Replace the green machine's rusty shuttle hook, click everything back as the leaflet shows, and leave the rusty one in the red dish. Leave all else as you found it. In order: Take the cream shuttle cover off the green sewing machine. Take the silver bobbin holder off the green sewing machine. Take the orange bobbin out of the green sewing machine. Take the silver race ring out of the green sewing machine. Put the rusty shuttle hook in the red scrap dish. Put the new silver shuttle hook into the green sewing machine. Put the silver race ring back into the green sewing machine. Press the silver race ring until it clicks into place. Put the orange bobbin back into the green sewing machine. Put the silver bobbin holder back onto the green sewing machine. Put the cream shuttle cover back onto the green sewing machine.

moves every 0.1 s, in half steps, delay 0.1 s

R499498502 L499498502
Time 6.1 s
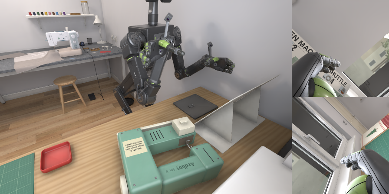C532 R514533360534506406406496465096t515488623i521606624m504606625r487607622l472604602e499605415 L591563424442491419419517556096t515512623i521394624m504394625r487393622l472396602e573620531

E498510
E495532
E491556
R499496504 E489565
E491552
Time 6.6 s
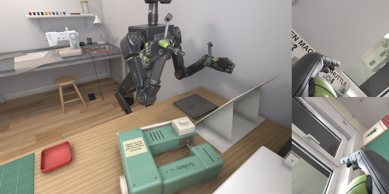C532 R514533360534506406406496465096t515488623i521606624m504606625r487607622l472604602e499605415 L591563424442491419419517556096t515512623i521394624m504394625r487393622l472396602e573620530

hold
hold
hold
hold
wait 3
E488497
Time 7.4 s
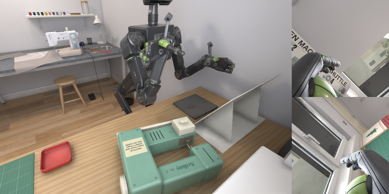C532 R514533360534506406406496465096t515488623i521606624m504606625r487607622l472604602e499605415 L591563424442491419419517556096t515512623i521394624m504394625r487393622l472396602e573620530

E462491
E433484
E415480
E419481
E444487
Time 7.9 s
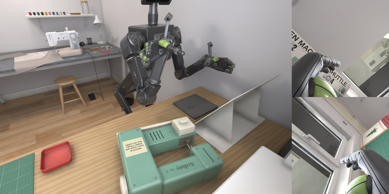C532 R514533360534506406406496465096t515488623i521606624m504606625r487607622l472604602e499605415 L591563424442491419419517556096t515512623i521394624m504394625r487393622l472396602e573620530

hold
hold
hold
hold
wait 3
R500490502e498492500 L500490504e500492500
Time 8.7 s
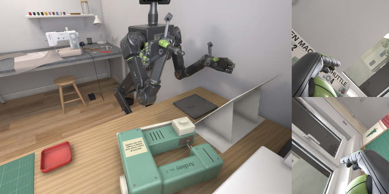C532 R514533360534506406406496465096t515488623i521606624m504606625r487607622l472604602e499605415 L591563424442491419419517556096t515512623i521394624m504394625r487393622l472396602e573620530

R500476502e498478500 L500474504e500478500
R500460504e502462500 L500458502e502464498
R500448504e506452497 L500448502e503456494
R500446502e506450497 L500448502e500456496
R500450502e504454498 L500450504e500456498
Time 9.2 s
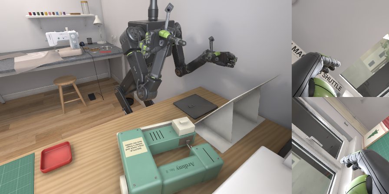C532 R514524360534506406406496465096t515488623i521606624m504606625r487607622l472604602e500597414 L591554424442491419419517556096t515512623i521394624m504394625r487393622l472396602e574613530

R498454504e500458500 L498456504e500458500
R498458504e498460502 L498458502e500460502
R500460504e496462503 L500462502e500460502
R500468502e489470509 L500470502e499460508
Re491484507 L500484504
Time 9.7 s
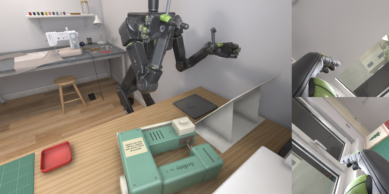C532 R514512360535506406406496465096t515488623i521606624m504606625r487607622l472604602e500585414 L591543424442491419419517556096t515512623i521394624m504394625r487393622l472396602e573602529

hold
hold
hold
L500496502
R500496504
Rr500499500
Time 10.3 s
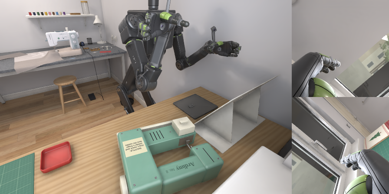C532 R514512360534506406406496465096t515488623i521606624m504606625r487607622l472604602e499584415 L591542424442491419419517556096t515512623i521394624m504394625r487393622l472396602e573599531

Ri501500500m501500500r500482501l500495503
Ri502500500r501452490l503467506
Ri502500500m502500500r502438461l507440489
Rr502456449l507443460
Rl502471455
Rr501498481l500495470
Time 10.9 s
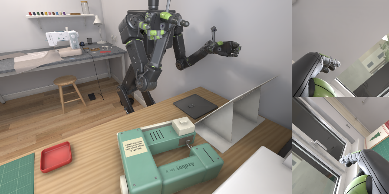C532 R514512360534506406406496465096t515488623i523605624m506606625r489542587l478544591e499583415 L591542424442491419419517556096t515512623i521394624m504394625r487393622l472396602e573599530

Rl501501489
Rr500500495l501500496
R502500500500498502500l501500498
R509504495501496506500r500500499
R518512488504492515500
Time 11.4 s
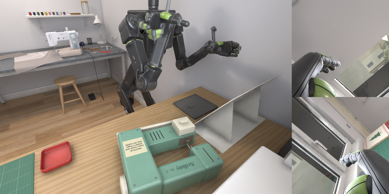C532 R514512360535506406407495465096t515488623i523606624m506606625r490540566l479539560e499584415 L591542424442491419419517556096t515512623i521394624m504394625r487393622l472396602e573599530

R528520481505486523500
R537532474509480529500e462508495
R544544469512474536500e452508494
R548558468513468542500e446510497
R552572468517464544500e442510499
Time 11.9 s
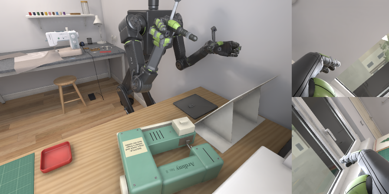C532 R523520354546521414416478450096t515488623i523606624m506606625r490540566l479539560e491585414 L591542424442491419419517556096t515512623i521394624m504394625r487393622l472396602e573599531

R552586470519462545500e436506498
R547598476521458545500e432504500
R540608485523454545500e428502499
R531612494523454541500e426498499
R522612501524454537500e425492501
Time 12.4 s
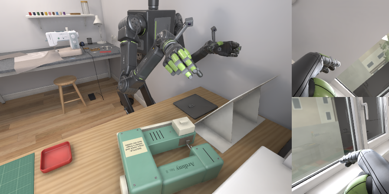C532 R536546347557557441454462420096t515488623i523606624m506606625r490540566l479539560e474587414 L591542424442491419419517556096t515512623i521394624m504394625r487393622l472396602e573599531

R513610510526454531500e427488501
R504604517527456525500e429484501
R495594522526460521500e434480500
R487578525524464515500e439478501
R485566526523468511500e446478499
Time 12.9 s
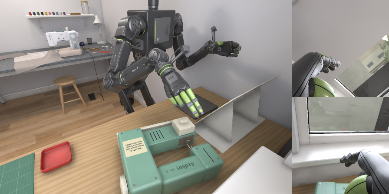C532 R539577351554582481500477403096t515488623i523606624m506606625r490540566l479539560e455584415 L591542424442491419419517556096t515512623i521394624m504394625r487393622l472396602e573599531

R483554524521472507500e454478498
R483540522518478504500e460478499
R484530518514482502500e468480500
R486520514512486501500e474482499
R490512513510490499500e482486498
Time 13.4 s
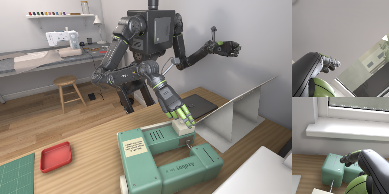C532 R535591357551586509525495403096t515488623i523606624m506606625r490540566l479539560e443578415 L591542424442491419419517556096t515512623i521394624m504394625r487393622l472396602e573599531

R495506509506494499500
hold
hold
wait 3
R499496506
R499494506
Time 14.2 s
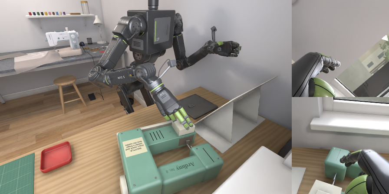C532 R533593359550585516530500405096t515488623i523606624m506606625r490540566l479539560e440576415 L591542424442491419419517556096t515512623i521394624m504394625r487393622l472396602e573599531

hold
hold
R500498502
R500500502t500505501i500492501m500495500
R505508507
R511520511502498500500t500504501i501494501m500495500
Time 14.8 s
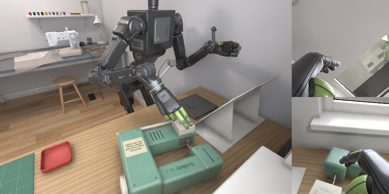C532 R533593360550585516530500404096t515491624i523601625m506604625r490540566l479539560e440576415 L591542424442491419419517556096t515512623i521394624m504394625r487393622l472396602e573599531

R514530516t500505500m500495500
R516538518502498498500t500505501i500498500m500498500
R518544520504498498500t500514502i499493501m500495501r500501498l500500498
R516540516504498498500t500506501i500498500m500497500r500500499l500500499
R511532511t500512501i500496501m500493500r500500497l500500498
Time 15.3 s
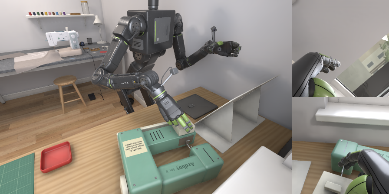C532 R538604364551584519532503405079t515502626i523593626m506597626r490540565l479539559e442580418 L591542424442491419419517556096t515512623i521394624m504394625r487393622l472396602e573599531

R505526507t500493498i500504499m500501499r500500501l500500501
R501520506t500492499
R502512504i500504499
hold
hold
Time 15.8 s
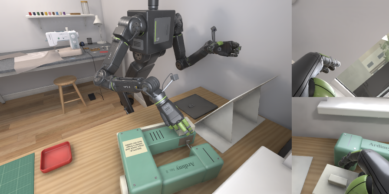C532 R539610365551584520532503405085t515497625i523597625m506597625r490540566l478539559e444583420 L591542424442491419419517556096t515512623i521394624m504394625r487393622l472396602e573599531

Ri500499500m500498501
Rt500504500i500495500m500494501
hold
Ri500495500m500495500
Rt500503499i500495500m500496499
Rt500503500i500495500m500495500
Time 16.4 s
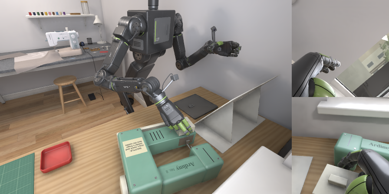C532 R539610365551584520532503405076t515500625i523592625m506591626r490540566l478539560e444583420 L591542424442491419419517556096t515512623i521394624m504394625r487393622l472396602e573599531

Rt500504500i500495500m500495500
Rt500505500i500495500m500495500
Ri500495500m500495500
R500498504500498500500t500504500i501500500m501500500
Rt499500500i500499500m501500500
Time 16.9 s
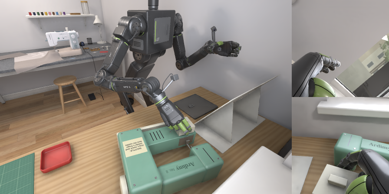C532 R539610364551584520532503405064t515506624i523585625m506585625r490540566l478539560e444583420 L591542424442491419419517556096t515512623i521394624m504394625r487393622l472396602e573599531

Rt500518499i499491500m500491498r500500499l500500499
Rt502535494i499481498m499482496r500500497l501500497
Rt504546488i498475496m499476494
Rr500500497l501501497
Rt504546487i498474496m499475494r500500497l501500498
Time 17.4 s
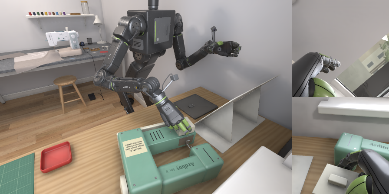C532 R539610365551584520532503405060t515510625i524584625m506585625r490540563l479539557e444583420 L591542424442491419419517556096t515512623i521394624m504394625r487393622l472396602e573599531

Rl500500498
Rr500500497l500500498
hold
Rr500501497l500501498
R500496502
R500494502
R500490502r499501498l500501498
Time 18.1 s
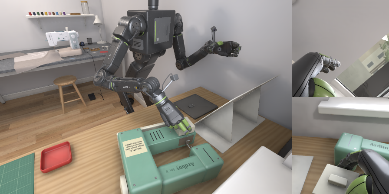C532 R539610365551584521533503406059t515510625i523584625m506584625r490541558l479540553e444583420 L591542424442491419419517556096t515512623i521394624m504394625r487393622l472396602e573599531

R500484502
R500478502
R498476504t504546487r500502499
R500472502
R500464502
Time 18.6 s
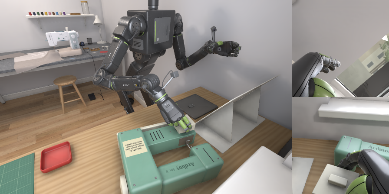C532 R539606365551584520533503406059t515510625i523584625m506584625r490543556l478541551e443582419 L591542424442491419419517556096t515512623i521394624m504394625r487393622l472396602e573599531

R500464502
R500472502
R500482502
hold
hold
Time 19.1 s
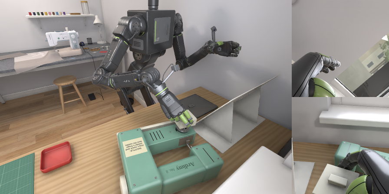C532 R539599364551584520533503406059t515510625i523584625m506584625r490543556l478541551e443580417 L591542424442491419419517556096t515512623i521394624m504394625r487393622l472396602e573599531

R500496504
R496490514
R493484525
R487480545
R480480564
R474498577
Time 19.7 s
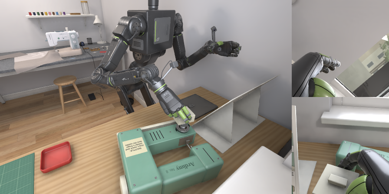C532 R537597369551584520532503405059t515510625i523584625m506584625r490543556l478541551e441580419 L591542424442491419419517556096t515512623i521394624m504394625r487393622l472396602e573599531

R474522581500498500500
R476544578t503546487m500476494
R480560568
R483576554
R487586543500498502500
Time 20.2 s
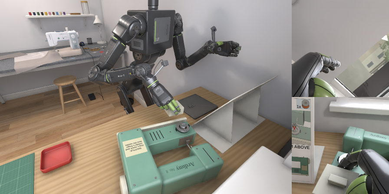C532 R531605389551584520533503406059t515510625i523584625m506584625r490543556l478541551e431583435 L591542424442491419419517556096t515512623i521394624m504394625r487393622l472396602e573599531

R490588531
R493584521
R496566514
R497544508
R500524504
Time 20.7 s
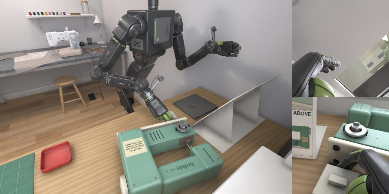C532 R528627397550584521534503406059t515510625i524584625m506584625r490543556l478541551e430587449 L591542424442491419419517556096t515512623i521394624m504394625r487393622l472396602e573599530

R500512502
hold
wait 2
Rt501524497i499487499m500487498
Rt500501500i500499500m500499500
Rt500498500i500502500m500502500
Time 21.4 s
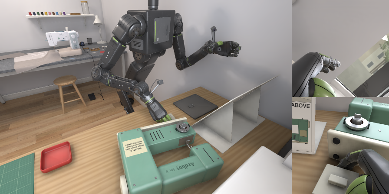C532 R528631397550584521533503406060t515510625i524584625m506584625r490543556l478541551e430587450 L591542424442491419419517556096t515512623i521394624m504394625r487393622l472396602e573599530

Rt500497500i500504500m500504500
Rt500494499i500506500m500505500r500499502l500499501
Rt501497500m500504500r500496504l501497503
R502492502t501497500m500503500r500499505l501498505
R502480502t501500500i500499500m499500500r500499503
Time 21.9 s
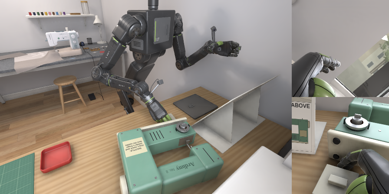C532 R528631397550584521533503406072t515503624i524590625m506590625r490542558l478540552e430587450 L591542424442491419419517556096t515512623i521394624m504394625r487393622l472396602e573599530

R500466502t500495500i500505500m500505500r500501504
R500454502r500501503l500500504
R500440502t500495500i500506500m500506500r500501503e488486480
R500430502r500500502l500500502e489484474
R500434502l500500501e493488477
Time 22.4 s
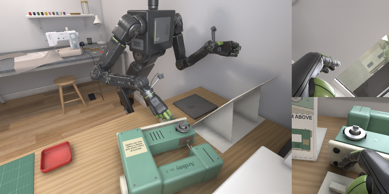C532 R528621397550584521533503406083t515498624i524596625m506595626r490542564l479539558e429586447 L591542424442491419419517556096t515512623i521394624m504394625r487393622l472396602e573599530

R502444502r500499501e496492479
R502462502r500499501e498494484
R502482502
Rr500499501
hold
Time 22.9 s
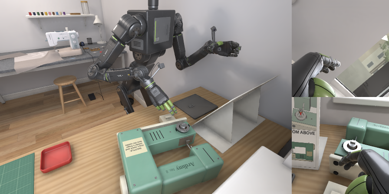C532 R528609397550584521534503406085t515497624i524597625m506597626r490541565l478539559e428583443 L591542424442491419419517556096t515512623i521394624m504394625r487393622l472396602e573599531

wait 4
R500498500
hold
hold
hold
Rm500499500
Rt500498500i498502500m499486498
Rt500495499i495506499m499460482
Rt500492499i493507499m500454464
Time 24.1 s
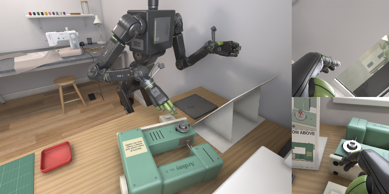C532 R528609397550584521534503406083t515496624i523599625m505588624r490540566l478539559e428583443 L591542424442491419419517556096t515512623i521394624m504394625r487393622l472396602e573599531

Rt500493499i494506499m501465454
hold
hold
Rm500499495
hold
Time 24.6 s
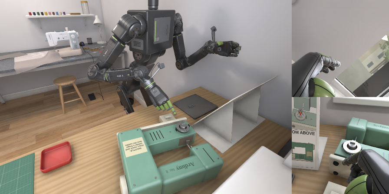C532 R528609397550584521534503406071t515488623i516604624m506544576r490540566l478539559e428583443 L591542424442491419419517556096t515512623i521394624m504394625r487393622l472396602e573599531

R502496500t500511501i499488501m500500499
R505492495498502504500
R508484485495502509500t500513500i500488499
R513476473494502513500t500510495i500489489
R518472464494504517500t500512489i501487483
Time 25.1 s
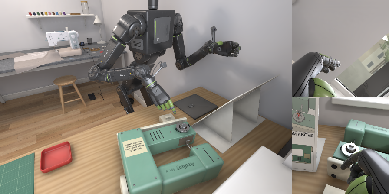C532 R529607394546587518533503405050t515501624i515590625m506544574r490540566l478539559e430584440 L591542424442491419419517556096t515512623i521394624m504394625r487393622l472396602e573599531

R519472460491504521500t501512484i501489485
R519474460491504521500t501511487i502491492
R519474458491504521500t501513492i501490498
R519478458491504523500i501488500
R519482456491506523500t501511499i501489500
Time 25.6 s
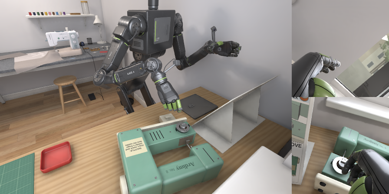C532 R534601382529595511529502404021t517521607i517571608m506544574r490540566l478539559e442584423 L591542424442491419419517556096t515512623i521394624m504394625r487393622l472396602e573599530

R519490456491506523500i501495500
R519498456491504523500i500497500
R519504460491504523500
R519510462491504521500t500500498i501493497m500500499r500500499l501500499
R516514470494504515500t500499500i500499500m500500501r500501500l501500500
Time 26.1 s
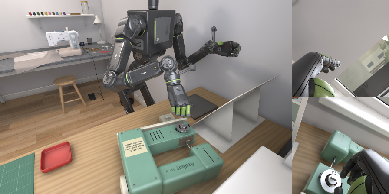C532 R538601369508600503524501403008t518530606i518562608m506543574r490540566l478539559e457581411 L591542424442491419419517556096t515512623i521394624m504394625r487393622l472396602e573599531

R510512481495502511500t500501500i500499500m500500501
R505506491t501507498i501495498m500500498r500500499l500500499
Rt500503500i500501500m500500499r500499500l500500501
R500498502500500500500
Rm500500501r500500501l500500501
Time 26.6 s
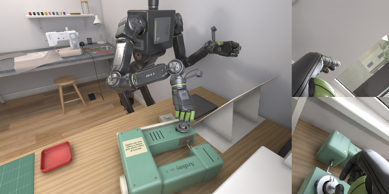C532 R540604365501600500523500403002t518534605i519559607m506543573r490540566l479539559e463581408 L591542424442491419419517556096t515512623i521394624m504394625r487393622l472396602e573599531

Rm500500501
R500504502
R498516502
R498526502
R500534502
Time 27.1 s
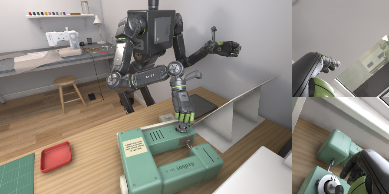C532 R539607365500600500523500403005t518533606i518561608m506543574r490540566l479539560e463581409 L591542424442491419419517556096t515512623i521394624m504394625r487393622l472396602e573599531

R500530502
R500520502
R500510502
hold
hold
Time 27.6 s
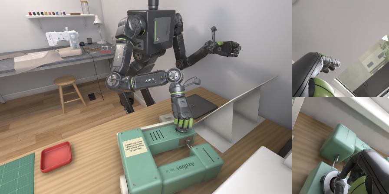C532 R539613365501600500523500403005t518533606i518561607m506543574r490540566l479539560e462583411 L591542424442491419419517556096t515512623i521394624m504394625r487393622l472396602e573599531

R500498502500500502500t500505500i500496500
hold
Ri500496500
Rt500497500i501496500
Ri500496500
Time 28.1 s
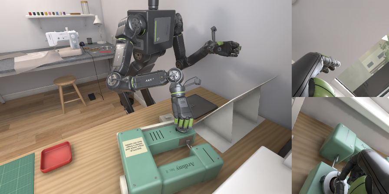C532 R539613364500600500523500403000t518536606i518558607m506543574r490540566l479539560e462583411 L591542424442491419419517556096t515512623i521394624m504394625r487393622l472396602e573599531

Ri500496500
Ri500496500
Ri500500501
Rt501510496i502493496m500500499r500500498l500500498
Rt502519490i503485490m500500497r500500497l501500497
Rt503523486i504481485r500500497
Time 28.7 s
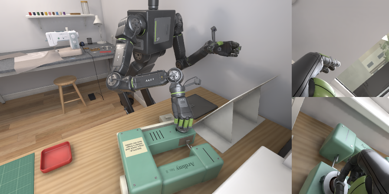C532 R539613364500600500523500403000t518537605i520553607m506543574r490540565l479539559e462583411 L591542424442491419419517556096t515512623i521394624m504394625r487393622l472396602e573599531

Rt503520487m500500497r500500497l501501497
Rt503521486i504479484m500500497r500500497
Rm500500497r500500497l500500498
Ri505479483m500500497r500500497l500500498
R500500504500500500500m500500497l500500498
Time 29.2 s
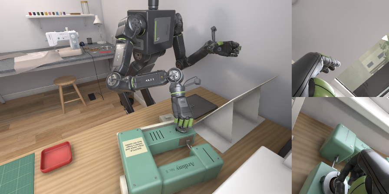C532 R539613364500600500523500403000t517538606i519553608m506543569r490540561l479539555e462583411 L591542424442491419419517556096t515512623i521394624m504394625r487393622l472396602e573599531

Rm500500497r500501497l500501498
hold
R500498504m500500497l500501498
R500496504m500501498r499501499
R500494504
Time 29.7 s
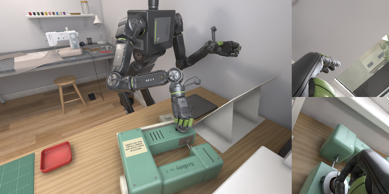C532 R539613365500600500523500403000t517538606i519553608m507544564r491541557l479541552e462583411 L591542424442491419419517556096t515512623i521394624m504394625r487393622l472396602e573599531

R500492502
R500490504i505479482m500501499r500501499l500501499
R498486504
R498482504
R500480502e501492490
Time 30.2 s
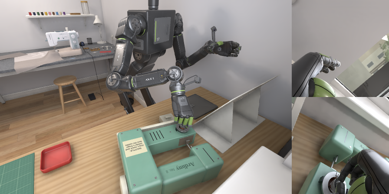C532 R539611365500600500523500403000t517538606i519553608m507545563r490542556l478542551e462582411 L591542424442491419419517556096t515512623i521394624m504394625r487393622l472396602e573599531

R500476502e501490488
R500474502
R500482502
hold
hold
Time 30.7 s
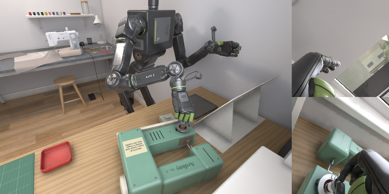C532 R539606365500600500523500403000t517538606i519553608m507545563r490542556l478542551e463581409 L591542424442491419419517556096t515512623i521394624m504394625r487393622l472396602e573599531

R486494498
R467490490
R436488480
R411488471498500500500
R397488465
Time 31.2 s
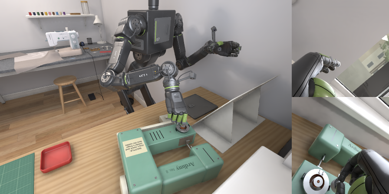C532 R529605361500600500523500403000t517538606i519553608m507545563r490542556l478542551e456579409 L592542424442491419419517556096t515512623i521394624m504394625r487393622l472396602e573599531

R392490463
R392490463498500498500
R393492465
R399496468
R411502469
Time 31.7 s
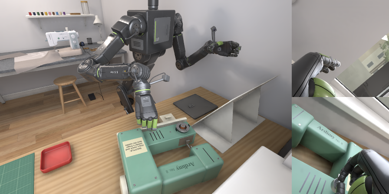C532 R500603351501600499523498403000t517538606i519553608m507545563r490542556l478542551e430567414 L591542424442491419419517556096t515512623i521394624m504394625r487393622l472396602e573599531

R440514479498500502500
R467522490
R486518498
R498510502
hold
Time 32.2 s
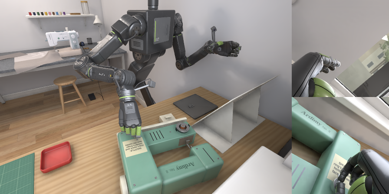C532 R488607347501600498523498403000t517538606i519553608m507545563r490542556l478542551e423565420 L591542424442491419419517556096t515512623i521394624m504394625r487393622l472396602e574599531

hold
hold
R500498502t502511494i503488492
Rt500501500i500499500
Rt500498500i500502500
Rt500495500i500504500
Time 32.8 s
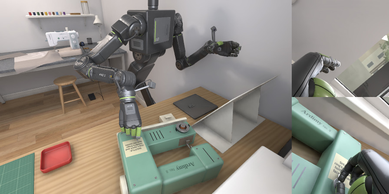C532 R488608347501600498523498403000t517538606i519553609m507545562r490542556l478542551e423566420 L591542424442491419419517556096t515512623i521394624m504394625r487393622l472396602e573599531

Rt500493501i499509499m500500502r500499502l500499501
Rt500494500m500499506r500497503l501498505
Rt500499501i499504500r500499506l500499504
Rt501501500m500500506l501498504
R500494504t500492501i499508500m500500506r500500503l500499504
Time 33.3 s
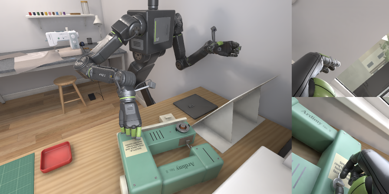C532 R489608347501600498523498403006t517532606i518562608m507544568r490540561l478540555e423566420 L591542424442491419419517556096t515512623i521394624m504394625r487393622l472396602e573599531

R500486504t500491501m500500502r500500502l501499504
R507478505500504496500m500500502r500500502
R523468511501510492500t500498499m500499502r500500502
R546470520502520486500i500501500r500500502l500500501
R569482531502530480500r500500502
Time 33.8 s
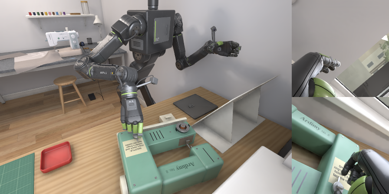C532 R492603348505600498517497402018t517524607i517570608m507544573r490540564l479539559e424566420 L591542424442491419419517556096t515512623i521394624m504394625r487393622l472396602e573599531

R584498536503536474500
R594506540501540472500
R597510544497544471500
R599510544495544471500e592570519
R597512544493542471500e596562526
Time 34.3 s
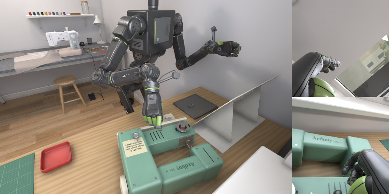C532 R517604358527596492480498402018t517524606i517570608m507543574r490540566l479539560e442581419 L591542424442491419419517556096t515512623i521394624m504394625r487393622l472396602e573599531

R591514543493540473500e595556534
R576512535495532477500
R551508524496522485500
R527506513497512492500
hold
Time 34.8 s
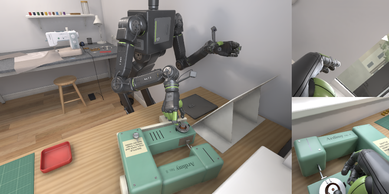C532 R538607365541588478452500412018t517524606i517570608m507543574r490540566l479539560e464594427 L592542424442491419419517556096t515512623i521394624m504394625r487393622l472396602e573599530

R500498504
hold
R500498502
R502504500
R504510498
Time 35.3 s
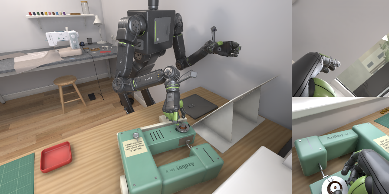C532 R538608365542588477451500413018t517524606i517570608m507543574r490540566l479539560e465595428 L591542424442491419419517556096t515512623i521394624m504394625r487393622l472396602e573599530

R506520499
R508528499
R506528499
R502520500
R500508502
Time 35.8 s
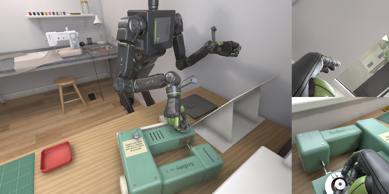C532 R540614364542588477451500413018t517524606i517570608m507543574r490540566l479539560e466595429 L591542424442491419419517556096t515512623i521394624m504394625r487393622l472396602e573599530

hold
hold
Rt500505500i500495500
hold
Ri500495500
Ri501495500
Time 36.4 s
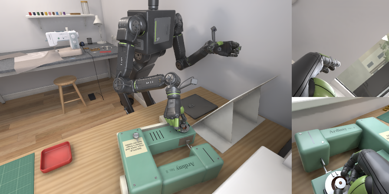C532 R540615365542588477451500413012t517528606i517566608m507543574r490540566l479539560e466596430 L591542424442491419419517556096t515512623i521394624m504394625r487393622l472396602e573599530

Ri501495500
Rt500502500i501495500
R500498502t500503500i500495500
Rt500500499i500499499
Rt500502499i500497498m500500499r500500499l500500499
Rt500504498i501495497m500500497r500500497l501500497
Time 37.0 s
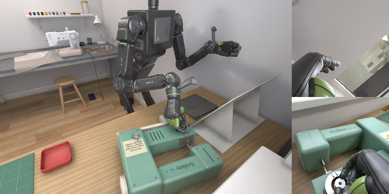C532 R540615364542588477451500413008t517529606i518561609m507543574r490540566l479539560e466596430 L591542424442491419419517556096t515512623i521394624m504394625r487393622l472396602e573599530

Rt500502499i500497498
Rt500501499i501498499m500500497r500500497
Rm500500497r500500497l500500498
Rm500500497
R500498502i500497499r500501498l500501498
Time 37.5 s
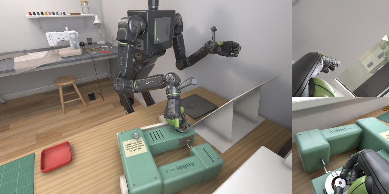C532 R540615364542588477451500413007t518530606i519561608m507543569r490540561l479539556e466596430 L591542424442491419419517556096t515512623i521394624m504394625r487393622l472396602e573599530

R500496502
R500492502
R500484502
R500476502
R500472502e502494486
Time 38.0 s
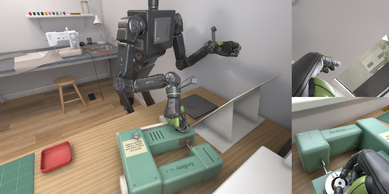C532 R540614365542588477451500413007t518530606i518561608m507543568r490541560l479540554e466595429 L591542424442491419419517556096t515512623i521394624m504394625r487393622l472396602e573599530

R500476502
R500482502
hold
hold
hold
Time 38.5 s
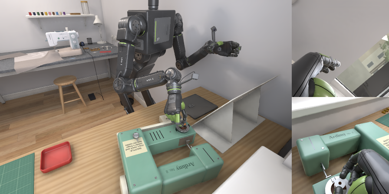C532 R540609364542588477451500413007t518530606i518561608m507543568r490541560l479540554e467595427 L591542424442491419419517556096t515512623i521394624m504394625r487393622l472396602e573599530

R486496498498500502500
R470494496
R447496492498500502500
R427502487498500502500
R425514487498500502500
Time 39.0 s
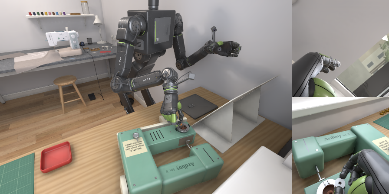C532 R533609363540588476451499413007t518530606i518561608m507543568r490541560l479540554e461594428 L592542424442491419419517556096t515512623i521394624m504394625r487393622l472396602e573599530

R435524488498500504500e438486513
R457526493e456488511
R476524497
R492518501
R498510502
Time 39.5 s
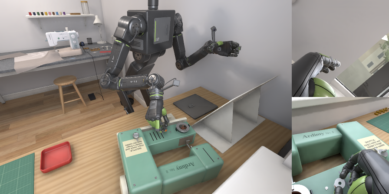C532 R519615360539589475452497413007t518530606i518561608m507543568r490541560l479540554e447591432 L591542424442491419419517556096t515512623i521394624m504394625r487393622l472396602e573599531

hold
R500500504
hold
hold
Rt499500500m500501499
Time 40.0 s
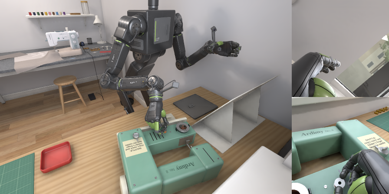C532 R519617360539589475451497413007t518530606i518561608m507543568r490541560l479540554e447591432 L591542424442491419419517556096t515512623i521394624m504394625r487393622l472396602e573599531

Ri500499500m500500499
Rt500499500i500501500m500499500
Rt500496501i500504500m500499501
Rt500494501i500506500m500500501
R500496502t499495500i499507499m500501503r500500502l500500502
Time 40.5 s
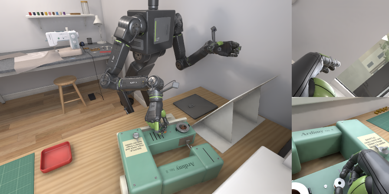C532 R519617360539589475451497413009t518529606i518562608m507543568r490541560l479540554e447591432 L591542424442491419419517556096t515512623i521394624m504394625r487393622l472396602e573599530

Rt499499500i499504500m500501504r500500503
Rm500500505r499501503
Rt499500500i500501500r500500502l500500502
R500490502r500500502
R500482502t499498500i500501500l500500502
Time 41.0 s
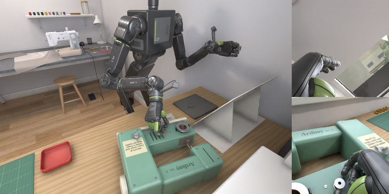C532 R519617360539589475451497413016t517525606i517569608m507543573r490541563l478540557e447591432 L591542424442491419419517556096t515512623i521394624m504394625r487393622l472396602e573599530

R500470502t500499500r500500502
R500464504m500500501
R500464504r500499501l500499501
R500472502
R502484502l501499501
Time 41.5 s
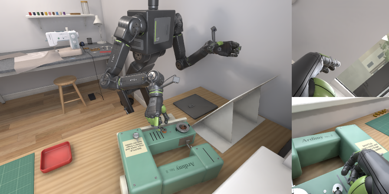C532 R518610360539589475451497413017t517524606i517570608m507543574r490541566l478540559e448591430 L591542424442491419419517556096t515512623i521394624m504394625r487393622l472396602e573599530

hold
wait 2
Rt500499501i500502502
Rt501494509i500509511m499501512
Rt501482517i501522517m498515535
Rt501472516i503530513m499538547
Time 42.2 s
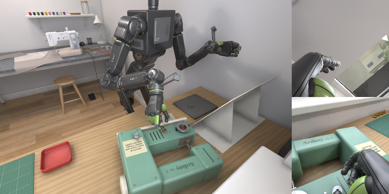C532 R519608360539589475452497413021t517522609i517573612m506543577r490540566l479539560e448590430 L591542424442491419419517556096t515512623i521394624m504394625r487393622l472396602e573599530

Rt499472507i506524504m501558536
Rt498483501i506512500m502543517
Rt498491498i504504499m501527501
Rm500511499
hold
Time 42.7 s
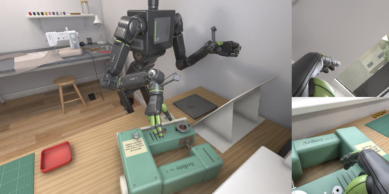C532 R519608360539589475452497413096t516489623i523605624m506600626r490540566l479539560e448590430 L591542424442491419419517556096t515512623i521394624m504394625r487393622l472396602e573599530

R500494502500498500500t499511501i500488501m500491500
R504492502500492502500t499517501i500484501m500488500
R508490503501482506500t500516501i500486501m500488500
R514488504503468510500t500506500i500495500m500495500e475474471
R518488504503456512500t500503500i500497500m500495500e468464462
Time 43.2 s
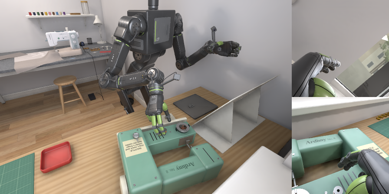C532 R520607360539590478458496409074t515503624i524590625m506594625r490540566l479539560e447589428 L591542424442491419419517556096t515512623i521394624m504394625r487393622l472396602e573599530

R522490505503450512500i500501500m500499500e470460462
R524492505502448514500t500506500i500499500m500499500r500500499l500500499
R524490505502448514500t500501500m500497500r499500500l500501500
R525492507500448514500t500499500
R525492507498446514500
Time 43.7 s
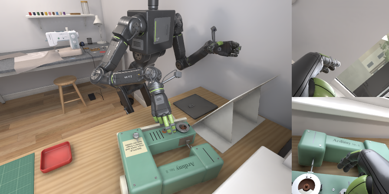C532 R525606361532595497502496400066t515508624i524588625m506590625r490540566l479539559e440579418 L591542424442491419419517556096t515512623i521394624m504394625r487393622l472396602e573599530

R523492507496446516500
R524492505494448513500r501500500
R525492507494448513500l500499500
R525492509492448513500
R525492507491446511500
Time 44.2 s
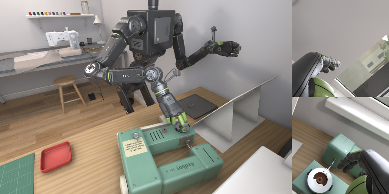C532 R531605363518598507551497414067t515506624i524588625m506588625r490540566l479539560e439568408 L591542424442491419419517556096t515512623i521394624m504394625r487393622l472396602e573599531

R523492509491446511500
R523494509489448511500
R521496509489452509500
R519498508489456507500
R515500508491468505500
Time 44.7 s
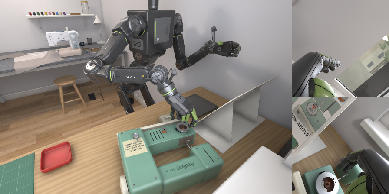C532 R538604364505600503586497448067t515506624i524588625m506588625r490540566l478539560e443563402 L591542424442491419419517556096t515512623i521394624m504394625r487393622l472396602e573599531

R509502505496480502500
hold
R500498502500498500500
hold
hold
R502504504
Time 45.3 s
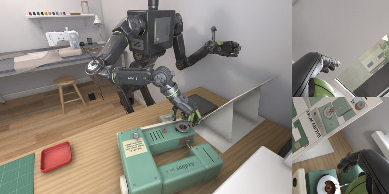C532 R540604365502600500593498464067t515506624i524588625m506588625r490540566l478539560e446563400 L591542424442491419419517556096t515512623i521394624m504394625r487393622l472396602e573599531

R502514502
R500524502500500502500
R500530502
R502528502
R502522502498500500500
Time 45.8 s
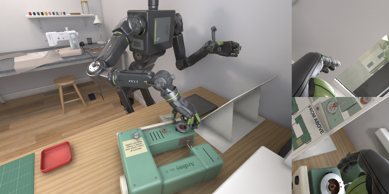C532 R540610365501600500593499464067t515506624i524588625m506588625r490540566l478539560e446565401 L591542424442491419419517556096t515512623i521394624m504394625r487393622l472396602e573599531

R500514502
R500508502
hold
R500502504
hold
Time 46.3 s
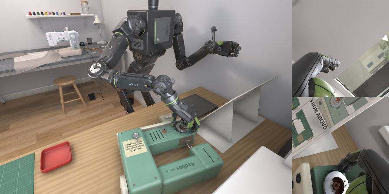C532 R540613365501600499593498464067t515505624i524588625m506588625r490540566l478539560e447566402 L591542424442491419419517556096t515512623i521394624m504394625r487393622l472396602e573599531

Rt500506500i500495500m500495500
hold
Ri500495500m500495500
Rt500506500i500495500m500495500
Rt500506500i500495500m500495500
Rt500501500i500495500m500495500
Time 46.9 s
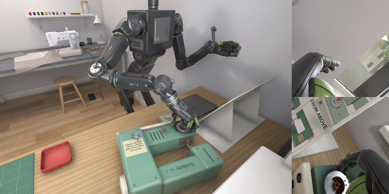C532 R540613365501600499593499464059t515507624i524582625m506582625r490540566l478539560e447566402 L591542424442491419419517556096t515512623i521394624m504394625r487393622l472396602e573599531

Ri500495500m500495500
Rt501502501i500499500m500499500
Rt501515499i500494499m500494498r500500499l500501499
Rt502533495i499486498m500487496r500500497l501500497
R498502504t504548487i498478495m500479493l501501497
Rm500479493r500500497
Rt504546486i497475494m499476492r500500497l501500497
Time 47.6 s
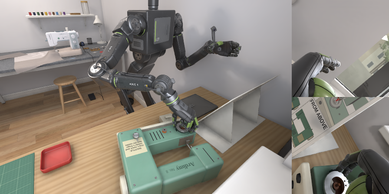C532 R540613365501600499593499464050t515512624i524577625m506576625r491540564l479539557e447566402 L591542424442491419419517556096t515512623i521394624m504394625r487393622l472396602e573599530

Rt504546485i497475493l500500498
Rr500500497l500500498
Rm500477492r499500497l500500498
hold
Rr500501498l500501498
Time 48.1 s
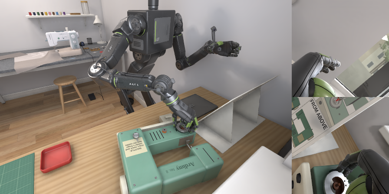C532 R540613365501600499593499464049t514512624i523577625m506576625r490540559l479540553e447566402 L591542424442491419419517556096t515512623i521394624m504394625r487393622l472396602e573599531

R500498504
R498496504500502500500
R498494504500506498500t505546485r499501499l500501499
R498492504498512498500
R500490502498514498500
R500484502500512498500r500501499
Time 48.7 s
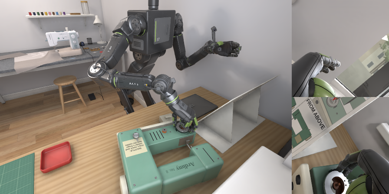C532 R540613365502600499591498458049t514512624i524577625m506576625r490541557l478541552e446566402 L591542424442491419419517556096t515512623i521394624m504394625r487393622l472396602e573599531

R500480502500510500500
R500476502500508500500
R502474502
R500480502
R500488504
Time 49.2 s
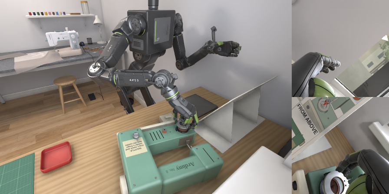C532 R540608365502600499588498452049t514512624i524577625m506576625r490542556l478541551e446566402 L591542424442491419419517556096t515512623i521394624m504394625r487393622l472396602e573599531

hold
R500496502
hold
R492494499500502498500
R481488494504504497500
R458486485511508495500
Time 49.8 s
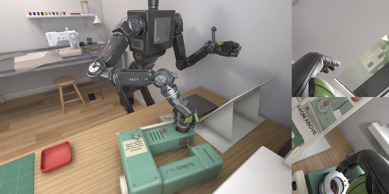C532 R539607364503600499588497452049t514512624i524577625m506576625r490542556l478541551e445565402 L591542424442491419419517556096t515512623i521394624m504394625r487393622l472396602e573599531

R430488475515514490500
R415496470518518486500
R413510467520518486500
R431524473515514490500
R456532485509510493500
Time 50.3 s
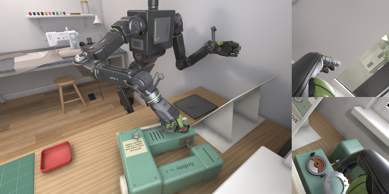C532 R522607358513598513580497440049t514512624i524577625m506576625r490542556l478541551e431554405 L591542424442491419419517556096t515512623i521394624m504394625r487393622l472396602e573599531

R478528495504504497500
R494518499
R500508502
hold
hold
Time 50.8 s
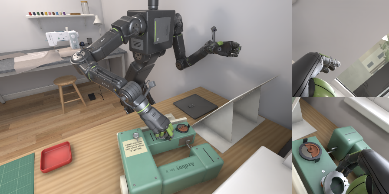C532 R516613355517597516578497437049t514512624i524577625m506576625r490542556l478541551e428554407 L592542424442491419419517556096t515512623i521394624m504394625r487393622l472396602e574599531

Rt502525496i499487498m500488497
Rt500499500i500499500m500499500
Rt500498500i500502500m500502500
Rt500497500i500505500m500504500
Rt500498500i500506500m500506500r500499502l500499502
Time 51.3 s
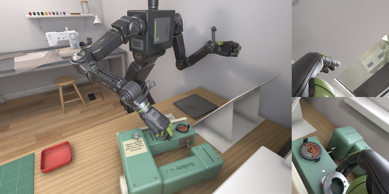C532 R516613355517597516578497437054t514508624i524578625m506577625r490542556l478541551e428554407 L591542424442491419419517556096t515512623i521394624m504394625r487393622l472396602e573599531

Rt501501500m500506500r500497503l500499504
R500494502t501499500i500504500m500509500r500499506l500499503
R500482504t501500500i500502500m500506500l501498503
R500470502t500497500i500504500m500505500r500499503l501498503
R500468502t500498500m500501500r500500502l501499503
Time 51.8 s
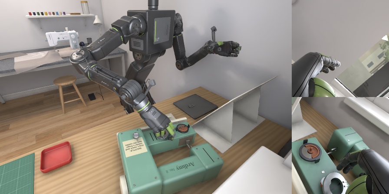C532 R516611356517597516578497437063t515508624i524584625m506587625r490540562l478539556e428553407 L591542424442491419419517556096t515512623i521394624m504394625r487393622l472396602e573599531

R500474504r500500502
R502486504r500500502l500500502
Rr500500502
Rl500500501
hold
Ri499501500m500499500
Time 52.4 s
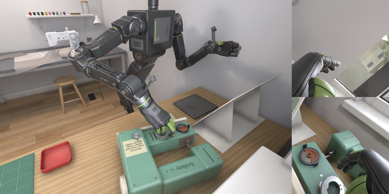C532 R516607356517597516578497437067t515506624i524587625m506588625r490540566l478539559e427551406 L591542424442491419419517556096t515512623i521394624m504394625r487393622l472396602e573599531

Rt500496501i498506501m499489498
Rt500489500i495512500m499467481
Rt500485499i494515499m500460463
Rt500487498i493512498m501470458
Ri496506498
hold
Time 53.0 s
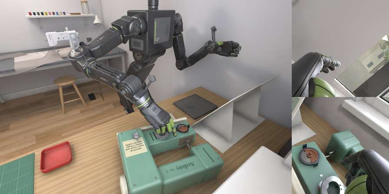C532 R516607356517597516578497437069t515491624i517604624m505546590r490540566l478539559e427551406 L591542424442491419419517556096t515512623i521394624m504394625r487393622l472396602e573599531

Rm500499494
Rm500501495
R502496502502502500500t500511501i500489500
R503492504502506498500i500488500
R509488507504512497500t500514501i500489500
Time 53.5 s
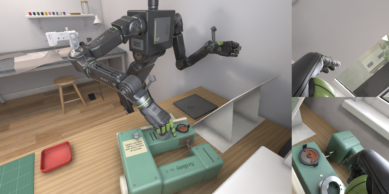C532 R516607356517597517577497437066t515491624i515600625m506544574r490540566l478539559e427551406 L591542424442491419419517556096t515512623i521394624m504394625r487393622l472396602e573599531

R517486510507516495500t500512500i500489500
R523486511507520493500t500512500i500487500
R523488511507522493500t500512500i500488500
R523492513507524493500t500511500i500488500
R523496513507524493500t500510500i500488500
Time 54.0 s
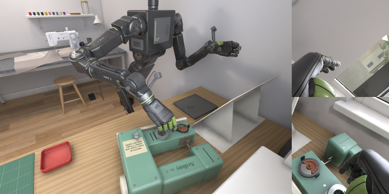C532 R521604357525595519566498425035t515511625i515578625m506544574r490540566l478539559e428552406 L591542424442491419419517556096t515512623i521394624m504394625r487393622l472396602e573599531

R525496513507522491500t500509500i500488500
R525498511507522491500t500509500i500494500
R523498511505524491500t500510500i500495500
R523500513505524491500t500504499i500494499
R524498515505524491500t502517495i503479493m500500498r500501498l501501499
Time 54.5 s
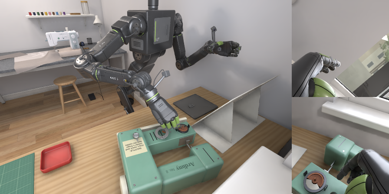C532 R528604360537591518548499412014t515526625i515565626m506544574r490540566l478539559e431560409 L591542424442491419419517556096t515512623i521394624m504394625r487393622l472396602e573599531

R525498513505524491500t500504499i500495499m500499500r500500501l500501500
R523498513505524491500t501514496i502489496m500500498r500500499l500501499
R523500513503522490500t499495502i498511503m500500501r500500501l500500501
R519500510503518492500t499495502
R513498510503514494500i498510503r500500501
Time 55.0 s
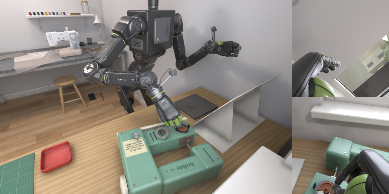C532 R534604362548587513527500404000t516538622i517552622m506544573r490540565l478540559e436572414 L591542424442491419419517556096t515512623i521394624m504394625r487393622l472396602e573599531

R507498507502508496500
R503498504
hold
hold
R504506502498494500500
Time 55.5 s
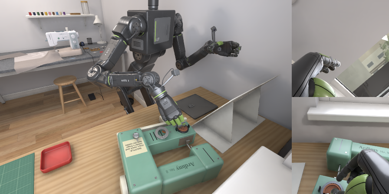C532 R537605363552585512521501402006t515531624i515562625m506544574r490540566l479539559e438575416 L591542424442491419419517556096t515512623i521394624m504394625r487393622l472396602e573599531

R508516503498490500500
R512526503498488500500
R512528503498488500500
R507522505500490500500
R502512504500496500500
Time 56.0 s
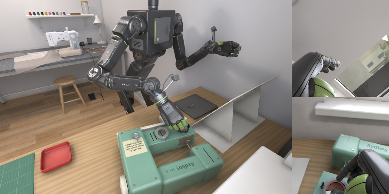C532 R539611364550585515530500405007t515531624i515562625m506544574r490540566l479539559e439576415 L591542424442491419419517556096t515512623i521394624m504394625r487393622l472396602e573599531

hold
R500500504
hold
R500500502t500505500i501495500
hold
Ri501495500
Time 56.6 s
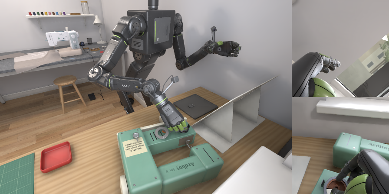C532 R539612364550585516530500405005t515532624i515561626m506544574r490540566l479539559e439576415 L591542424442491419419517556096t515512623i521394624m504394625r487393622l472396602e573599531

Rt499505500i500495500
Rt499505500i500495500
Rt499500500i500495500
Rt500504498i501497498m500500499r500500499l500500499
Rm500500498r500500498l500500498
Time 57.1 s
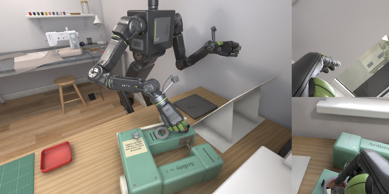C532 R539612364550585516531500405000t516536625i516554626m506544574r490540566l479539559e439576415 L591542424442491419419517556096t515512623i521394624m504394625r487393622l472396602e573599531

Rt499507499i500497499m500500497r500500497l500500497
R500498502m500500497
Rt499506499r500501498
Ri501496499m500500498
hold
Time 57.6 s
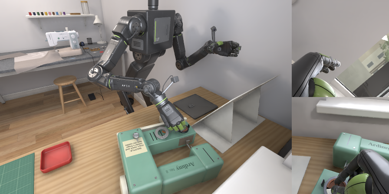C532 R539612364550585516531500405000t516537625i516553626m506544570r490541562l478539556e439576415 L591542424442491419419517556096t515512623i521394624m504394625r487393622l472396602e573599530

R500496502
R500492502
R500482500
R502470500
R502468502
R502472504
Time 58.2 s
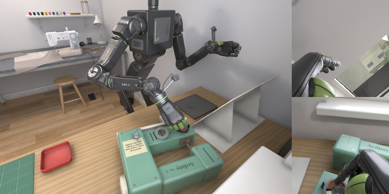C532 R539609363550585516530500405000t515537625i517553626m506544569r490541562l478539556e439575414 L591542424442491419419517556096t515512623i521394624m504394625r487393622l472396602e573599530

R500480504
hold
hold
R500498502t501505499r500500499l501501499
hold
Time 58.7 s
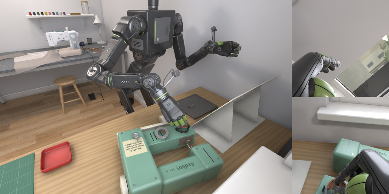C532 R539605364550585516530500405000t515537625i517553626m506544569r490541562l478539556e439574413 L591542424442491419419517556096t515512623i521394624m504394625r487393622l472396602e573599531

R492492501
R476484499500504500500
R450476496500508500500
R422470495500510500500
R402466492498512500500
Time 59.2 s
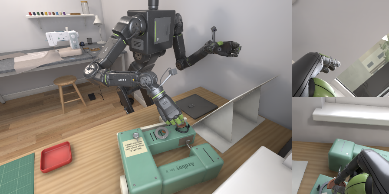C532 R534603363551585514528500404000t515537625i517554626m506544569r490541561l479540555e434571414 L592542424442491419419517556096t515512623i521394624m504394625r487393622l472396602e573599531

R395468489500512500500
R393472489500514502500
R391474489500514502500
R389478488500514500500
R389480486500516500500
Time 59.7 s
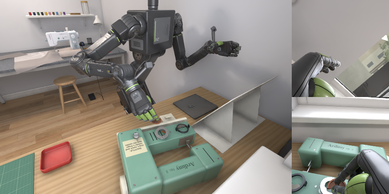C532 R505595359552585508515499401000t515537625i517554626m506544569r490541561l479540555e416562427 L591542424442491419419517556096t515512623i521394624m504394625r487393622l472396602e574599531

R389488486500516502500
R391498489500514502500
R393510489500514500500
R393518487500514500500e500522552
R391524487500514502500e504526547
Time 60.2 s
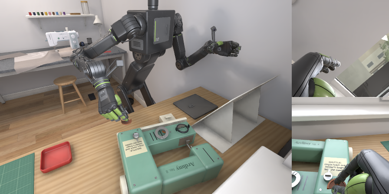C532 R475594356552585500502499400000t515537625i517554626m506544569r490541561l479540555e409562444 L591542424442491419419517556096t515512623i521394624m504394625r487393622l472396602e574599531

R393530487500514502500e501516538
R393536487500516502500e498506530
R393542487500516500500e499504522
R393544489500514500500
R395544489498514502500
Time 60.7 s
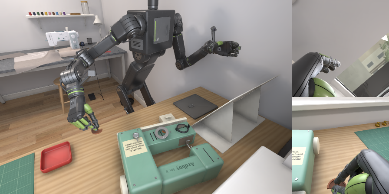C532 R445603352551586493488499401000t515537625i517554626m506544569r490541561l479540555e410566454 L591541424442491419419517556096t515512623i521394624m504394625r487393622l472396602e573599531

R395544487498514502500
R395546487500514502500
R397544487500514502500
R401542488500514502500
R417534490500514502500
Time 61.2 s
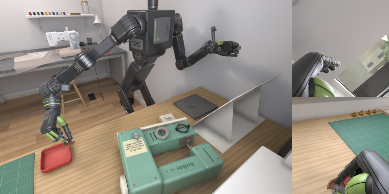C532 R416616348550586486476499403000t515537625i517554626m506544569r490541561l479540555e412568452 L591541424442491419419517556096t515512623i521394624m504394625r487393622l472396602e573599531

R440524493500510502500
R466514496
R488502499500502502500
hold
hold
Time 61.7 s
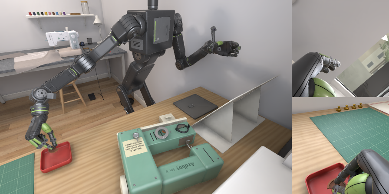C532 R402622346548586483469498405000t515537625i517554626m506544569r490541561l479540555e413569447 L591541424442491419419517556096t515512623i521394624m504394625r487393622l472396602e574599531

hold
R506510499
R511522495
R511534495
R508538497
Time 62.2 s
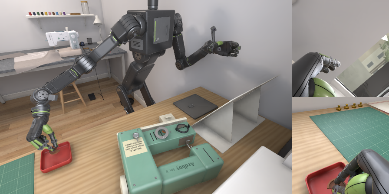C532 R403625346548586483469498405000t515537625i517554626m506544569r490541561l479540555e415571446 L591541424442491419419517556096t515512623i521394624m504394625r487393622l472396602e574599531

R506530499
R502518500
R502508502
hold
hold
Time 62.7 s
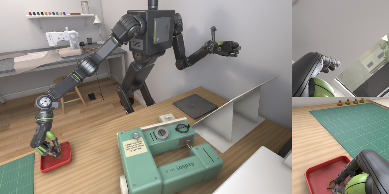C532 R404632345548586483469498405000t515537625i517554626m506544569r490541561l479540555e418574443 L591541424442491419419517556096t515512623i521394624m504394625r487393622l472396602e574599531

hold
Rt501502499i500498499
Rt499500500i500499500
Rt500498500i500502500
Rt500496500i500504500
Rt500493500i499507499m500500501r500500501l500500501
Rt500495499i499510498m500500503r500500502l500500502
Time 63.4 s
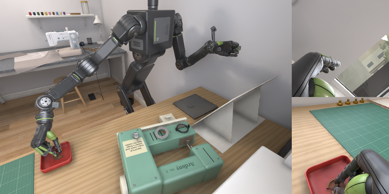C532 R404632345548586483469498405000t515534625i517554626m506544569r490541561l479540555e418574443 L591542424442491419419517556096t515512623i521394624m504394625r487393622l472396602e574599531

Rt500499499i499506498m500500504r500499503l500499503
Ri499502500m500500502r500499503
R502492500t500501500i499501501m500500502r500500502
R502484502l500500501
R504472502r500500501
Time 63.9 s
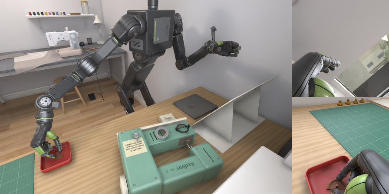C532 R404632345548586483469498405006t515532624i515562626m506544573r490540565l479539559e418573443 L591541424442491419419517556096t515512623i521394624m504394625r487393622l472396602e574599531

R507462505500496500500
R523454513500486500500
R547456524500474500500
R570466535500462502500
R587476543500450502500e490492517
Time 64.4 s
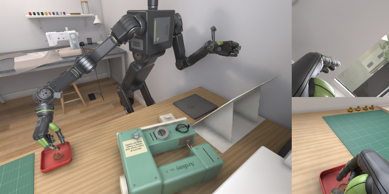C532 R411622349549586489482498402006t515532624i515562626m506544574r490540566l479539559e414571448 L591541424442491419419517556096t515512623i521394624m504394625r487393622l472396602e574599531

R597484548500444502500
R599486550500444502500
R599488550500444500500
R601490551500442500500
R603488551500442502500
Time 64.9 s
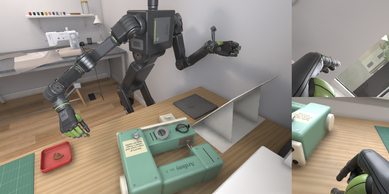C532 R436618362546588513532498405006t515532624i515562626m506544574r490540566l479539559e413570452 L591542424442491419419517556096t515512623i521394624m504394625r487393622l472396602e573599531

R603488549500444502500
R601488551500444502500
R601490551500442500500e502492468
R603490551500442500500
R603492551500444500500
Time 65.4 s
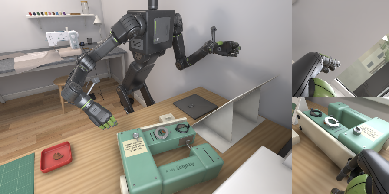C532 R463616376531589534576498435006t515532624i515562626m506544574r490540566l479539559e413569447 L591541424442491419419517556096t515512623i521394624m504394625r487393622l472396602e574599531

R603494551498444500500
R603496551498444500500
R604496553498444500500
R604496553498444500500
R604498555498444500500
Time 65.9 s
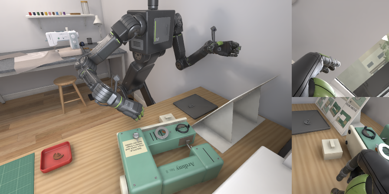C532 R490615391510589544598498482006t515532624i515562626m506544574r490540566l479539559e418569433 L591542424442491419419517556096t515512623i521394624m504394625r487393622l472396602e573599531

R606498555498444500500
R604496555496442500500
R604496553496442498500
R604498555498444498500
R604498557498446498500
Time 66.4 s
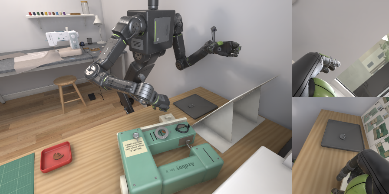C532 R518615405486590541593498536006t515532624i515562626m506544574r490540566l479539559e437573414 L591542424442491419419517556096t515512623i521394624m504394625r487393622l472396602e573599531

R602500557496446498500
R600504556496444498500
R600508556498444498500
R600510556498446498500
R600512558498446498500e643488503
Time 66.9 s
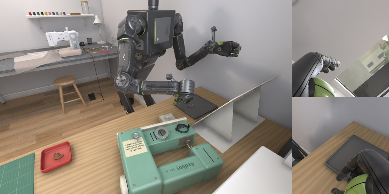C532 R545617419469591527562498578006t515532624i515562626m506544574r490540566l479539559e473581407 L591542424442491419419517556096t515512623i521394624m504394625r487393622l472396602e573599531

R598512558498446498500e644474509
R594512556498446498500e641460517
R590516553498448496500e638450527
R573516543498458496500e617448530
R549514530498472498500e581458528
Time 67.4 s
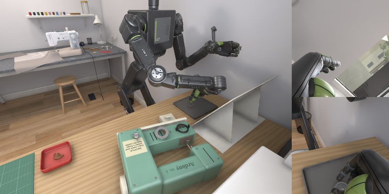C532 R570622433461592508517498599006t515532624i515562626m506544574r490540566l479539559e512573411 L592542424442491419419517556096t515512623i521394624m504394625r487393622l472396602e573599531

R526508515500486498500e546474520
hold
hold
R498498502
hold
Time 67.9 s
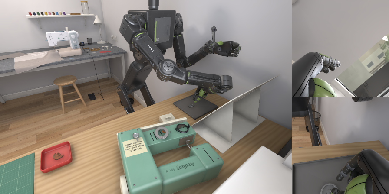C532 R575624435461592505507498600006t515532624i515562626m506544574r490540566l479539559e523567415 L592542424442491419419517556096t515512623i521394624m504394625r487393622l472396602e573599531

R498504502
R494514499
R490522499498498500500
R488530499
R490528499
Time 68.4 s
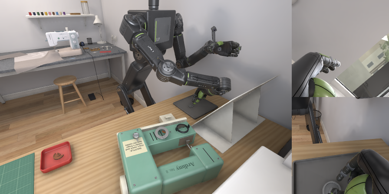C532 R574627435461592504506499600006t515532624i515562626m506544574r490540566l479539559e523568416 L592542424442491419419517556096t515512623i521394624m504394625r487393622l472396602e573599531

R494520499
R498508502
R498502502
hold
Rt500505500i501495500
hold
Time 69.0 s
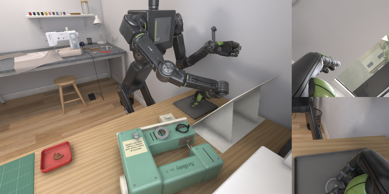C532 R574632435461592504506499600006t515532624i515562626m506544574r490540566l479539559e523570417 L592542424442491419419517556096t515512623i521394624m504394625r487393622l472396602e573599531

Ri501494500
Rt500499500i501494500
Ri501495500
Rt500501500i500496500
Rt500505499i500496498m500500499r500500499l500500499
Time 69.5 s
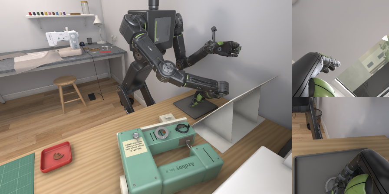C532 R574632435461592504506499600000t515535624i517554626m506544574r490540566l479539559e523570417 L592542424442491419419517556096t515512623i521394624m504394625r487393622l472396602e573599531

Rt500506499m500500497r500500497l500500498
Rt500506499i500496499
Rm500500497l501500498
Rt501504499i501495498r499501498
hold
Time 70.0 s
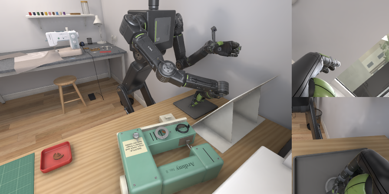C532 R574632435461592504506499600000t515537624i516554626m506544571r491540563l479539557e523570417 L592542424442491419419517556096t515512623i521394624m504394625r487393622l472396602e573599531

hold
R496498500
hold
hold
hold
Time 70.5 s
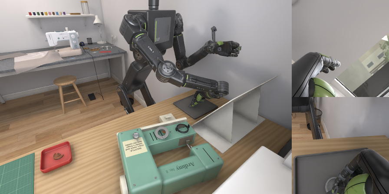C532 R573632435461592504506499600000t515537624i516553625m506544570r490541562l479539556e523570417 L592542424442491419419517556096t515512623i521394624m504394625r487393622l472396602e573599531

R498492502
R498484502
R498474502
R500466502
R500468502
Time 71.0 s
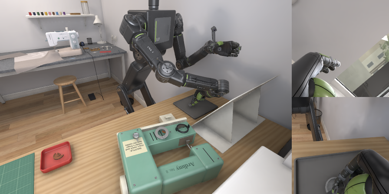C532 R573629435461592504506499600000t515537624i516553625m506544570r490541562l479539556e522570416 L592542424442491419419517556096t515512623i521394624m504394625r487393622l472396602e573599531

R498476500
R498486502t500504499i501496499m500500499l500501499
R498494502
hold
hold
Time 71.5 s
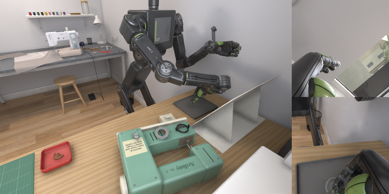C532 R573624435461592504506499600000t515537624i517554626m506544569r490541562l479540556e521569414 L592542424442491419419517556096t515512623i521394624m504394625r487393622l472396602e573599531

R495494495500508500500
R492492487498520500500
R487488476498534500500
R482484468498546500500e436506460
R479482461496552498500
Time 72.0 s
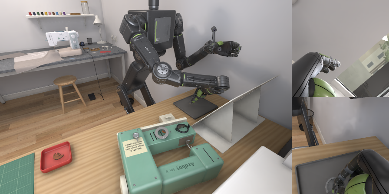C532 R572623432462592508520500598000t515537624i517554626m506544569r490541562l478540555e516570411 L592542425442491419419517556096t515512623i521394624m504394625r487393622l472396602e573599531

R477480459496554498500
R477480461498556500500
R479480461498556500500
R479480461496554500500
R479480461496554502500
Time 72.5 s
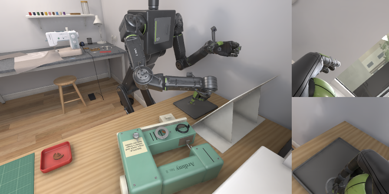C532 R567618422471593523566502575000t515537624i517554626m506544569r490541562l478540555e494572401 L591542424442491419419517556096t515512623i521394624m504394625r487393622l472396602e573599531

R478480463496556502500
R478482463498556502500
R476482463498556502500
R478480463498556502500
R478480463498554502500
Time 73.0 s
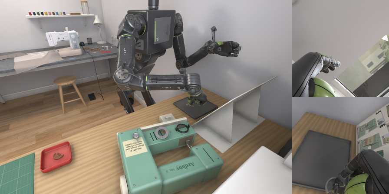C532 R561613411484593532595505532000t515537624i517554626m506544569r490541562l478540555e473571398 L591542424442491419419517556096t515512623i521394624m504394625r487393622l472396602e573599531

R478480463498554504500
R478480465498556504500
R478480465498556504500
R478480465498556504500e456476497
R480480465500554502500
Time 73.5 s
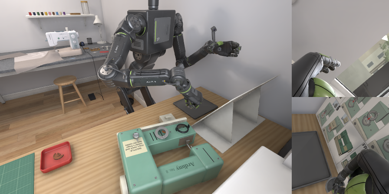C532 R556608401499594535598509481000t515537624i517554626m506544569r490541562l478540555e457566398 L591542424442491419419517556096t515512623i521394624m504394625r487393622l472396602e573599531

R480480465500554502500
R478480465500556504500
R478482465502556504500
R480484465502556504500
R480486465502556504500
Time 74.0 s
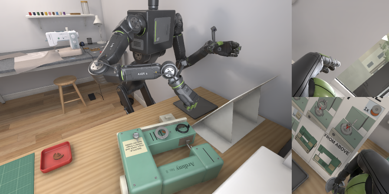C532 R550604390513594532575512435000t515537624i517554626m506544569r490541562l478540555e449562398 L591542424442491419419517556096t515512623i521394624m504394625r487393622l472396602e573599531

R480486467502556504500
R480486467502556502500
R480488467502556502500
R480492465502554504500
R480498465502554504500
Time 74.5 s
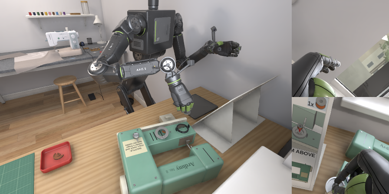C532 R545601380525594523531515406000t515537624i517554626m506544569r490541562l478540555e449563399 L591542424442491419419517556096t515512623i521394624m504394625r487393622l472396602e573599531

R480504465502556502500
R480508467502556500500
R480514469502554502500
R481518472504550502500
R489516478502538500500
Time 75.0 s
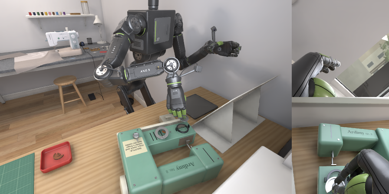C532 R540603370532594510480517403000t515537624i517554626m506544569r490541562l478540555e454569401 L591542424442491419419517556096t515512623i521394624m504394625r487393622l472396602e573599531

R494510487500524500500e514506500
R497504496500512502500
R498498500
hold
hold
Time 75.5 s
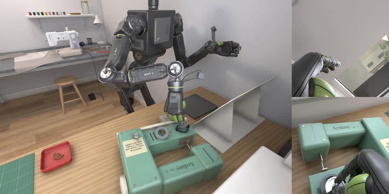C532 R538606366533594505461519410000t515537624i517554626m506544569r490541562l478540555e458571401 L591542424442491419419517556096t515512623i521394624m504394625r487393622l472396602e573599531

hold
hold
hold
R502496504
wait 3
R500500502
R500504504500502500500
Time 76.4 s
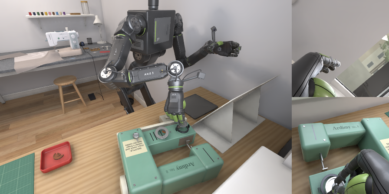C532 R538606366533594505461518410000t515537624i517554626m506544569r490541562l478540555e458571401 L591542424442491419419517556096t515512623i521394624m504394625r487393622l472396602e573599531

R500508504500504500500
R500510504500504500500
R500508504502504502500
R500508502502504502500t502504499i500496499
R502508500
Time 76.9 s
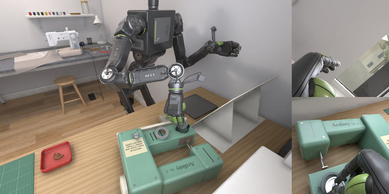C532 R538609366532595505458519411000t515537624i517554626m506544569r490541562l478540555e459572402 L591542424442491419419517556096t515512623i521394624m504394625r487393622l472396602e573599531

R502506498500502500500
R503502494
R503498494498500500500
R502500496492500499500
R500502502483500494500
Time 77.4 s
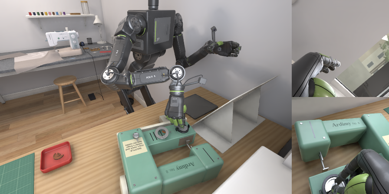C532 R539610364532595504457518412000t516537624i516554626m506544569r490541562l478540555e460573402 L591542424442491419419517556096t515512623i521394624m504394625r487393622l472396602e573599531

R497504510475500491500
R496504514471500490500
R497504512475500491500t500504499
R499502508485500494500
R500498504
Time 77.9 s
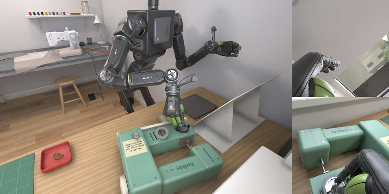C532 R538612365539591484458502409000t516537624i516554626m506544569r490541562l478540555e455575405 L591542424442491419419517556096t515512623i521394624m504394625r487393622l472396602e573599531

hold
hold
Rt500502499i500498499
Rt500501500i500499500
Rt500498500i500502500
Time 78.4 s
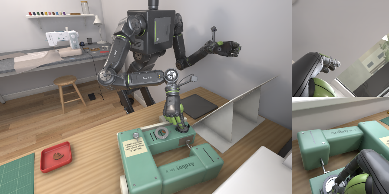C532 R538612365539590483457501410000t515537624i516554626m506544569r490541562l478540555e454575406 L591542424442491419419517556096t515512623i521394624m504394625r487393622l472396602e573599530

Rt500496500i500504500
Rt500494500i499507499m500500501r500500501l500500501
Rt500496500m500500502r500500502l500500502
Rt500499500i499503500m500500502l500499503
Rm500500502r500500502
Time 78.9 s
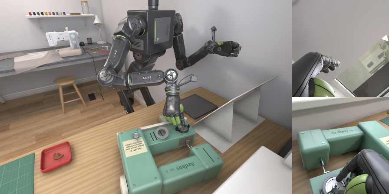C532 R538612365539590483457501410005t515532625i515561625m507544570r490541563l478540557e454575406 L591542424442491419419517556096t515512623i521394624m504394625r487393622l472396602e573599531

R500494502i500501500m500500502r500500502l501499502
R500484502m500500502
R500474504t500499500m500500502
R500470504r500499501
R500474502
hold
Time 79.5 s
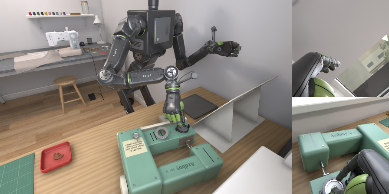C532 R538608365539590483457501410006t515532624i516562625m507544574r490541565l479539559e454574405 L591542424442491419419517556096t515512623i521394624m504394625r487393622l472396602e573599531

hold
hold
Rt500499500i500501500m500500501
Rt500492501i500510502m499500508
Rt499478502i502525502m498506527
Rt500465500i505535500m498532545
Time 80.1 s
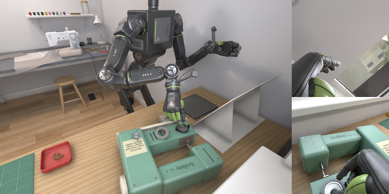C532 R538606365539590483457501410013t515527625i515568627m506543579r490540566l479539559e454574404 L591542424442491419419517556096t515512623i521394624m504394625r487393622l472396602e573599531

Rt500465498i505533497m499554541
Ri506520496m500549523
Rt500489497i504508498m503531504
Rm502515500
hold
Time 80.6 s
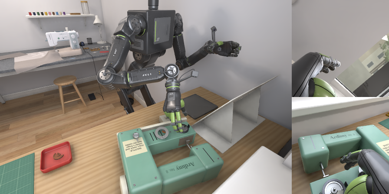C532 R538606365539590483457501410096t515489623i523606624m505600625r490540566l479539559e455574404 L591542424442491419419517556096t515512623i521394624m504394625r487393622l472396602e573599531

R500496502t500510501i500492501m501493500
R496494500500492502500t500518502i500489501m500489500e489484493
R490490497502484502500t500516501i500487500m500489499
R481488492502470504500t500506500i500490500m500490500
R471490488499456506500t500503500i500495500m500495500
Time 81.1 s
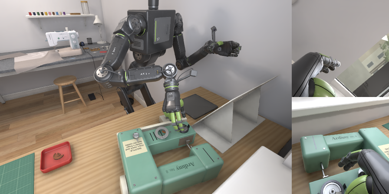C532 R537606365540591487465502406073t515505624i523592625m506594625r490540566l479539559e452571403 L591542424442491419419517556096t515512623i521394624m504394625r487393622l472396602e573599531

R467490486499448506500i500499500m500499500
R467492488499446508500t500506500i500499500m500501500r500500499l500500499
R467492486499446508500t500501500i501500500m500499500r501500500l500500501
R469492486499446506500t500503500i500498500m500497500r500500499l500500499
R467492486497444506500t500498500r500500501l500500501
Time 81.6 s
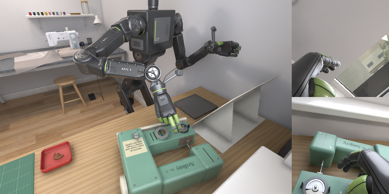C532 R528604361535594505513500401066t515508624i524589625m506590625r490540566l479539559e435551401 L591542424442491419419517556096t515512623i521394624m504394625r487393622l472396602e573599531

R467494486497444506500i500499500
R467494486495446505500
R469492486495448505500
R471494486495452505500
R473498489496456503500
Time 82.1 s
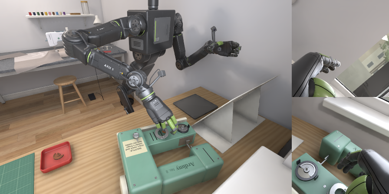C532 R519603357524596517560499420066t515506624i524588625m506588625r490540566l478539560e428533400 L591542424442491419419517556096t515512623i521394624m504394625r487393622l472396602e573599531

R479500493496464503500
R484500496496474502500
R492500499498484500500
hold
hold
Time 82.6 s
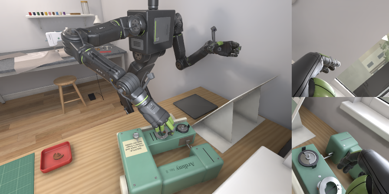C532 R515604355518596520578498437066t515506624i524588625m506588625r490540566l478539560e428531400 L591542424442491419419517556096t515512623i521394624m504394625r487393622l472396602e573599531

R502506504
R502514504500498502500
R502524504
R504530502498498500500
R503530504498498500500
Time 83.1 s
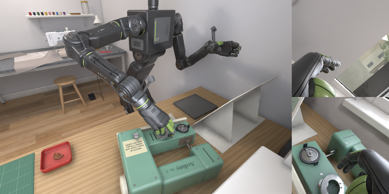C532 R515608355517596520578499438066t515506624i524588625m506588625r490540566l478539560e429534400 L591542424442491419419517556096t515512623i521394624m504394625r487393622l472396602e573599531

R503522506
R502514504
R502508504
R502502504
hold
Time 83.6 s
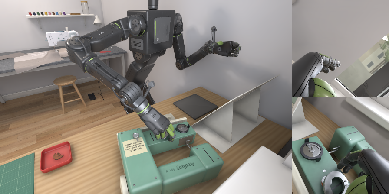C532 R516613356517597519579498439067t515506624i524588625m506588625r490540566l478539560e430539400 L591542424442491419419517556096t515512623i521394624m504394625r487393622l472396602e573599531

hold
Rt500505500i500495500m500495500
hold
Ri500495500m500495500
Rt500505500i500495500m500495500
R499502506t500505500i500495500m500495500
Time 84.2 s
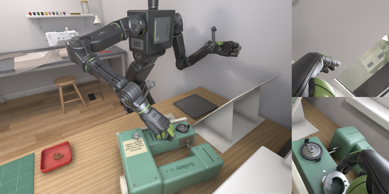C532 R516613356517597519579498438060t515509624i524582625m506585625r490540566l478539560e430539400 L591542424442491419419517556096t515512623i521394624m504394625r487393622l472396602e573599531

Rt500505500i500495500m500495500
Rt500499500i500499500m500495500
hold
Ri500501500m500495500
Rm500495500
Rt500501500m500495500
Rt500504500i500498500m500498499
Rt500511500i499495500m500495499r500500498l501500498
Rt501517498i499492499m500491498r500500497l501500497
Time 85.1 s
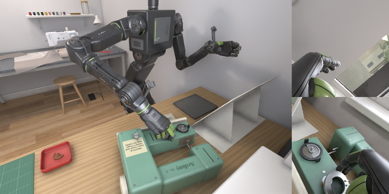C532 R516613355518597519579498438056t515510624i524580625m506583625r490540566l478539560e430539400 L591542424442491419419517556096t515512623i521394624m504394625r487393622l472396602e573599531

Rt501518498i499491499m500490498
Rt501517498i499488499m500490499r500500497l501500497
Ri499487498r500500497
Ri499487498l501500497
Rr500500497
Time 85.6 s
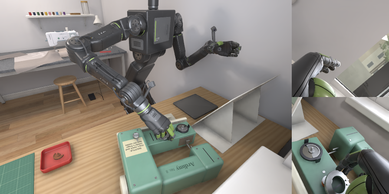C532 R516613355518597519579497438051t515514624i524580626m507581625r490540562l479539556e430539400 L591542424442491419419517556096t515512623i521394624m504394625r487393622l472396602e573599531

R497502508l500500498
R495494507r500501497l500500498
R495486509
R497476506
R500474504t502518498r499501499l500501499
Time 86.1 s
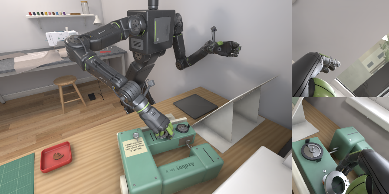C532 R515612356517597519579498439051t514513624i524579625m507579625r491540558l479539553e429537400 L591542424442491419419517556096t515512623i521394624m504394625r487393622l472396602e573599531

R500480504
hold
Rr500501499l500501499
R500498502
hold
Rr500501499l500501500
R507494505498498502500
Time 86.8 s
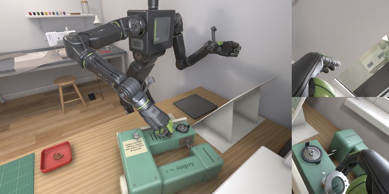C532 R515609356517597520579498439051t515513625i524579625m507579625r490542556l478541551e429535400 L591542424442491419419517556096t515512623i521394624m504394625r487393622l472396602e573599531

R519488510494494503500
R540482519487486506500
R567478530480478512500
R582482536474474513500
R586494537470472513500
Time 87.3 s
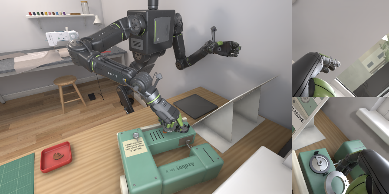C532 R526606360509599510586498449051t515513625i524579625m506579625r490543556l478542551e432541399 L591542424442491419419517556096t515512623i521394624m504394625r487393622l472396602e573599531

R573504533474476511500
R551506524483484508500t503518498i498489499r500501500
R527506513490490503500
R509502507
hold
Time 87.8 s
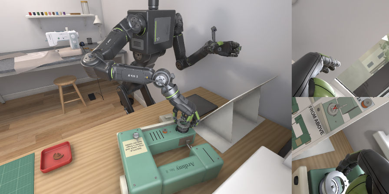C532 R540607365501600494593497465051t516513625i524579626m506579625r490543556l478542551e444554396 L592542424442491419419517556096t515512623i521394624m504394625r487393622l472396602e573599531

hold
Rt500518497
R500500502502498500500
R500508502502496500500
R498514500504494498500
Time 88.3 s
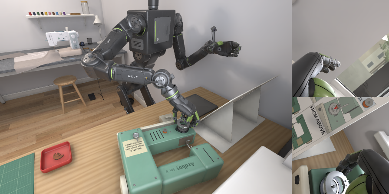C532 R540608365501600495594497466051t516513624i524579626m506579625r490543556l478542551e444554397 L591542424442491419419517556096t515512623i521394624m504394625r487393622l472396602e573599531

R498518500
R498516502502496500500
R500512504
Rt500509499i500494499m500497499
R500500502t500499500i500499500m500499500
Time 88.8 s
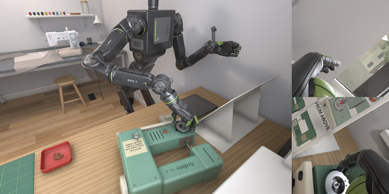C532 R540613365502600497595497469051t515513624i524579626m506579625r490543556l478542551e444555397 L591542424442491419419517556096t515512623i521394624m504394625r487393622l472396602e573599531

Rt500498500i500502500m500502500
Rt501496500i500504500m500504500
Rt500495500i500506500m500506500r500499502l500499501
Rt500497500r500498505l500500503
Rr500499504l500499504
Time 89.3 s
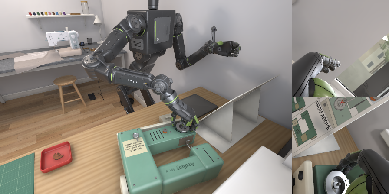C532 R540613365502600497595497469062t515508624i524584626m506584625r490543557l478541552e444555397 L591542424442491419419517556096t515512623i521394624m504394625r487393622l472396602e573599531

Rt500501500r500497504
R500492502r500498504l501498505
R500482504l501498503
R502480502502504500500t500512500i500489500m500488500r500501504l501499504
R502486500504510500500
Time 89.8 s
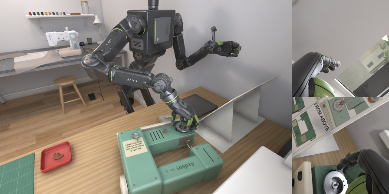C532 R540611365502600497595498468062t515508624i524586626m506586625r490540564l479539558e444555397 L591542424442491419419517556096t515512623i521394624m504394625r487393622l472396602e573599531

R502492500504510500500t500505500i500494500m500493500
Rt500505499i499499499m500498499r499500500l500500499
Rt500502500i500497500m500498500l500500499
R500498502t500504499i500496499m500496499r500500499
Rt500509499i500492499m500493499r500500497l500500498
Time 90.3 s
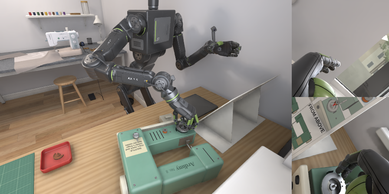C532 R540610365501600499593499464040t515520624i524575625m506574625r490540566l479539559e445555396 L591542424442491419419517556096t515512623i521394624m504394625r487393622l472396602e573599531

R500500502t500503500i500499500m500499500r501500500l501500500
R500504504t500498501m500502501r500500501
R500508504i500503501r500500502l500500502
R500514504t500495501l500500501
R498518504t500494501m500502500
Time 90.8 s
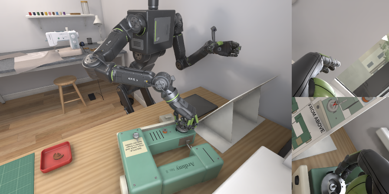C532 R540610365502600499593498464034t515524624i524573625m506572625r490540566l479539559e445555397 L591542424442491419419517556096t515512623i521394624m504394625r487393622l472396602e573599531

R498522504t500494501
R496526503t500494501m500503501
R496532503t500494501m500503501
R493536505t500493501m500501500
R500500500500500500500t500493501m500499500
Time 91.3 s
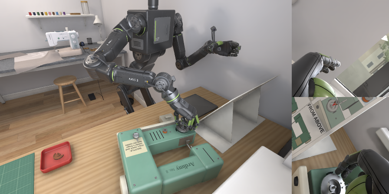C532 R541610364502600499593498463037t515522624i524573626m506575626r490540566l479539560e446556396 L591541425442491419419517556096t515512623i521394624m504394625r487393622l472396602e573599531

hold
hold
Rt500501500
Rt499503500
hold
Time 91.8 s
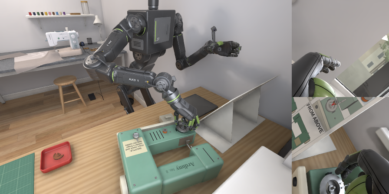C532 R541610364502600499593498463041t515517624i524573626m506573625r490540566l479539560e446556396 L591542424442491419419517556096t515512623i521394624m504394625r487393622l472396602e573599531

R498494502t500499500i500503500m500503500
R500480502t500499500
R500466502t500499500
R500460502
R500468504
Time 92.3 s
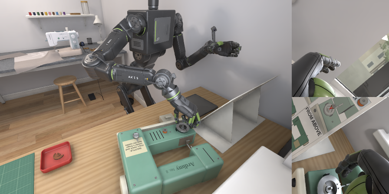C532 R541605364502600499593498463044t515517624i524576626m506576626r490540566l479539560e445553396 L591542424442491419419517556096t515512623i521394624m504394625r487393622l472396602e573599531

R500482504
hold
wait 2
Ri500501500m500499500
Rt500494501i499508501m499492497
Rt500484501i496518501m499474480
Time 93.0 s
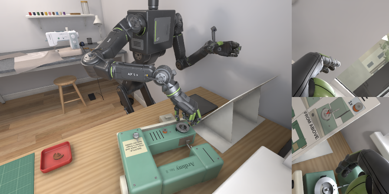C532 R541603364502600499593498463044t515517624i524577626m506576626r490540566l479539560e445553396 L591542424442491419419517556096t515512623i521394624m504394625r487393622l472396602e573599531

Rt500476499i495522499m499472464
Rt500477498i494520497m500478460
Ri498512497m500492471
Ri496506498m501497487
Ri498502499m501499494
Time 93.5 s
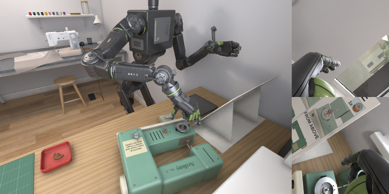C532 R541603364502600499593498463069t515490623i518604624m505544581r490540566l479539560e445553396 L591542424442491419419517556096t515512623i521394624m504394625r487393622l472396602e573599531

Rm501500497
R500498502500502500500t500511501i499488502
R496498502502508498500t500516500i499481497
R490496501504518497500t501515498i500483495
R482496500509534495500t500511493i500486485
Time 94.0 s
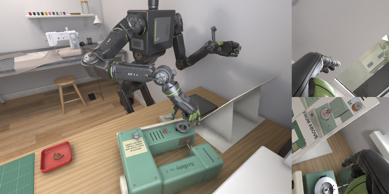C532 R540603364502600500592498461056t515498624i515594625m506543575r490540566l479539560e444553396 L591542424442491419419517556096t515512623i521394624m504394625r487393622l472396602e573599531

R476498499511546493500t501512485i501489486
R474498497511550491500t500510486i501490490
R474500497511552491500t501511489i502491496
R474502499511554489500t501509495i501496499
R472502499510554487500t500501499i500496499m500500499
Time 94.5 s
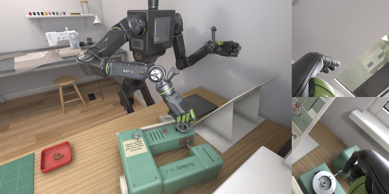C532 R535603363510599507569498428027t516517608i516574608m506543575r490540566l479539560e439551398 L591542424442491419419517556096t515512623i521394624m504394625r487393622l472396602e573599531

R472502499508554485500t500502499i501495499m500500497r500500498l500500498
R472502501506554485500t500502500i500499500m499500500r500500501l501500500
R472504501506554485500m500500501r500500501l500500501
R472504501506554485500t500501500i500500501m500500501r500500501l500500501
R474504501504554484500t500503499i500495499m500500498r500500498l500500498
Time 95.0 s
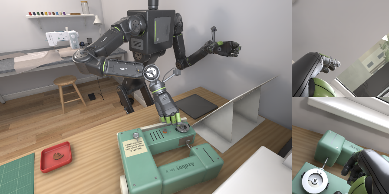C532 R527604362527596504524498403019t516522606i517570607m506543574r490540566l479539559e433552402 L591542424442491419419517556096t515512623i521394624m504394625r487393622l472396602e573599531

R474502501502552486500t500501500i500499500m500500499r500500499l500500499
R475504503502552486500i500502500m500500501l500500501e502528514
R475508503500550486500r500500501l500500501
R477512503498548486500m500500501
R479514504495544487500
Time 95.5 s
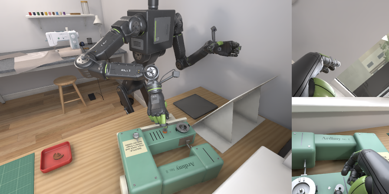C532 R521606361539591490475500403017t516524606i517570607m506543574r490540566l478539560e433559406 L591542424442491419419517556096t515512623i521394624m504394625r487393622l472396602e573598531

R484512502497532492500
R490508503497520496500
R496502502498510498500
hold
R500498502
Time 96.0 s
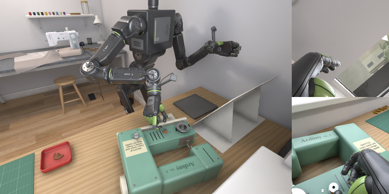C532 R517609361542588477451500413018t516524606i517570607m506543574r490540566l478539560e435567411 L591542424442491419419517556096t515512623i521394624m504394625r487393622l472396602e573598531

hold
R502500502
R506506501
R508516499
R512526497500500502500
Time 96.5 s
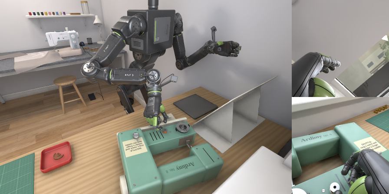C532 R518611361542588477451500413018t516524606i517570607m506543574r490540566l478539560e435568411 L591542424442491419419517556096t515512623i521394624m504394625r487393622l472396602e573598531

R512528497
R508522499
R502512502
R500504504
hold
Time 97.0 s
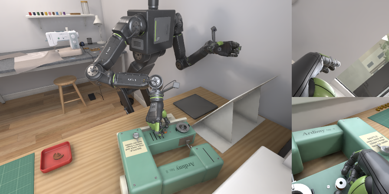C532 R520617360541588477451500413018t516524606i517570607m506543574r490540566l478539560e438572412 L591542424442491419419517556096t515512623i521394624m504394625r487393622l472396602e573598531

hold
Rt501505500i500495500
hold
hold
R500496502i500495500
Rt500501500
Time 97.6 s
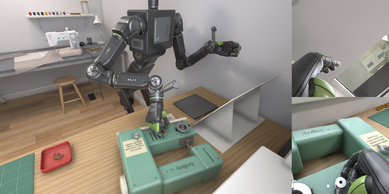C532 R520617360541588477451500413011t517528606i517566607m506543574r490540566l478539560e438572412 L591542424442491419419517556096t515512623i521394624m504394625r487393622l472396602e573598531

Rt500502500i501495500
Rt500503500i501495500
Rt500501500i500499500
Rt500501499i500498499m500500499r500500499
Rt500504497i500496497m500500497r500500497l501500497
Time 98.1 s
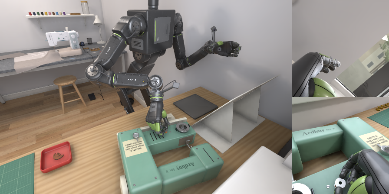C532 R520617360541588477451500413007t517530607i518561608m506543574r490540566l478539560e438572412 L591542424442491419419517556096t515512623i521394624m504394625r487393622l472396602e573598531

Rt501505498i501495497
Rm500500497r500500497
Rt500506498i501493497m500500497r500500497l501501497
Rm500500497
Rm500500497r500500497
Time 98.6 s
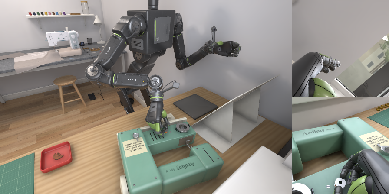C532 R520617360541588477451500413006t518531606i518561608m506543570r490540562l479539556e438572412 L591542424442491419419517556096t515512623i521394624m504394625r487393622l472396602e573598531

Rm500500497r500500497l500500498
R500492502
R500486502m500500497r500501498l500500498
R502474502e497488490
R508466503500500496500e501488488
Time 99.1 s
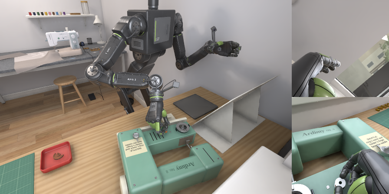C532 R520616360541588477451500413006t518531607i518561608m506543566r490540558l479540553e438572412 L591542424442491419419517556096t515512623i521394624m504394625r487393622l472396602e573598531

R527464507503500488500m500501498r499501499l500501499e511500491
R547470514506500483500
R566482518509498475500
R574492519510498471500r500501499l500501499
R561498515507500477500
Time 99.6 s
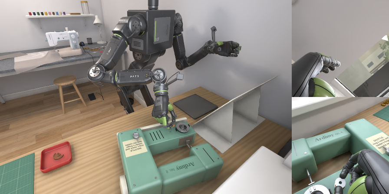C532 R530609362552583481452510413007t518531607i518561608m506544563r490541557l478541551e443574411 L591542424442491419419517556096t515512623i521394624m504394625r487393622l472396602e573599531

R537500513504500484500
R515500508
R502500504
hold
hold
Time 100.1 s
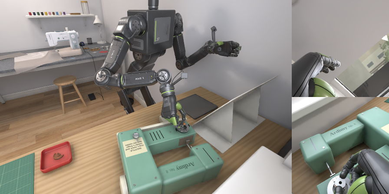C532 R539609364562577484454519413007t518531607i518561608m506544563r490542556l478542551e448579413 L591542424442491419419517556096t515512623i521394624m504394625r487393622l472396602e573599531

R500498502
R500502502500500496500
R500508502503500494500
R498510504503500492500
R498508504
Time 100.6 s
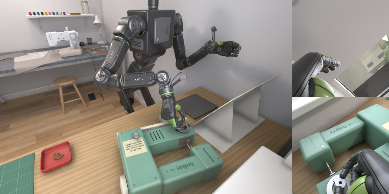C532 R539610364564575485455521414007t518531607i518561608m506544563r490542556l478542551e447579413 L591542424442491419419517556096t515512623i521394624m504394625r487393622l472396602e573599531

R500508502
R502506502
R504502502
R503500504
R505500505e502498496
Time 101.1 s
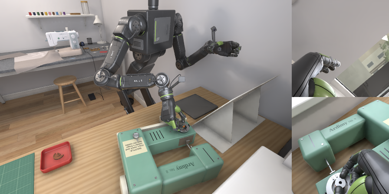C532 R540612364565574485455522414007t518531607i518561608m506544563r490542556l478542551e446580415 L591542424442491419419517556096t515512623i521394624m504394625r487393622l472396602e573599531

R503498504497500506500
R504498502493500521500
R504500502488500533500
R504500502488500535500
R502502504490502529500
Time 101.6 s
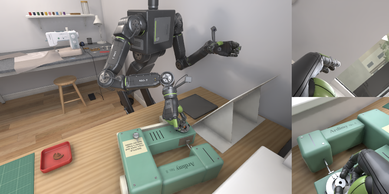C532 R540613364552583481452509413007t518531607i518561608m506544563r490542556l478542551e452580412 L591542424442491419419517556096t515512623i521394624m504394625r487393622l472396602e573599531

R500504504494502519500
R500504502495500509500
hold
hold
hold
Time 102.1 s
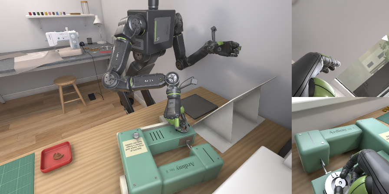C532 R540615364541588477451499413007t518531607i518561608m506544563r490542556l478542551e457581411 L591542424442491419419517556096t515512623i521394624m504394625r487393622l472396602e573599531

Rt500505498i501494498r500501500
Rt500502499i500498499
Rt500499500i500501500r500499500
Rt500496501i500503500r500499500
Rt500494501i500505500
Rt499494500i499506499m500499505r500499502l500499501
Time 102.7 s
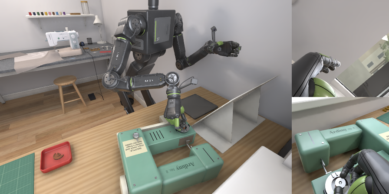C532 R540615364541588477451500413009t518530607i518563608m506544563r490542556l478542551e457581411 L591542424442491419419517556096t515512623i521394624m504394625r487393622l472396602e573599531

Rt499498499i499504499m500498507r500499506l501498505
Rm500499508r500499506l500499504
Rt501506499i501495500m500500507r500499508l501499507
R498492502t501505500m500501505
R496482502500498500500
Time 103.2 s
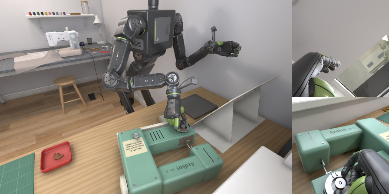C532 R540615364541588477451500413014t517526606i517567607m506543572r490540563l478540556e457581411 L591542424442491419419517556096t515512623i521394624m504394625r487393622l472396602e573599531

R482470496502492504500t500502500i500497500
R461464487505484511500e459458473
R434464478506474519500t500502500e429432467
R413468469507466523500t500500499i500498499m500500499r500500499e407406469
R403470466509460525500t500501500i500500501m499500500
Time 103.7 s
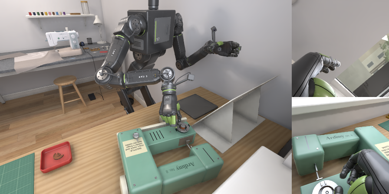C532 R531608362537592484462499408006t518531606i518562608m506543574r490540566l479539559e448573407 L592542424442491419419517556096t515512623i521394624m504394625r487393622l472396602e573599531

R403470466507458527500t500500499i500498499m500500499
R413470469505462527500t500501500i500501500m500500501
R423474472503468523500
R428478475501468522500t500500501
R426484475499466522500r500500501e507314489
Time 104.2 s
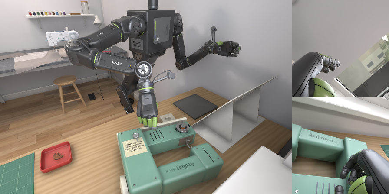C532 R506602353517598499496500400005t518532606i518562607m506543574r490540566l479539559e427537402 L591542424442491419419517556096t515512623i521394624m504394625r487393622l472396602e573599531

R424486475499468522500
R438490480498476516500
R461498491499484510500
R482500496
hold
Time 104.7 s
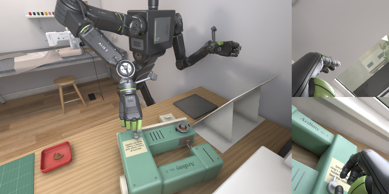C532 R489600347501600501522501402006t517532607i518562607m506543575r490540566l479539559e430505401 L592542424442491419419517556096t515512623i521394624m504394625r487393622l472396602e573599531

hold
hold
R500508502498502502500
R500520502498504502500
R502530502500506502500
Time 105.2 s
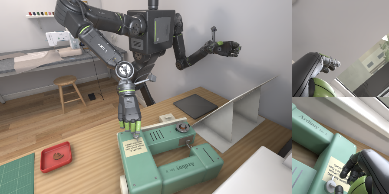C532 R488602347500600500521500402006t517532607i518562607m506543575r490540566l479539559e430506401 L591542424442491419419517556096t515512623i521394624m504394625r487393622l472396602e573599531

R502532500
R502524500498502500500
R502514502
hold
hold
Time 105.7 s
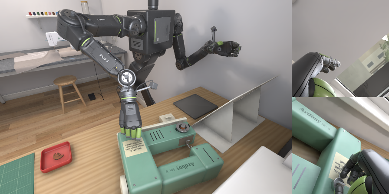C532 R489609347499600500519500402006t517532607i518562607m506543575r490540566l479539559e428516400 L591542424442491419419517556096t515512623i521394624m504394625r487393622l472396602e573599531

R500498502t500505500i500495501
hold
Ri501495500
Rt500497500i501494500
hold
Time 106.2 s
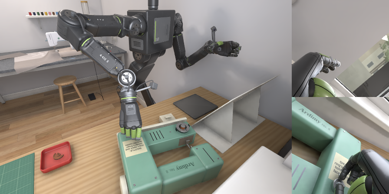C532 R489608347499600499519500402000t517535607i519558608m506543575r490540566l479539559e428517400 L591542424442491419419517556096t515512623i521394624m504394625r487393622l472396602e573599531

Ri500495500
Rt500502499i500498499m500500499r500500499
Rt501508496i501494496m500500497r500500498l500500498
Rt501513494i502491494r500500497
Rt501512494i502490494m500500497r500500497l500500497
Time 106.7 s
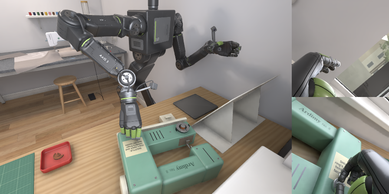C532 R489609347499600500519500402000t518536605i519552607m506543573r490540565l479540558e428517400 L591542424442491419419517556096t515512623i521394624m504394625r487393622l472396602e573599531

Rm500500497r500500497
Rt501511495i502490494m500500497r500500497l501501498
Rt501512494i502489493m500500497r500500497l501501498
Rm500500497r500500497l500501498
hold
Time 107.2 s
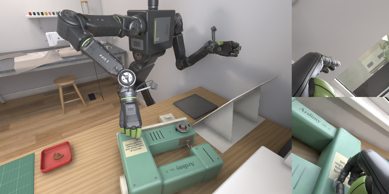C532 R489608347499600499519500402000t518537606i519552607m506544568r490540561l479540555e428517400 L591542424442491419419517556096t515512623i521394624m504394625r487393622l472396602e573599531

Rm500500497r500501497l500500498
R500494502
R500488502m500500497l500501498
R502476504
R507468505m500501498r499501499l500501499
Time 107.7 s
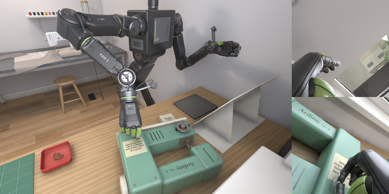C532 R489607347499600500519500402000t518537606i519552607m507544564r491541557l479541552e428516400 L591542424442491419419517556096t515512623i521394624m504394625r487393622l472396602e573599531

R525470511
R546478518
R560490523m500501500r500502499
R564500524500498500500e492656513
R571506527e521662513
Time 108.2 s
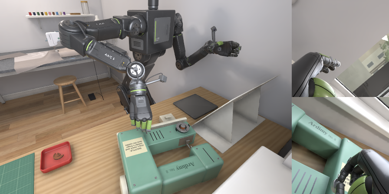C532 R499602350499600500519500402000t517537606i519552607m507545563r490542556l478542551e427524400 L592542424442491419419517556096t515512623i521394624m504394625r487393622l472396602e573599531

R587506531
R598506536500498500500
R602508537
R598508536500498500500
R591510533498498498500
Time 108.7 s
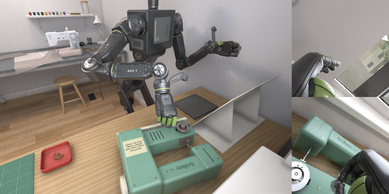C532 R524605358499600500521501402000t517537606i519552608m507545563r490543556l478542551e442560401 L592542424442491419419517556096t515512623i521394624m504394625r487393622l472396602e573599531

R577512530498498498500
R554512523
R531506514
R511502505
hold
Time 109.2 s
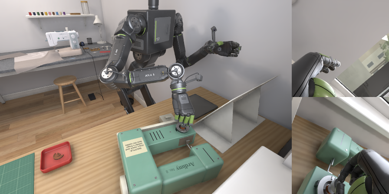C532 R540608363500600500522500402000t517537606i519552608m507545563r490543556l478542551e459571401 L591542424442491419419517556096t515512623i521394624m504394625r487393622l472396602e573599531

hold
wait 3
R500500504
R498506504498498498500
R498508502496498498500
R498508502
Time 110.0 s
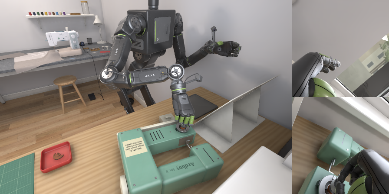C532 R540609363501600500523499403000t517537606i519552608m507545563r490543556l478542551e458572402 L591542424442491419419517556096t515512623i521394624m504394625r487393622l472396602e573599531

R500506504
hold
R499500506
hold
R499500506
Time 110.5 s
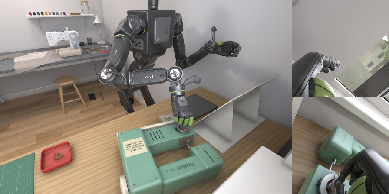C532 R539611364501600498523498403000t517537606i519552608m506545563r490543556l478542551e457572402 L591542424442491419419517556096t515512623i521394624m504394625r487393622l472396602e573599531

R499498506
R499498506500506500500
R498500502500518500500
R500502500500520500500
R502502502500502500500
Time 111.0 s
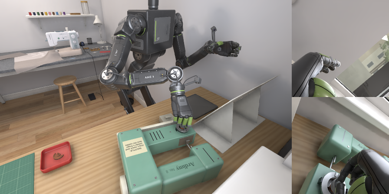C532 R539611364501600498517498401000t517537606i519552608m507545563r490543556l478542551e459573403 L591542424442491419419517556096t515512623i521394624m504394625r487393622l472396602e573599531

R500500502500486500500
R498500500500480500500e479482491
R500500500500478500500
R502500502500478500500
R502502504500486500500t501511495i502488492
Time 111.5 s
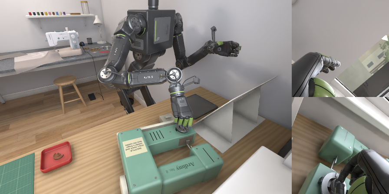C532 R539612364501600498526498403000t518537606i519552607m507545563r490543556l478542551e456571402 L591542424442491419419517556096t515512623i521394624m504394625r487393622l472396602e573599531

R500502502500508500500
R500506502500520500500
R500510502500514500500
R500514502
R498518502
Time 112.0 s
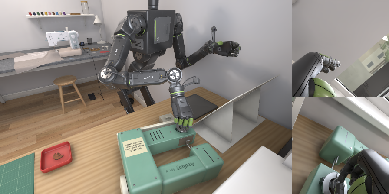C532 R540612364502600498523498403000t518536606i520551607m506545563r490543556l478542551e457572403 L591542424442491419419517556096t515512623i521394624m504394625r487393622l472396602e573598531

R498522502
R498526502
R500498500502500502500t501513493i501490494
hold
R500502500
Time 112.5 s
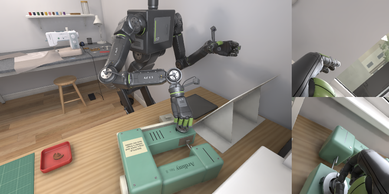C532 R539612364502600497523497403000t518536606i520551607m506545563r490543556l478542551e457572403 L591541425442491419419517556096t515512623i521394624m504394625r487393622l472396602e573599531

hold
hold
hold
R498498502502502500500
R498492502
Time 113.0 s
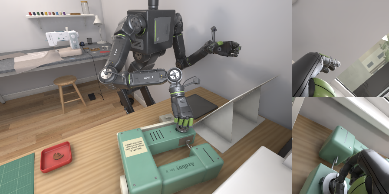C532 R540612364502600498523497403000t518536606i520551607m506545563r490543556l478542551e457572403 L591542424442491419419517556096t515512623i521394624m504394625r487393622l472396602e573599531

R498484502
R500478502
R500478504
R500484504
hold
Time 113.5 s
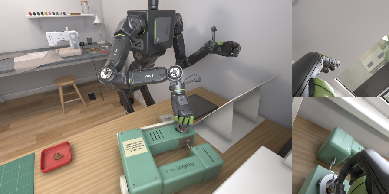C532 R539609364502600499523498403000t518536606i520551607m506545563r490543556l478542551e457572402 L591542424442491419419517556096t515512623i521394624m504394625r487393622l472396602e573599531

hold
hold
R502498500
R502502498
R502506498500500498500
R502508500
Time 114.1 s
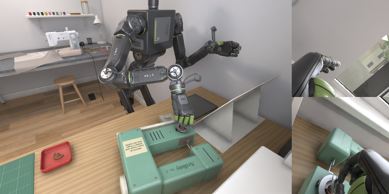C532 R540609363502600499522498403000t518536606i520551607m506545563r490543556l478542551e458571402 L591542424442491419419517556096t515512623i521394624m504394625r487393622l472396602e573599531

R500504504
R499502506
R497500506
hold
R499498506
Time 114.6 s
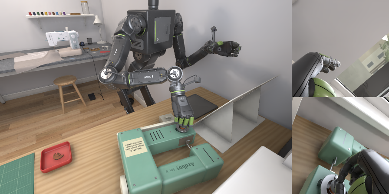C532 R540611364503600499522498403000t518536606i520551607m506545563r490543556l478542551e457572402 L591542424442491419419517556096t515512623i521394624m504394625r487393622l472396602e573599531

R499498508
R499500506498506500500
R498502502498520500500t501512494i501489492
R500502500500518500500
R502500500500498500500
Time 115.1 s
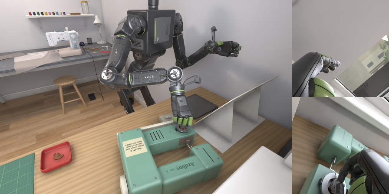C532 R539611364503600498516498401000t518536606i520551607m506545563r490543556l478542551e458574403 L591542424442491419419517556096t515512623i521394624m504394625r487393622l472396602e573599531

R500498500500484500500
R498498502500478500500
R500500502500478500500
R502500502500478500500
R502500502500490500500
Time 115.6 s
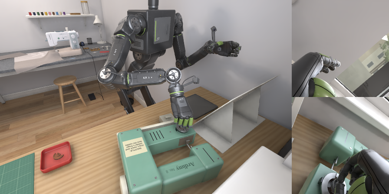C532 R539612364503600499527498404000t518536606i520551607m506545563r490543556l478542551e456572403 L591542424442491419419517556096t515512623i521394624m504394625r487393622l472396602e573599531

R500502502500512500500
R500504502500520500500
R500506502500512500500
R500510502
R500514502
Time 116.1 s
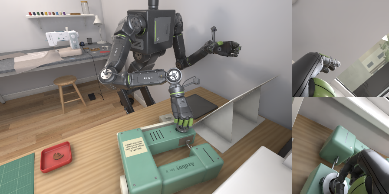C532 R540613364503600499523498403000t518536606i520551607m506545563r490543556l478542551e457573403 L591542424442491419419517556096t515512623i521394624m504394625r487393622l472396602e573599531

R500518502
R500524502
R500526502
R500498500500500500500i501491494
hold
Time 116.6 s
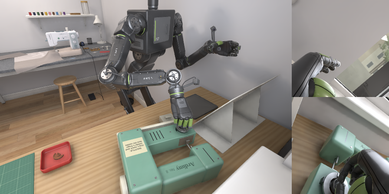C532 R540613364504600498523497403000t517536605i520551606m506545563r490543556l478542551e457573404 L591541425442491419419517556096t515512623i521394624m504394625r487393622l472396602e573598531

R500500500500500502500
R500500500
hold
hold
R500498502
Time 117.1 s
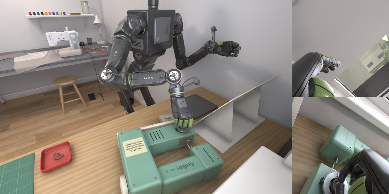C532 R540613364503600498523498403000t517536606i520551607m506545563r490543556l478542551e457573404 L591542424442491419419517556096t515512623i521394624m504394625r487393622l472396602e573599531

hold
hold
hold
R500496502
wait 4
Rt501506497i501495497
R500498502t500499500i500501500
Rt500497500i500503500
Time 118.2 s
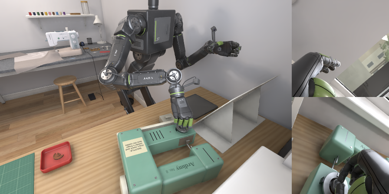C532 R540613364503600498523498403000t517536606i520551607m506545563r490543556l478542551e457573404 L591542424442491419419517556096t515512623i521394624m504394625r487393622l472396602e573599531

Rt500495501i499505500
Rt500494501i499509500m500499503r500498502l500499502
Rt500495501i498507500m500498507r500499504l500498503
Rt500496500m500498507r500497505l501498506
Rt500498501i499502501m500500508r500499506l501498505
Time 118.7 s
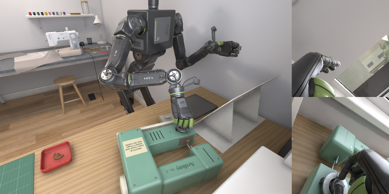C532 R540613364503600498523498403006t517531606i519559607m507544566r490541558l478541553e457573404 L591542424442491419419517556096t515512623i521394624m504394625r487393622l472396602e573599531

R500494504t500501500i500499500r500499506l501499505
R500490502t500505498i500496498m500500502r500500503l500500501
R500478500t501507497i501495497m500500497r500501498l500500498
R500466500t500501501i500502501m500500501r500500501l500500501
R500462502t500499502i499504502r500500502
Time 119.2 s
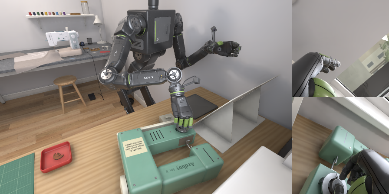C532 R540611364503600498523498403002t518533605i519558606m507543572r490540564l479539558e457573403 L591542424442491419419517556096t515512623i521394624m504394625r487393622l472396602e573599531

R500468502r500500502l500500502
R500480502r500500501
hold
R500496504
hold
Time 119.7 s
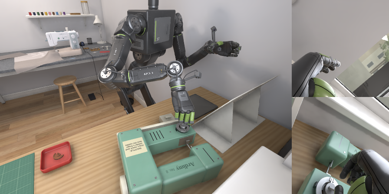C532 R539605364503600498523498403005t518533607i518561608m507544574r490540566l478539559e457571402 L591542424442491419419517556096t515512623i521394624m504394625r487393622l472396602e573599531

hold
Rt500498501i500502502m500500501
Rt500491510i499512512m499499512
Rt501477517i500527517m498513534
Rt499465515i504537513m499542547
Rt498466507i504528505m501556536
Rt498479500i506513500m502545516
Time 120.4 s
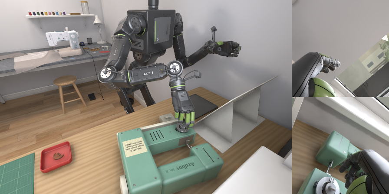C532 R539605364503600498523498403047t518510623i518589625m505556610r490540566l478539559e457571402 L591542424442491419419517556096t515512623i521394624m504394625r487393622l472396602e573599531

Rt498491499i504506499m501526502
Rt499496499i502503499m500512500
hold
R499494506500500498500t500505501i500496500m500496499
R494488515503500494500t500506501i500495500m500495499
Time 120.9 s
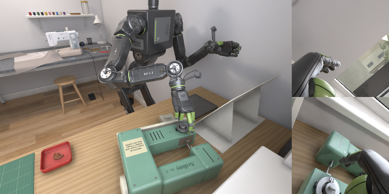C532 R539605364503600498523498403096t515488623i523604625m506606626r490540566l478539559e457571402 L591542424442491419419517556096t515512623i521394624m504394625r487393622l472396602e573599531

R484482528503498488500t500507501i500497500m500496500
R472476547507496479500m500495500
R464478564510494471500
R461494572510492467500i501505498
R461514574512492465500t500507501m500498501
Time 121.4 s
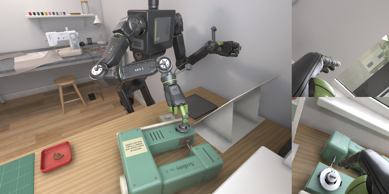C532 R535601373518598503525499403085t515496624i523595627m506598625r490540566l478539559e444568405 L591542424442491419419517556096t515512623i521394624m504394625r487393622l472396602e573599531

R463534572512494467500t500501500i501504498m500500501
R468552567512494471500t500499500
R473564555511494475500i500503498
R477562543508496481500i500504498m500500499e459508559
R484548528503498488500i500504498
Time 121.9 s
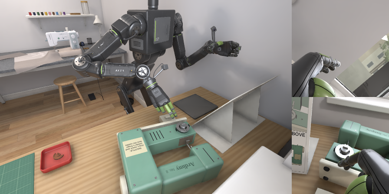C532 R527611391545588514531500405084t515497625i524595627m506597626r490540566l478539559e422563420 L591542424442491419419517556096t515512623i521394624m504394625r487393622l472396602e573598531

R492532515503498494500i500504498
R497516508t500506501i500506499m500497500
Rt500515502i500501500m500492501r500500497l501501498
Rt501524501i500495501m500489500
Rt500495499i500504499m500503500r500500499l501500500
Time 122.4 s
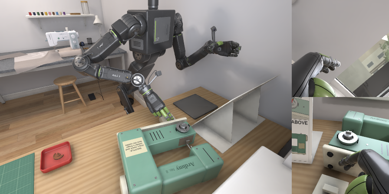C532 R525619395550585517532501405079t515502626i523598627m506594625r490540565l479539559e419565427 L591542424442491419419517556096t515512623i521394624m504394625r487393622l472396602e573599531

R502500502i500503498r500500502l500499502
R506510503m500508500r500500503
R509524505498500500500i500499499
R513536508498498498500i500499500
R515540508
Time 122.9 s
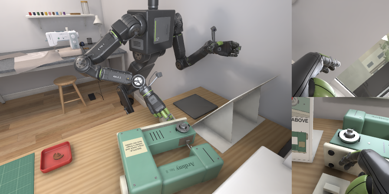C532 R526621395550585517532500405085t515498625i523598625m506596625r490540566l479539560e420568428 L591542424442491419419517556096t515512623i521394624m504394625r487393622l472396602e573599531

R509536505t500499500
R505528505
R502522502
R502512502
R500504502
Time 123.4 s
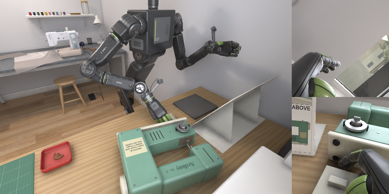C532 R528631396550585517533500405086t515496625i523597626m506597625r490540566l479539560e423574432 L591542424442491419419517556096t515512623i521394624m504394625r487393622l472396602e573599531

hold
hold
Rt500504500i501496500m500495500
hold
Rt500504500m500495500
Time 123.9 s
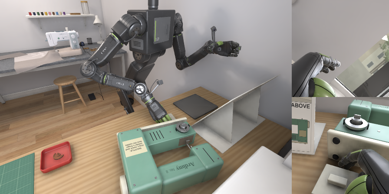C532 R528631396550585517533500405081t515499625i524595626m506594625r490540566l479539560e424575432 L591542424442491419419517556096t515512623i521394624m504394625r487393622l472396602e573599531

Rt500503500i500497500m500495500
Rt500503500i500497500m500495500
Rt500503500i500497500m500495500
Rt500503500i500497500m500495500
Rt500503500i500497500m500495500
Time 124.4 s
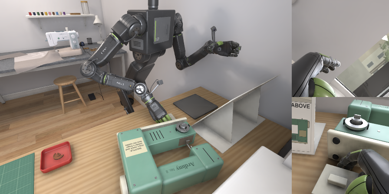C532 R528631396550585517533500405070t515503625i524590626m506587625r490540566l479539560e424575432 L591542424442491419419517556096t515512623i521394624m504394625r487393622l472396602e573599531

Rt500503500i500497500m500495500
Rt500503500i500497500m500499500
Rt500498500i500496500
Rm500501500
Ri500496500
Ri500496500
Rt500499500i500496500
Rt500501500i500500499m500499500
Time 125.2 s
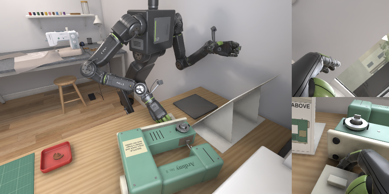C532 R528631396550585517533500405066t515503625i524583626m506584626r490540566l479539560e424575432 L591542424442491419419517556096t515512623i521394624m504394625r487393622l472396602e573599531

Rt501518499i499493499m500491498r500500498l500501498
Rt502534496i499486498m500484496r500500497l501500497
Rt502541493i498480497m500481495l501500497
Rt502539493i498479497r500500497l501500497
Rt502541492i498476496m499479495r500500497
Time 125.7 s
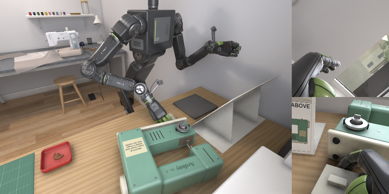C532 R528631396550585517533500405060t515507625i524582625m506582625r490540564l479539557e424575432 L591542424442491419419517556096t515512623i521394624m504394625r487393622l472396602e573599531

Rt503541491i498477496r500500497l500500498
Rr500500497l500500498
hold
R500492502t503542491r500501497l500501498
R500484502
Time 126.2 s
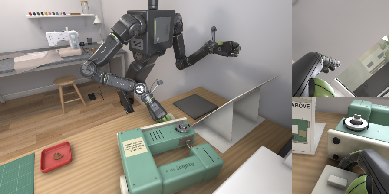C532 R528631396550585517533500405060t515506624i523581625m506581625r491540559l479539554e424575432 L591542424442491419419517556096t515512623i521394624m504394625r487393622l472396602e573599531

R500472502
R500456500r499501499l500501499e493476477
R502438496
R505422491
R508410481r500501499l500501499
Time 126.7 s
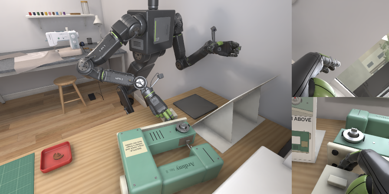C532 R528620395550585517532500405059t515506625i523581625m506581625r490541557l478541552e422570428 L591542424442491419419517556096t515512623i521394624m504394625r487393622l472396602e573599531

R514404469502500502500
R520412452504500502500
R524428434504500502500e525442430
R528448421504500502500e534454438
R530470415504500502500
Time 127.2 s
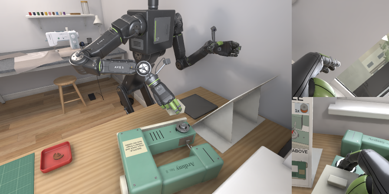C532 R533599383549585519532503405059t515506625i523581625m506581625r490542556l478542551e424556412 L591541424442491419419517556096t515512623i521394624m504394625r487393622l472396602e573599531

R528496419504500500500
R525514430504500500500
R518520454
R509516477
R503508492500500500500
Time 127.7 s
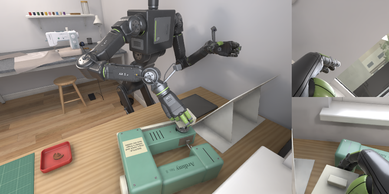C532 R539600364548585523533507406059t515506625i523581625m506581625r490542556l478542551e435558404 L591542424442491419419517556096t515512623i521394624m504394625r487393622l472396602e573598531

hold
hold
hold
R500500504
R500504504
R500506502500502502500
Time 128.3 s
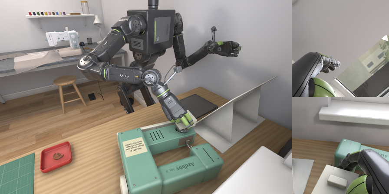C532 R539601364548585523533507406059t515506625i523581625m506581625r490542556l478542551e436559404 L591542424442491419419517556096t515512623i521394624m504394625r487393622l472396602e573598531

R500508502
R500508502
R500510504
R502508502
R502508502
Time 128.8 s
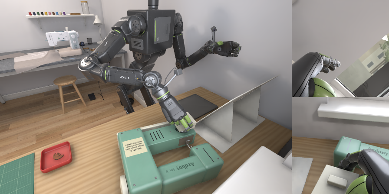C532 R539604364547585523532507406059t515506625i523581625m506581625r490542556l478542551e437560404 L591542424442491419419517556096t515512623i521394624m504394625r487393622l472396602e573598531

R500508502500500502500
R498508502
R500504504
R499502508
R497502510
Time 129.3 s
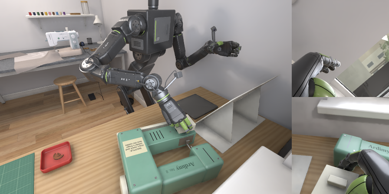C532 R539607364546586523532508406059t515506625i523581625m506581625r490542556l478542551e437562405 L591542424442491419419517556096t515512623i521394624m504394625r487393622l472396602e573598531

R497504510
R499506510498500500500
R499508508494500497500
R499510508492500497500
R499510506494500499500
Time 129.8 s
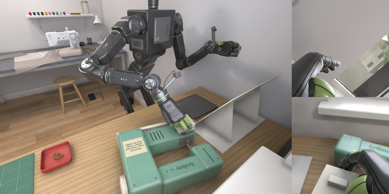C532 R539607364548586520532504405059t515506624i524581625m506581625r490542556l478542551e436562406 L591542424442491419419517556096t515512623i521394624m504394625r487393622l472396602e573598531

R500514504
R502518504500500502500
R500522504
R500526504
R500530502
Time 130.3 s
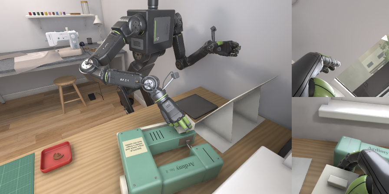C532 R539608364550585515532499405059t515506624i524580625m506580625r490542556l478542551e436564408 L591541425442491419419517556096t515512623i521394624m504394625r487393622l472396602e573598531

R500534504
R500538504
R500542504
R502502496500500500500
hold
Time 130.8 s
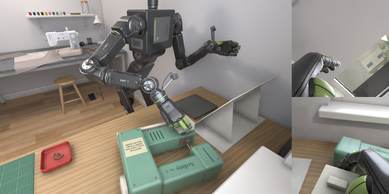C532 R539609364551585514532497405059t515504624i524578625m507579623r490542556l478542551e436565408 L591541425442491419419517556096t515512623i521394624m504394625r487393622l472396602e573598531

hold
hold
hold
hold
hold
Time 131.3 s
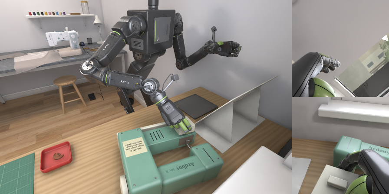C532 R539610364550585514532497405060t515505624i523579625m506579625r490542556l478542551e436565408 L591542424442491419419517556096t515512623i521394624m504394625r487393622l472396602e573598531

R500498502
R500502502
R500506504
R500506504
R500508502
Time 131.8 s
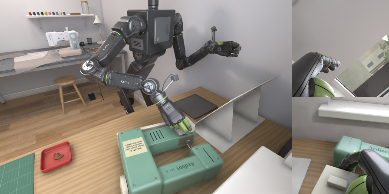C532 R539610364551585514532497405060t515505624i523579625m506579625r490542556l478542551e436565409 L591542424442491419419517556096t515512623i521394624m504394625r487393622l472396602e573598531

R500512502
R500514504t501544491i499480496r500501500
R500516504
hold
R502516504t499543491
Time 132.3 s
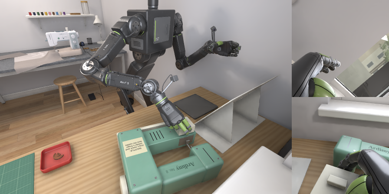C532 R539611363551585515532497405059t517505624i524579625m506579625r490543556l478542551e436566409 L591541425442491419419517556096t515512623i521394624m504394625r487393622l472396602e573598531

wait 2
R502510504
R502504504
R502494504t498543491
R502484504
R500476504
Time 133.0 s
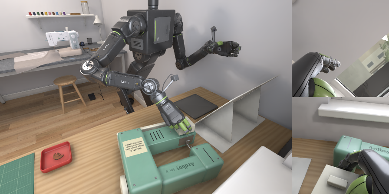C532 R539610364550585515532498405059t514505624i524579625m506580625r490543556l478542551e436565408 L591542424442491419419517556096t515512623i521394624m504394625r487393622l472396602e573598531

R500470502t502543492m500480494
R500474502
R500480502
Rt505543492
hold
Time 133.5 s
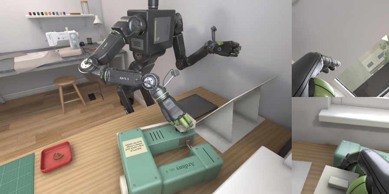C532 R539604364550585514532497405059t511505624i524579625m507580625r490543556l478542551e435563407 L591542424442491419419517556096t515512623i521394624m504394625r487393622l472396602e573598531

hold
R502498502504500502500t506543492
R502502500508502503500
R502504500511504505500
R502508500513506506500
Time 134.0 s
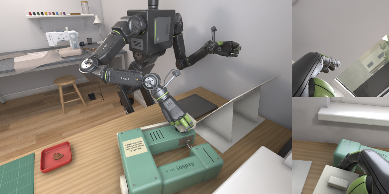C532 R540605363549585517531501405060t513505624i524579625m507580625r490543556l478542551e436563406 L591542424442491419419517556096t515512623i521394624m504394625r487393622l472396602e573598531

R502506498511506505500
R502506500511504505500
R500504504509502505500t506543492
R499502506
R499500510
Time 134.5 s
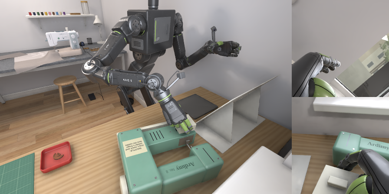C532 R540607363546585524527513405060t514505624i524579625m507580625r490543556l478542551e440564405 L591542424442491419419517556096t515512623i521394624m504394625r487393622l472396602e573598531

R497502512
R499504512498500500500
R499506510496500498500
R499506510494500497500
R499508508492500497500
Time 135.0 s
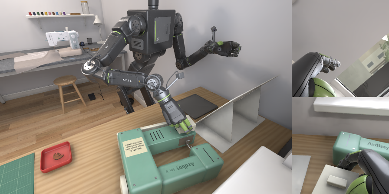C532 R540608364547586522527509404060t514506624i524580625m507581625r490543556l478542551e439564405 L591542424442491419419517556096t515512623i521394624m504394625r487393622l472396602e573598531

R499510506
R501510506498500500500
R501512506
R501512506
R501512506
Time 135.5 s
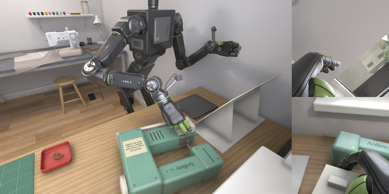C532 R539610364548586518527505404060t514506624i524580625m507581625r490543556l478542551e438566407 L591542424442491419419517556096t515512623i521394624m504394625r487393622l472396602e573598531

R501516506t506542492i498478496m499479494
R501520506
R503526506
R503530508
R503532508t502543491i497480496m499481496
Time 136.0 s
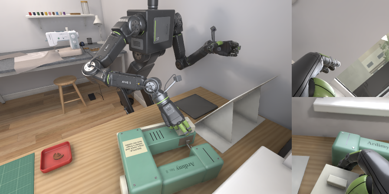C532 R539611363548586518527504404059t516505624i525579625m507580624r490543556l478542551e438566408 L591541425442491419419517556096t515512623i521394624m504394625r487393622l472396602e573598531

R503536508
R503540508
R503546510
R504500498500500500500
hold
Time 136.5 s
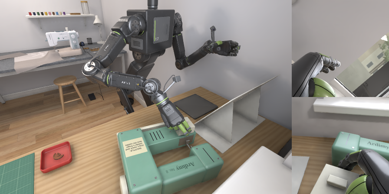C532 R539611363550585517528503404060t517505624i524579625m508579624r490543556l478542551e438567408 L591541425442491419419517556096t515512623i521394624m504394625r487393622l472396602e573598531

hold
hold
R504504500
hold
R502498500
hold
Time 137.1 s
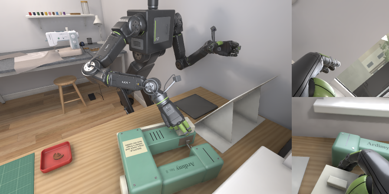C532 R539611363549585517528503404060t516504624i523578625m507579624r490543556l478542551e438566408 L591541425442491419419517556096t515512623i521394624m504394625r487393622l472396602e573598531

hold
hold
R500498502
hold
hold
hold
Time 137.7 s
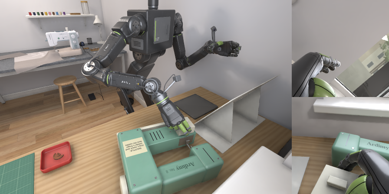C532 R539611363549585517528504404060t515504624i523579625m507579625r490543556l478542551e437566408 L591542424442491419419517556096t515512623i521394624m504394625r487393622l472396602e573598531

R500498502
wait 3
Rt503542493i499482497m499483495
Rt501521499i499491499m499492498
Rt500499500i499500500m500500501
Rt500498500i500502500m500502500
Rt500496500i500504500m500504500
Rt500498500i500507500m500507500r500499502l500499502
Rt500501500r500497504l501498503
R502494502t500492500i500516500m500516500r500498506l501498505
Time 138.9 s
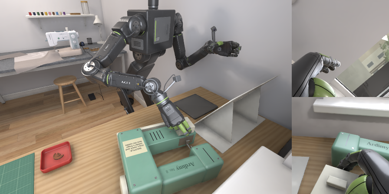C532 R539611363549585517528504404069t515500624i523583625m507584625r490543557l478542551e437566408 L591542424442491419419517556096t515512623i521394624m504394625r487393622l472396602e573598531

R502492500t500493500i500512500m500514500r500499504l500499503
R502482500i500510500
R502468502r500500502l500500502
R497456508
R492452515t500501500r500500502
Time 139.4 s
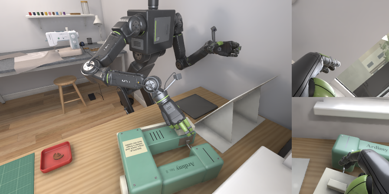C532 R540608363549585517528504404092t515493624i523600625m507600625r490540562l478540556e437565407 L591542424442491419419517556096t515512623i521394624m504394625r487393622l472396602e573598531

R482450530r500500502l500500502
R473450543r500500502
R470452549
R470454551
R475464543
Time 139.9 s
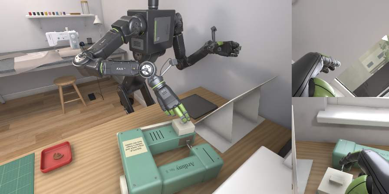C532 R534595371549585517527503404091t516494624i523600625m507600625r490540565l478540559e429555407 L591542424442491419419517556096t515512623i521394624m504394625r487393622l472396602e573598531

R484476532
R492486517
R497492508
hold
hold
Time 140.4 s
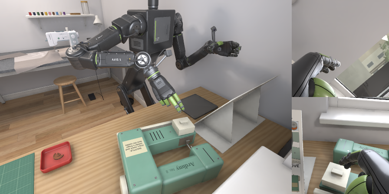C532 R530589378549585517527503404091t516494624i523600625m507600625r490540566l478540559e424549408 L591542424442491419419517556096t515512623i521394624m504394625r487393622l472396602e573598531

hold
hold
hold
hold
hold
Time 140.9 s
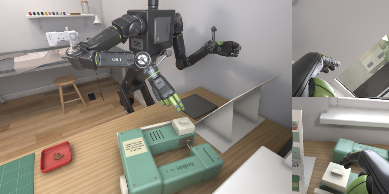C532 R530589378549585517528504404091t516494624i523600625m507600625r490540566l478540559e424549408 L591542424442491419419517556096t515512623i521394624m504394625r487393622l472396602e573598531

hold
hold
hold
hold
hold
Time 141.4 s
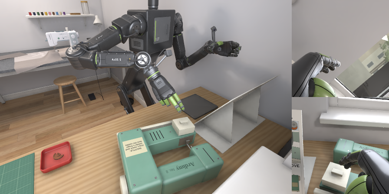C532 R530589378549585517528504404091t516494624i523600625m507600625r490540566l478540559e424549408 L591542424442491419419517556096t515512623i521394624m504394625r487393622l472396602e573598531

done
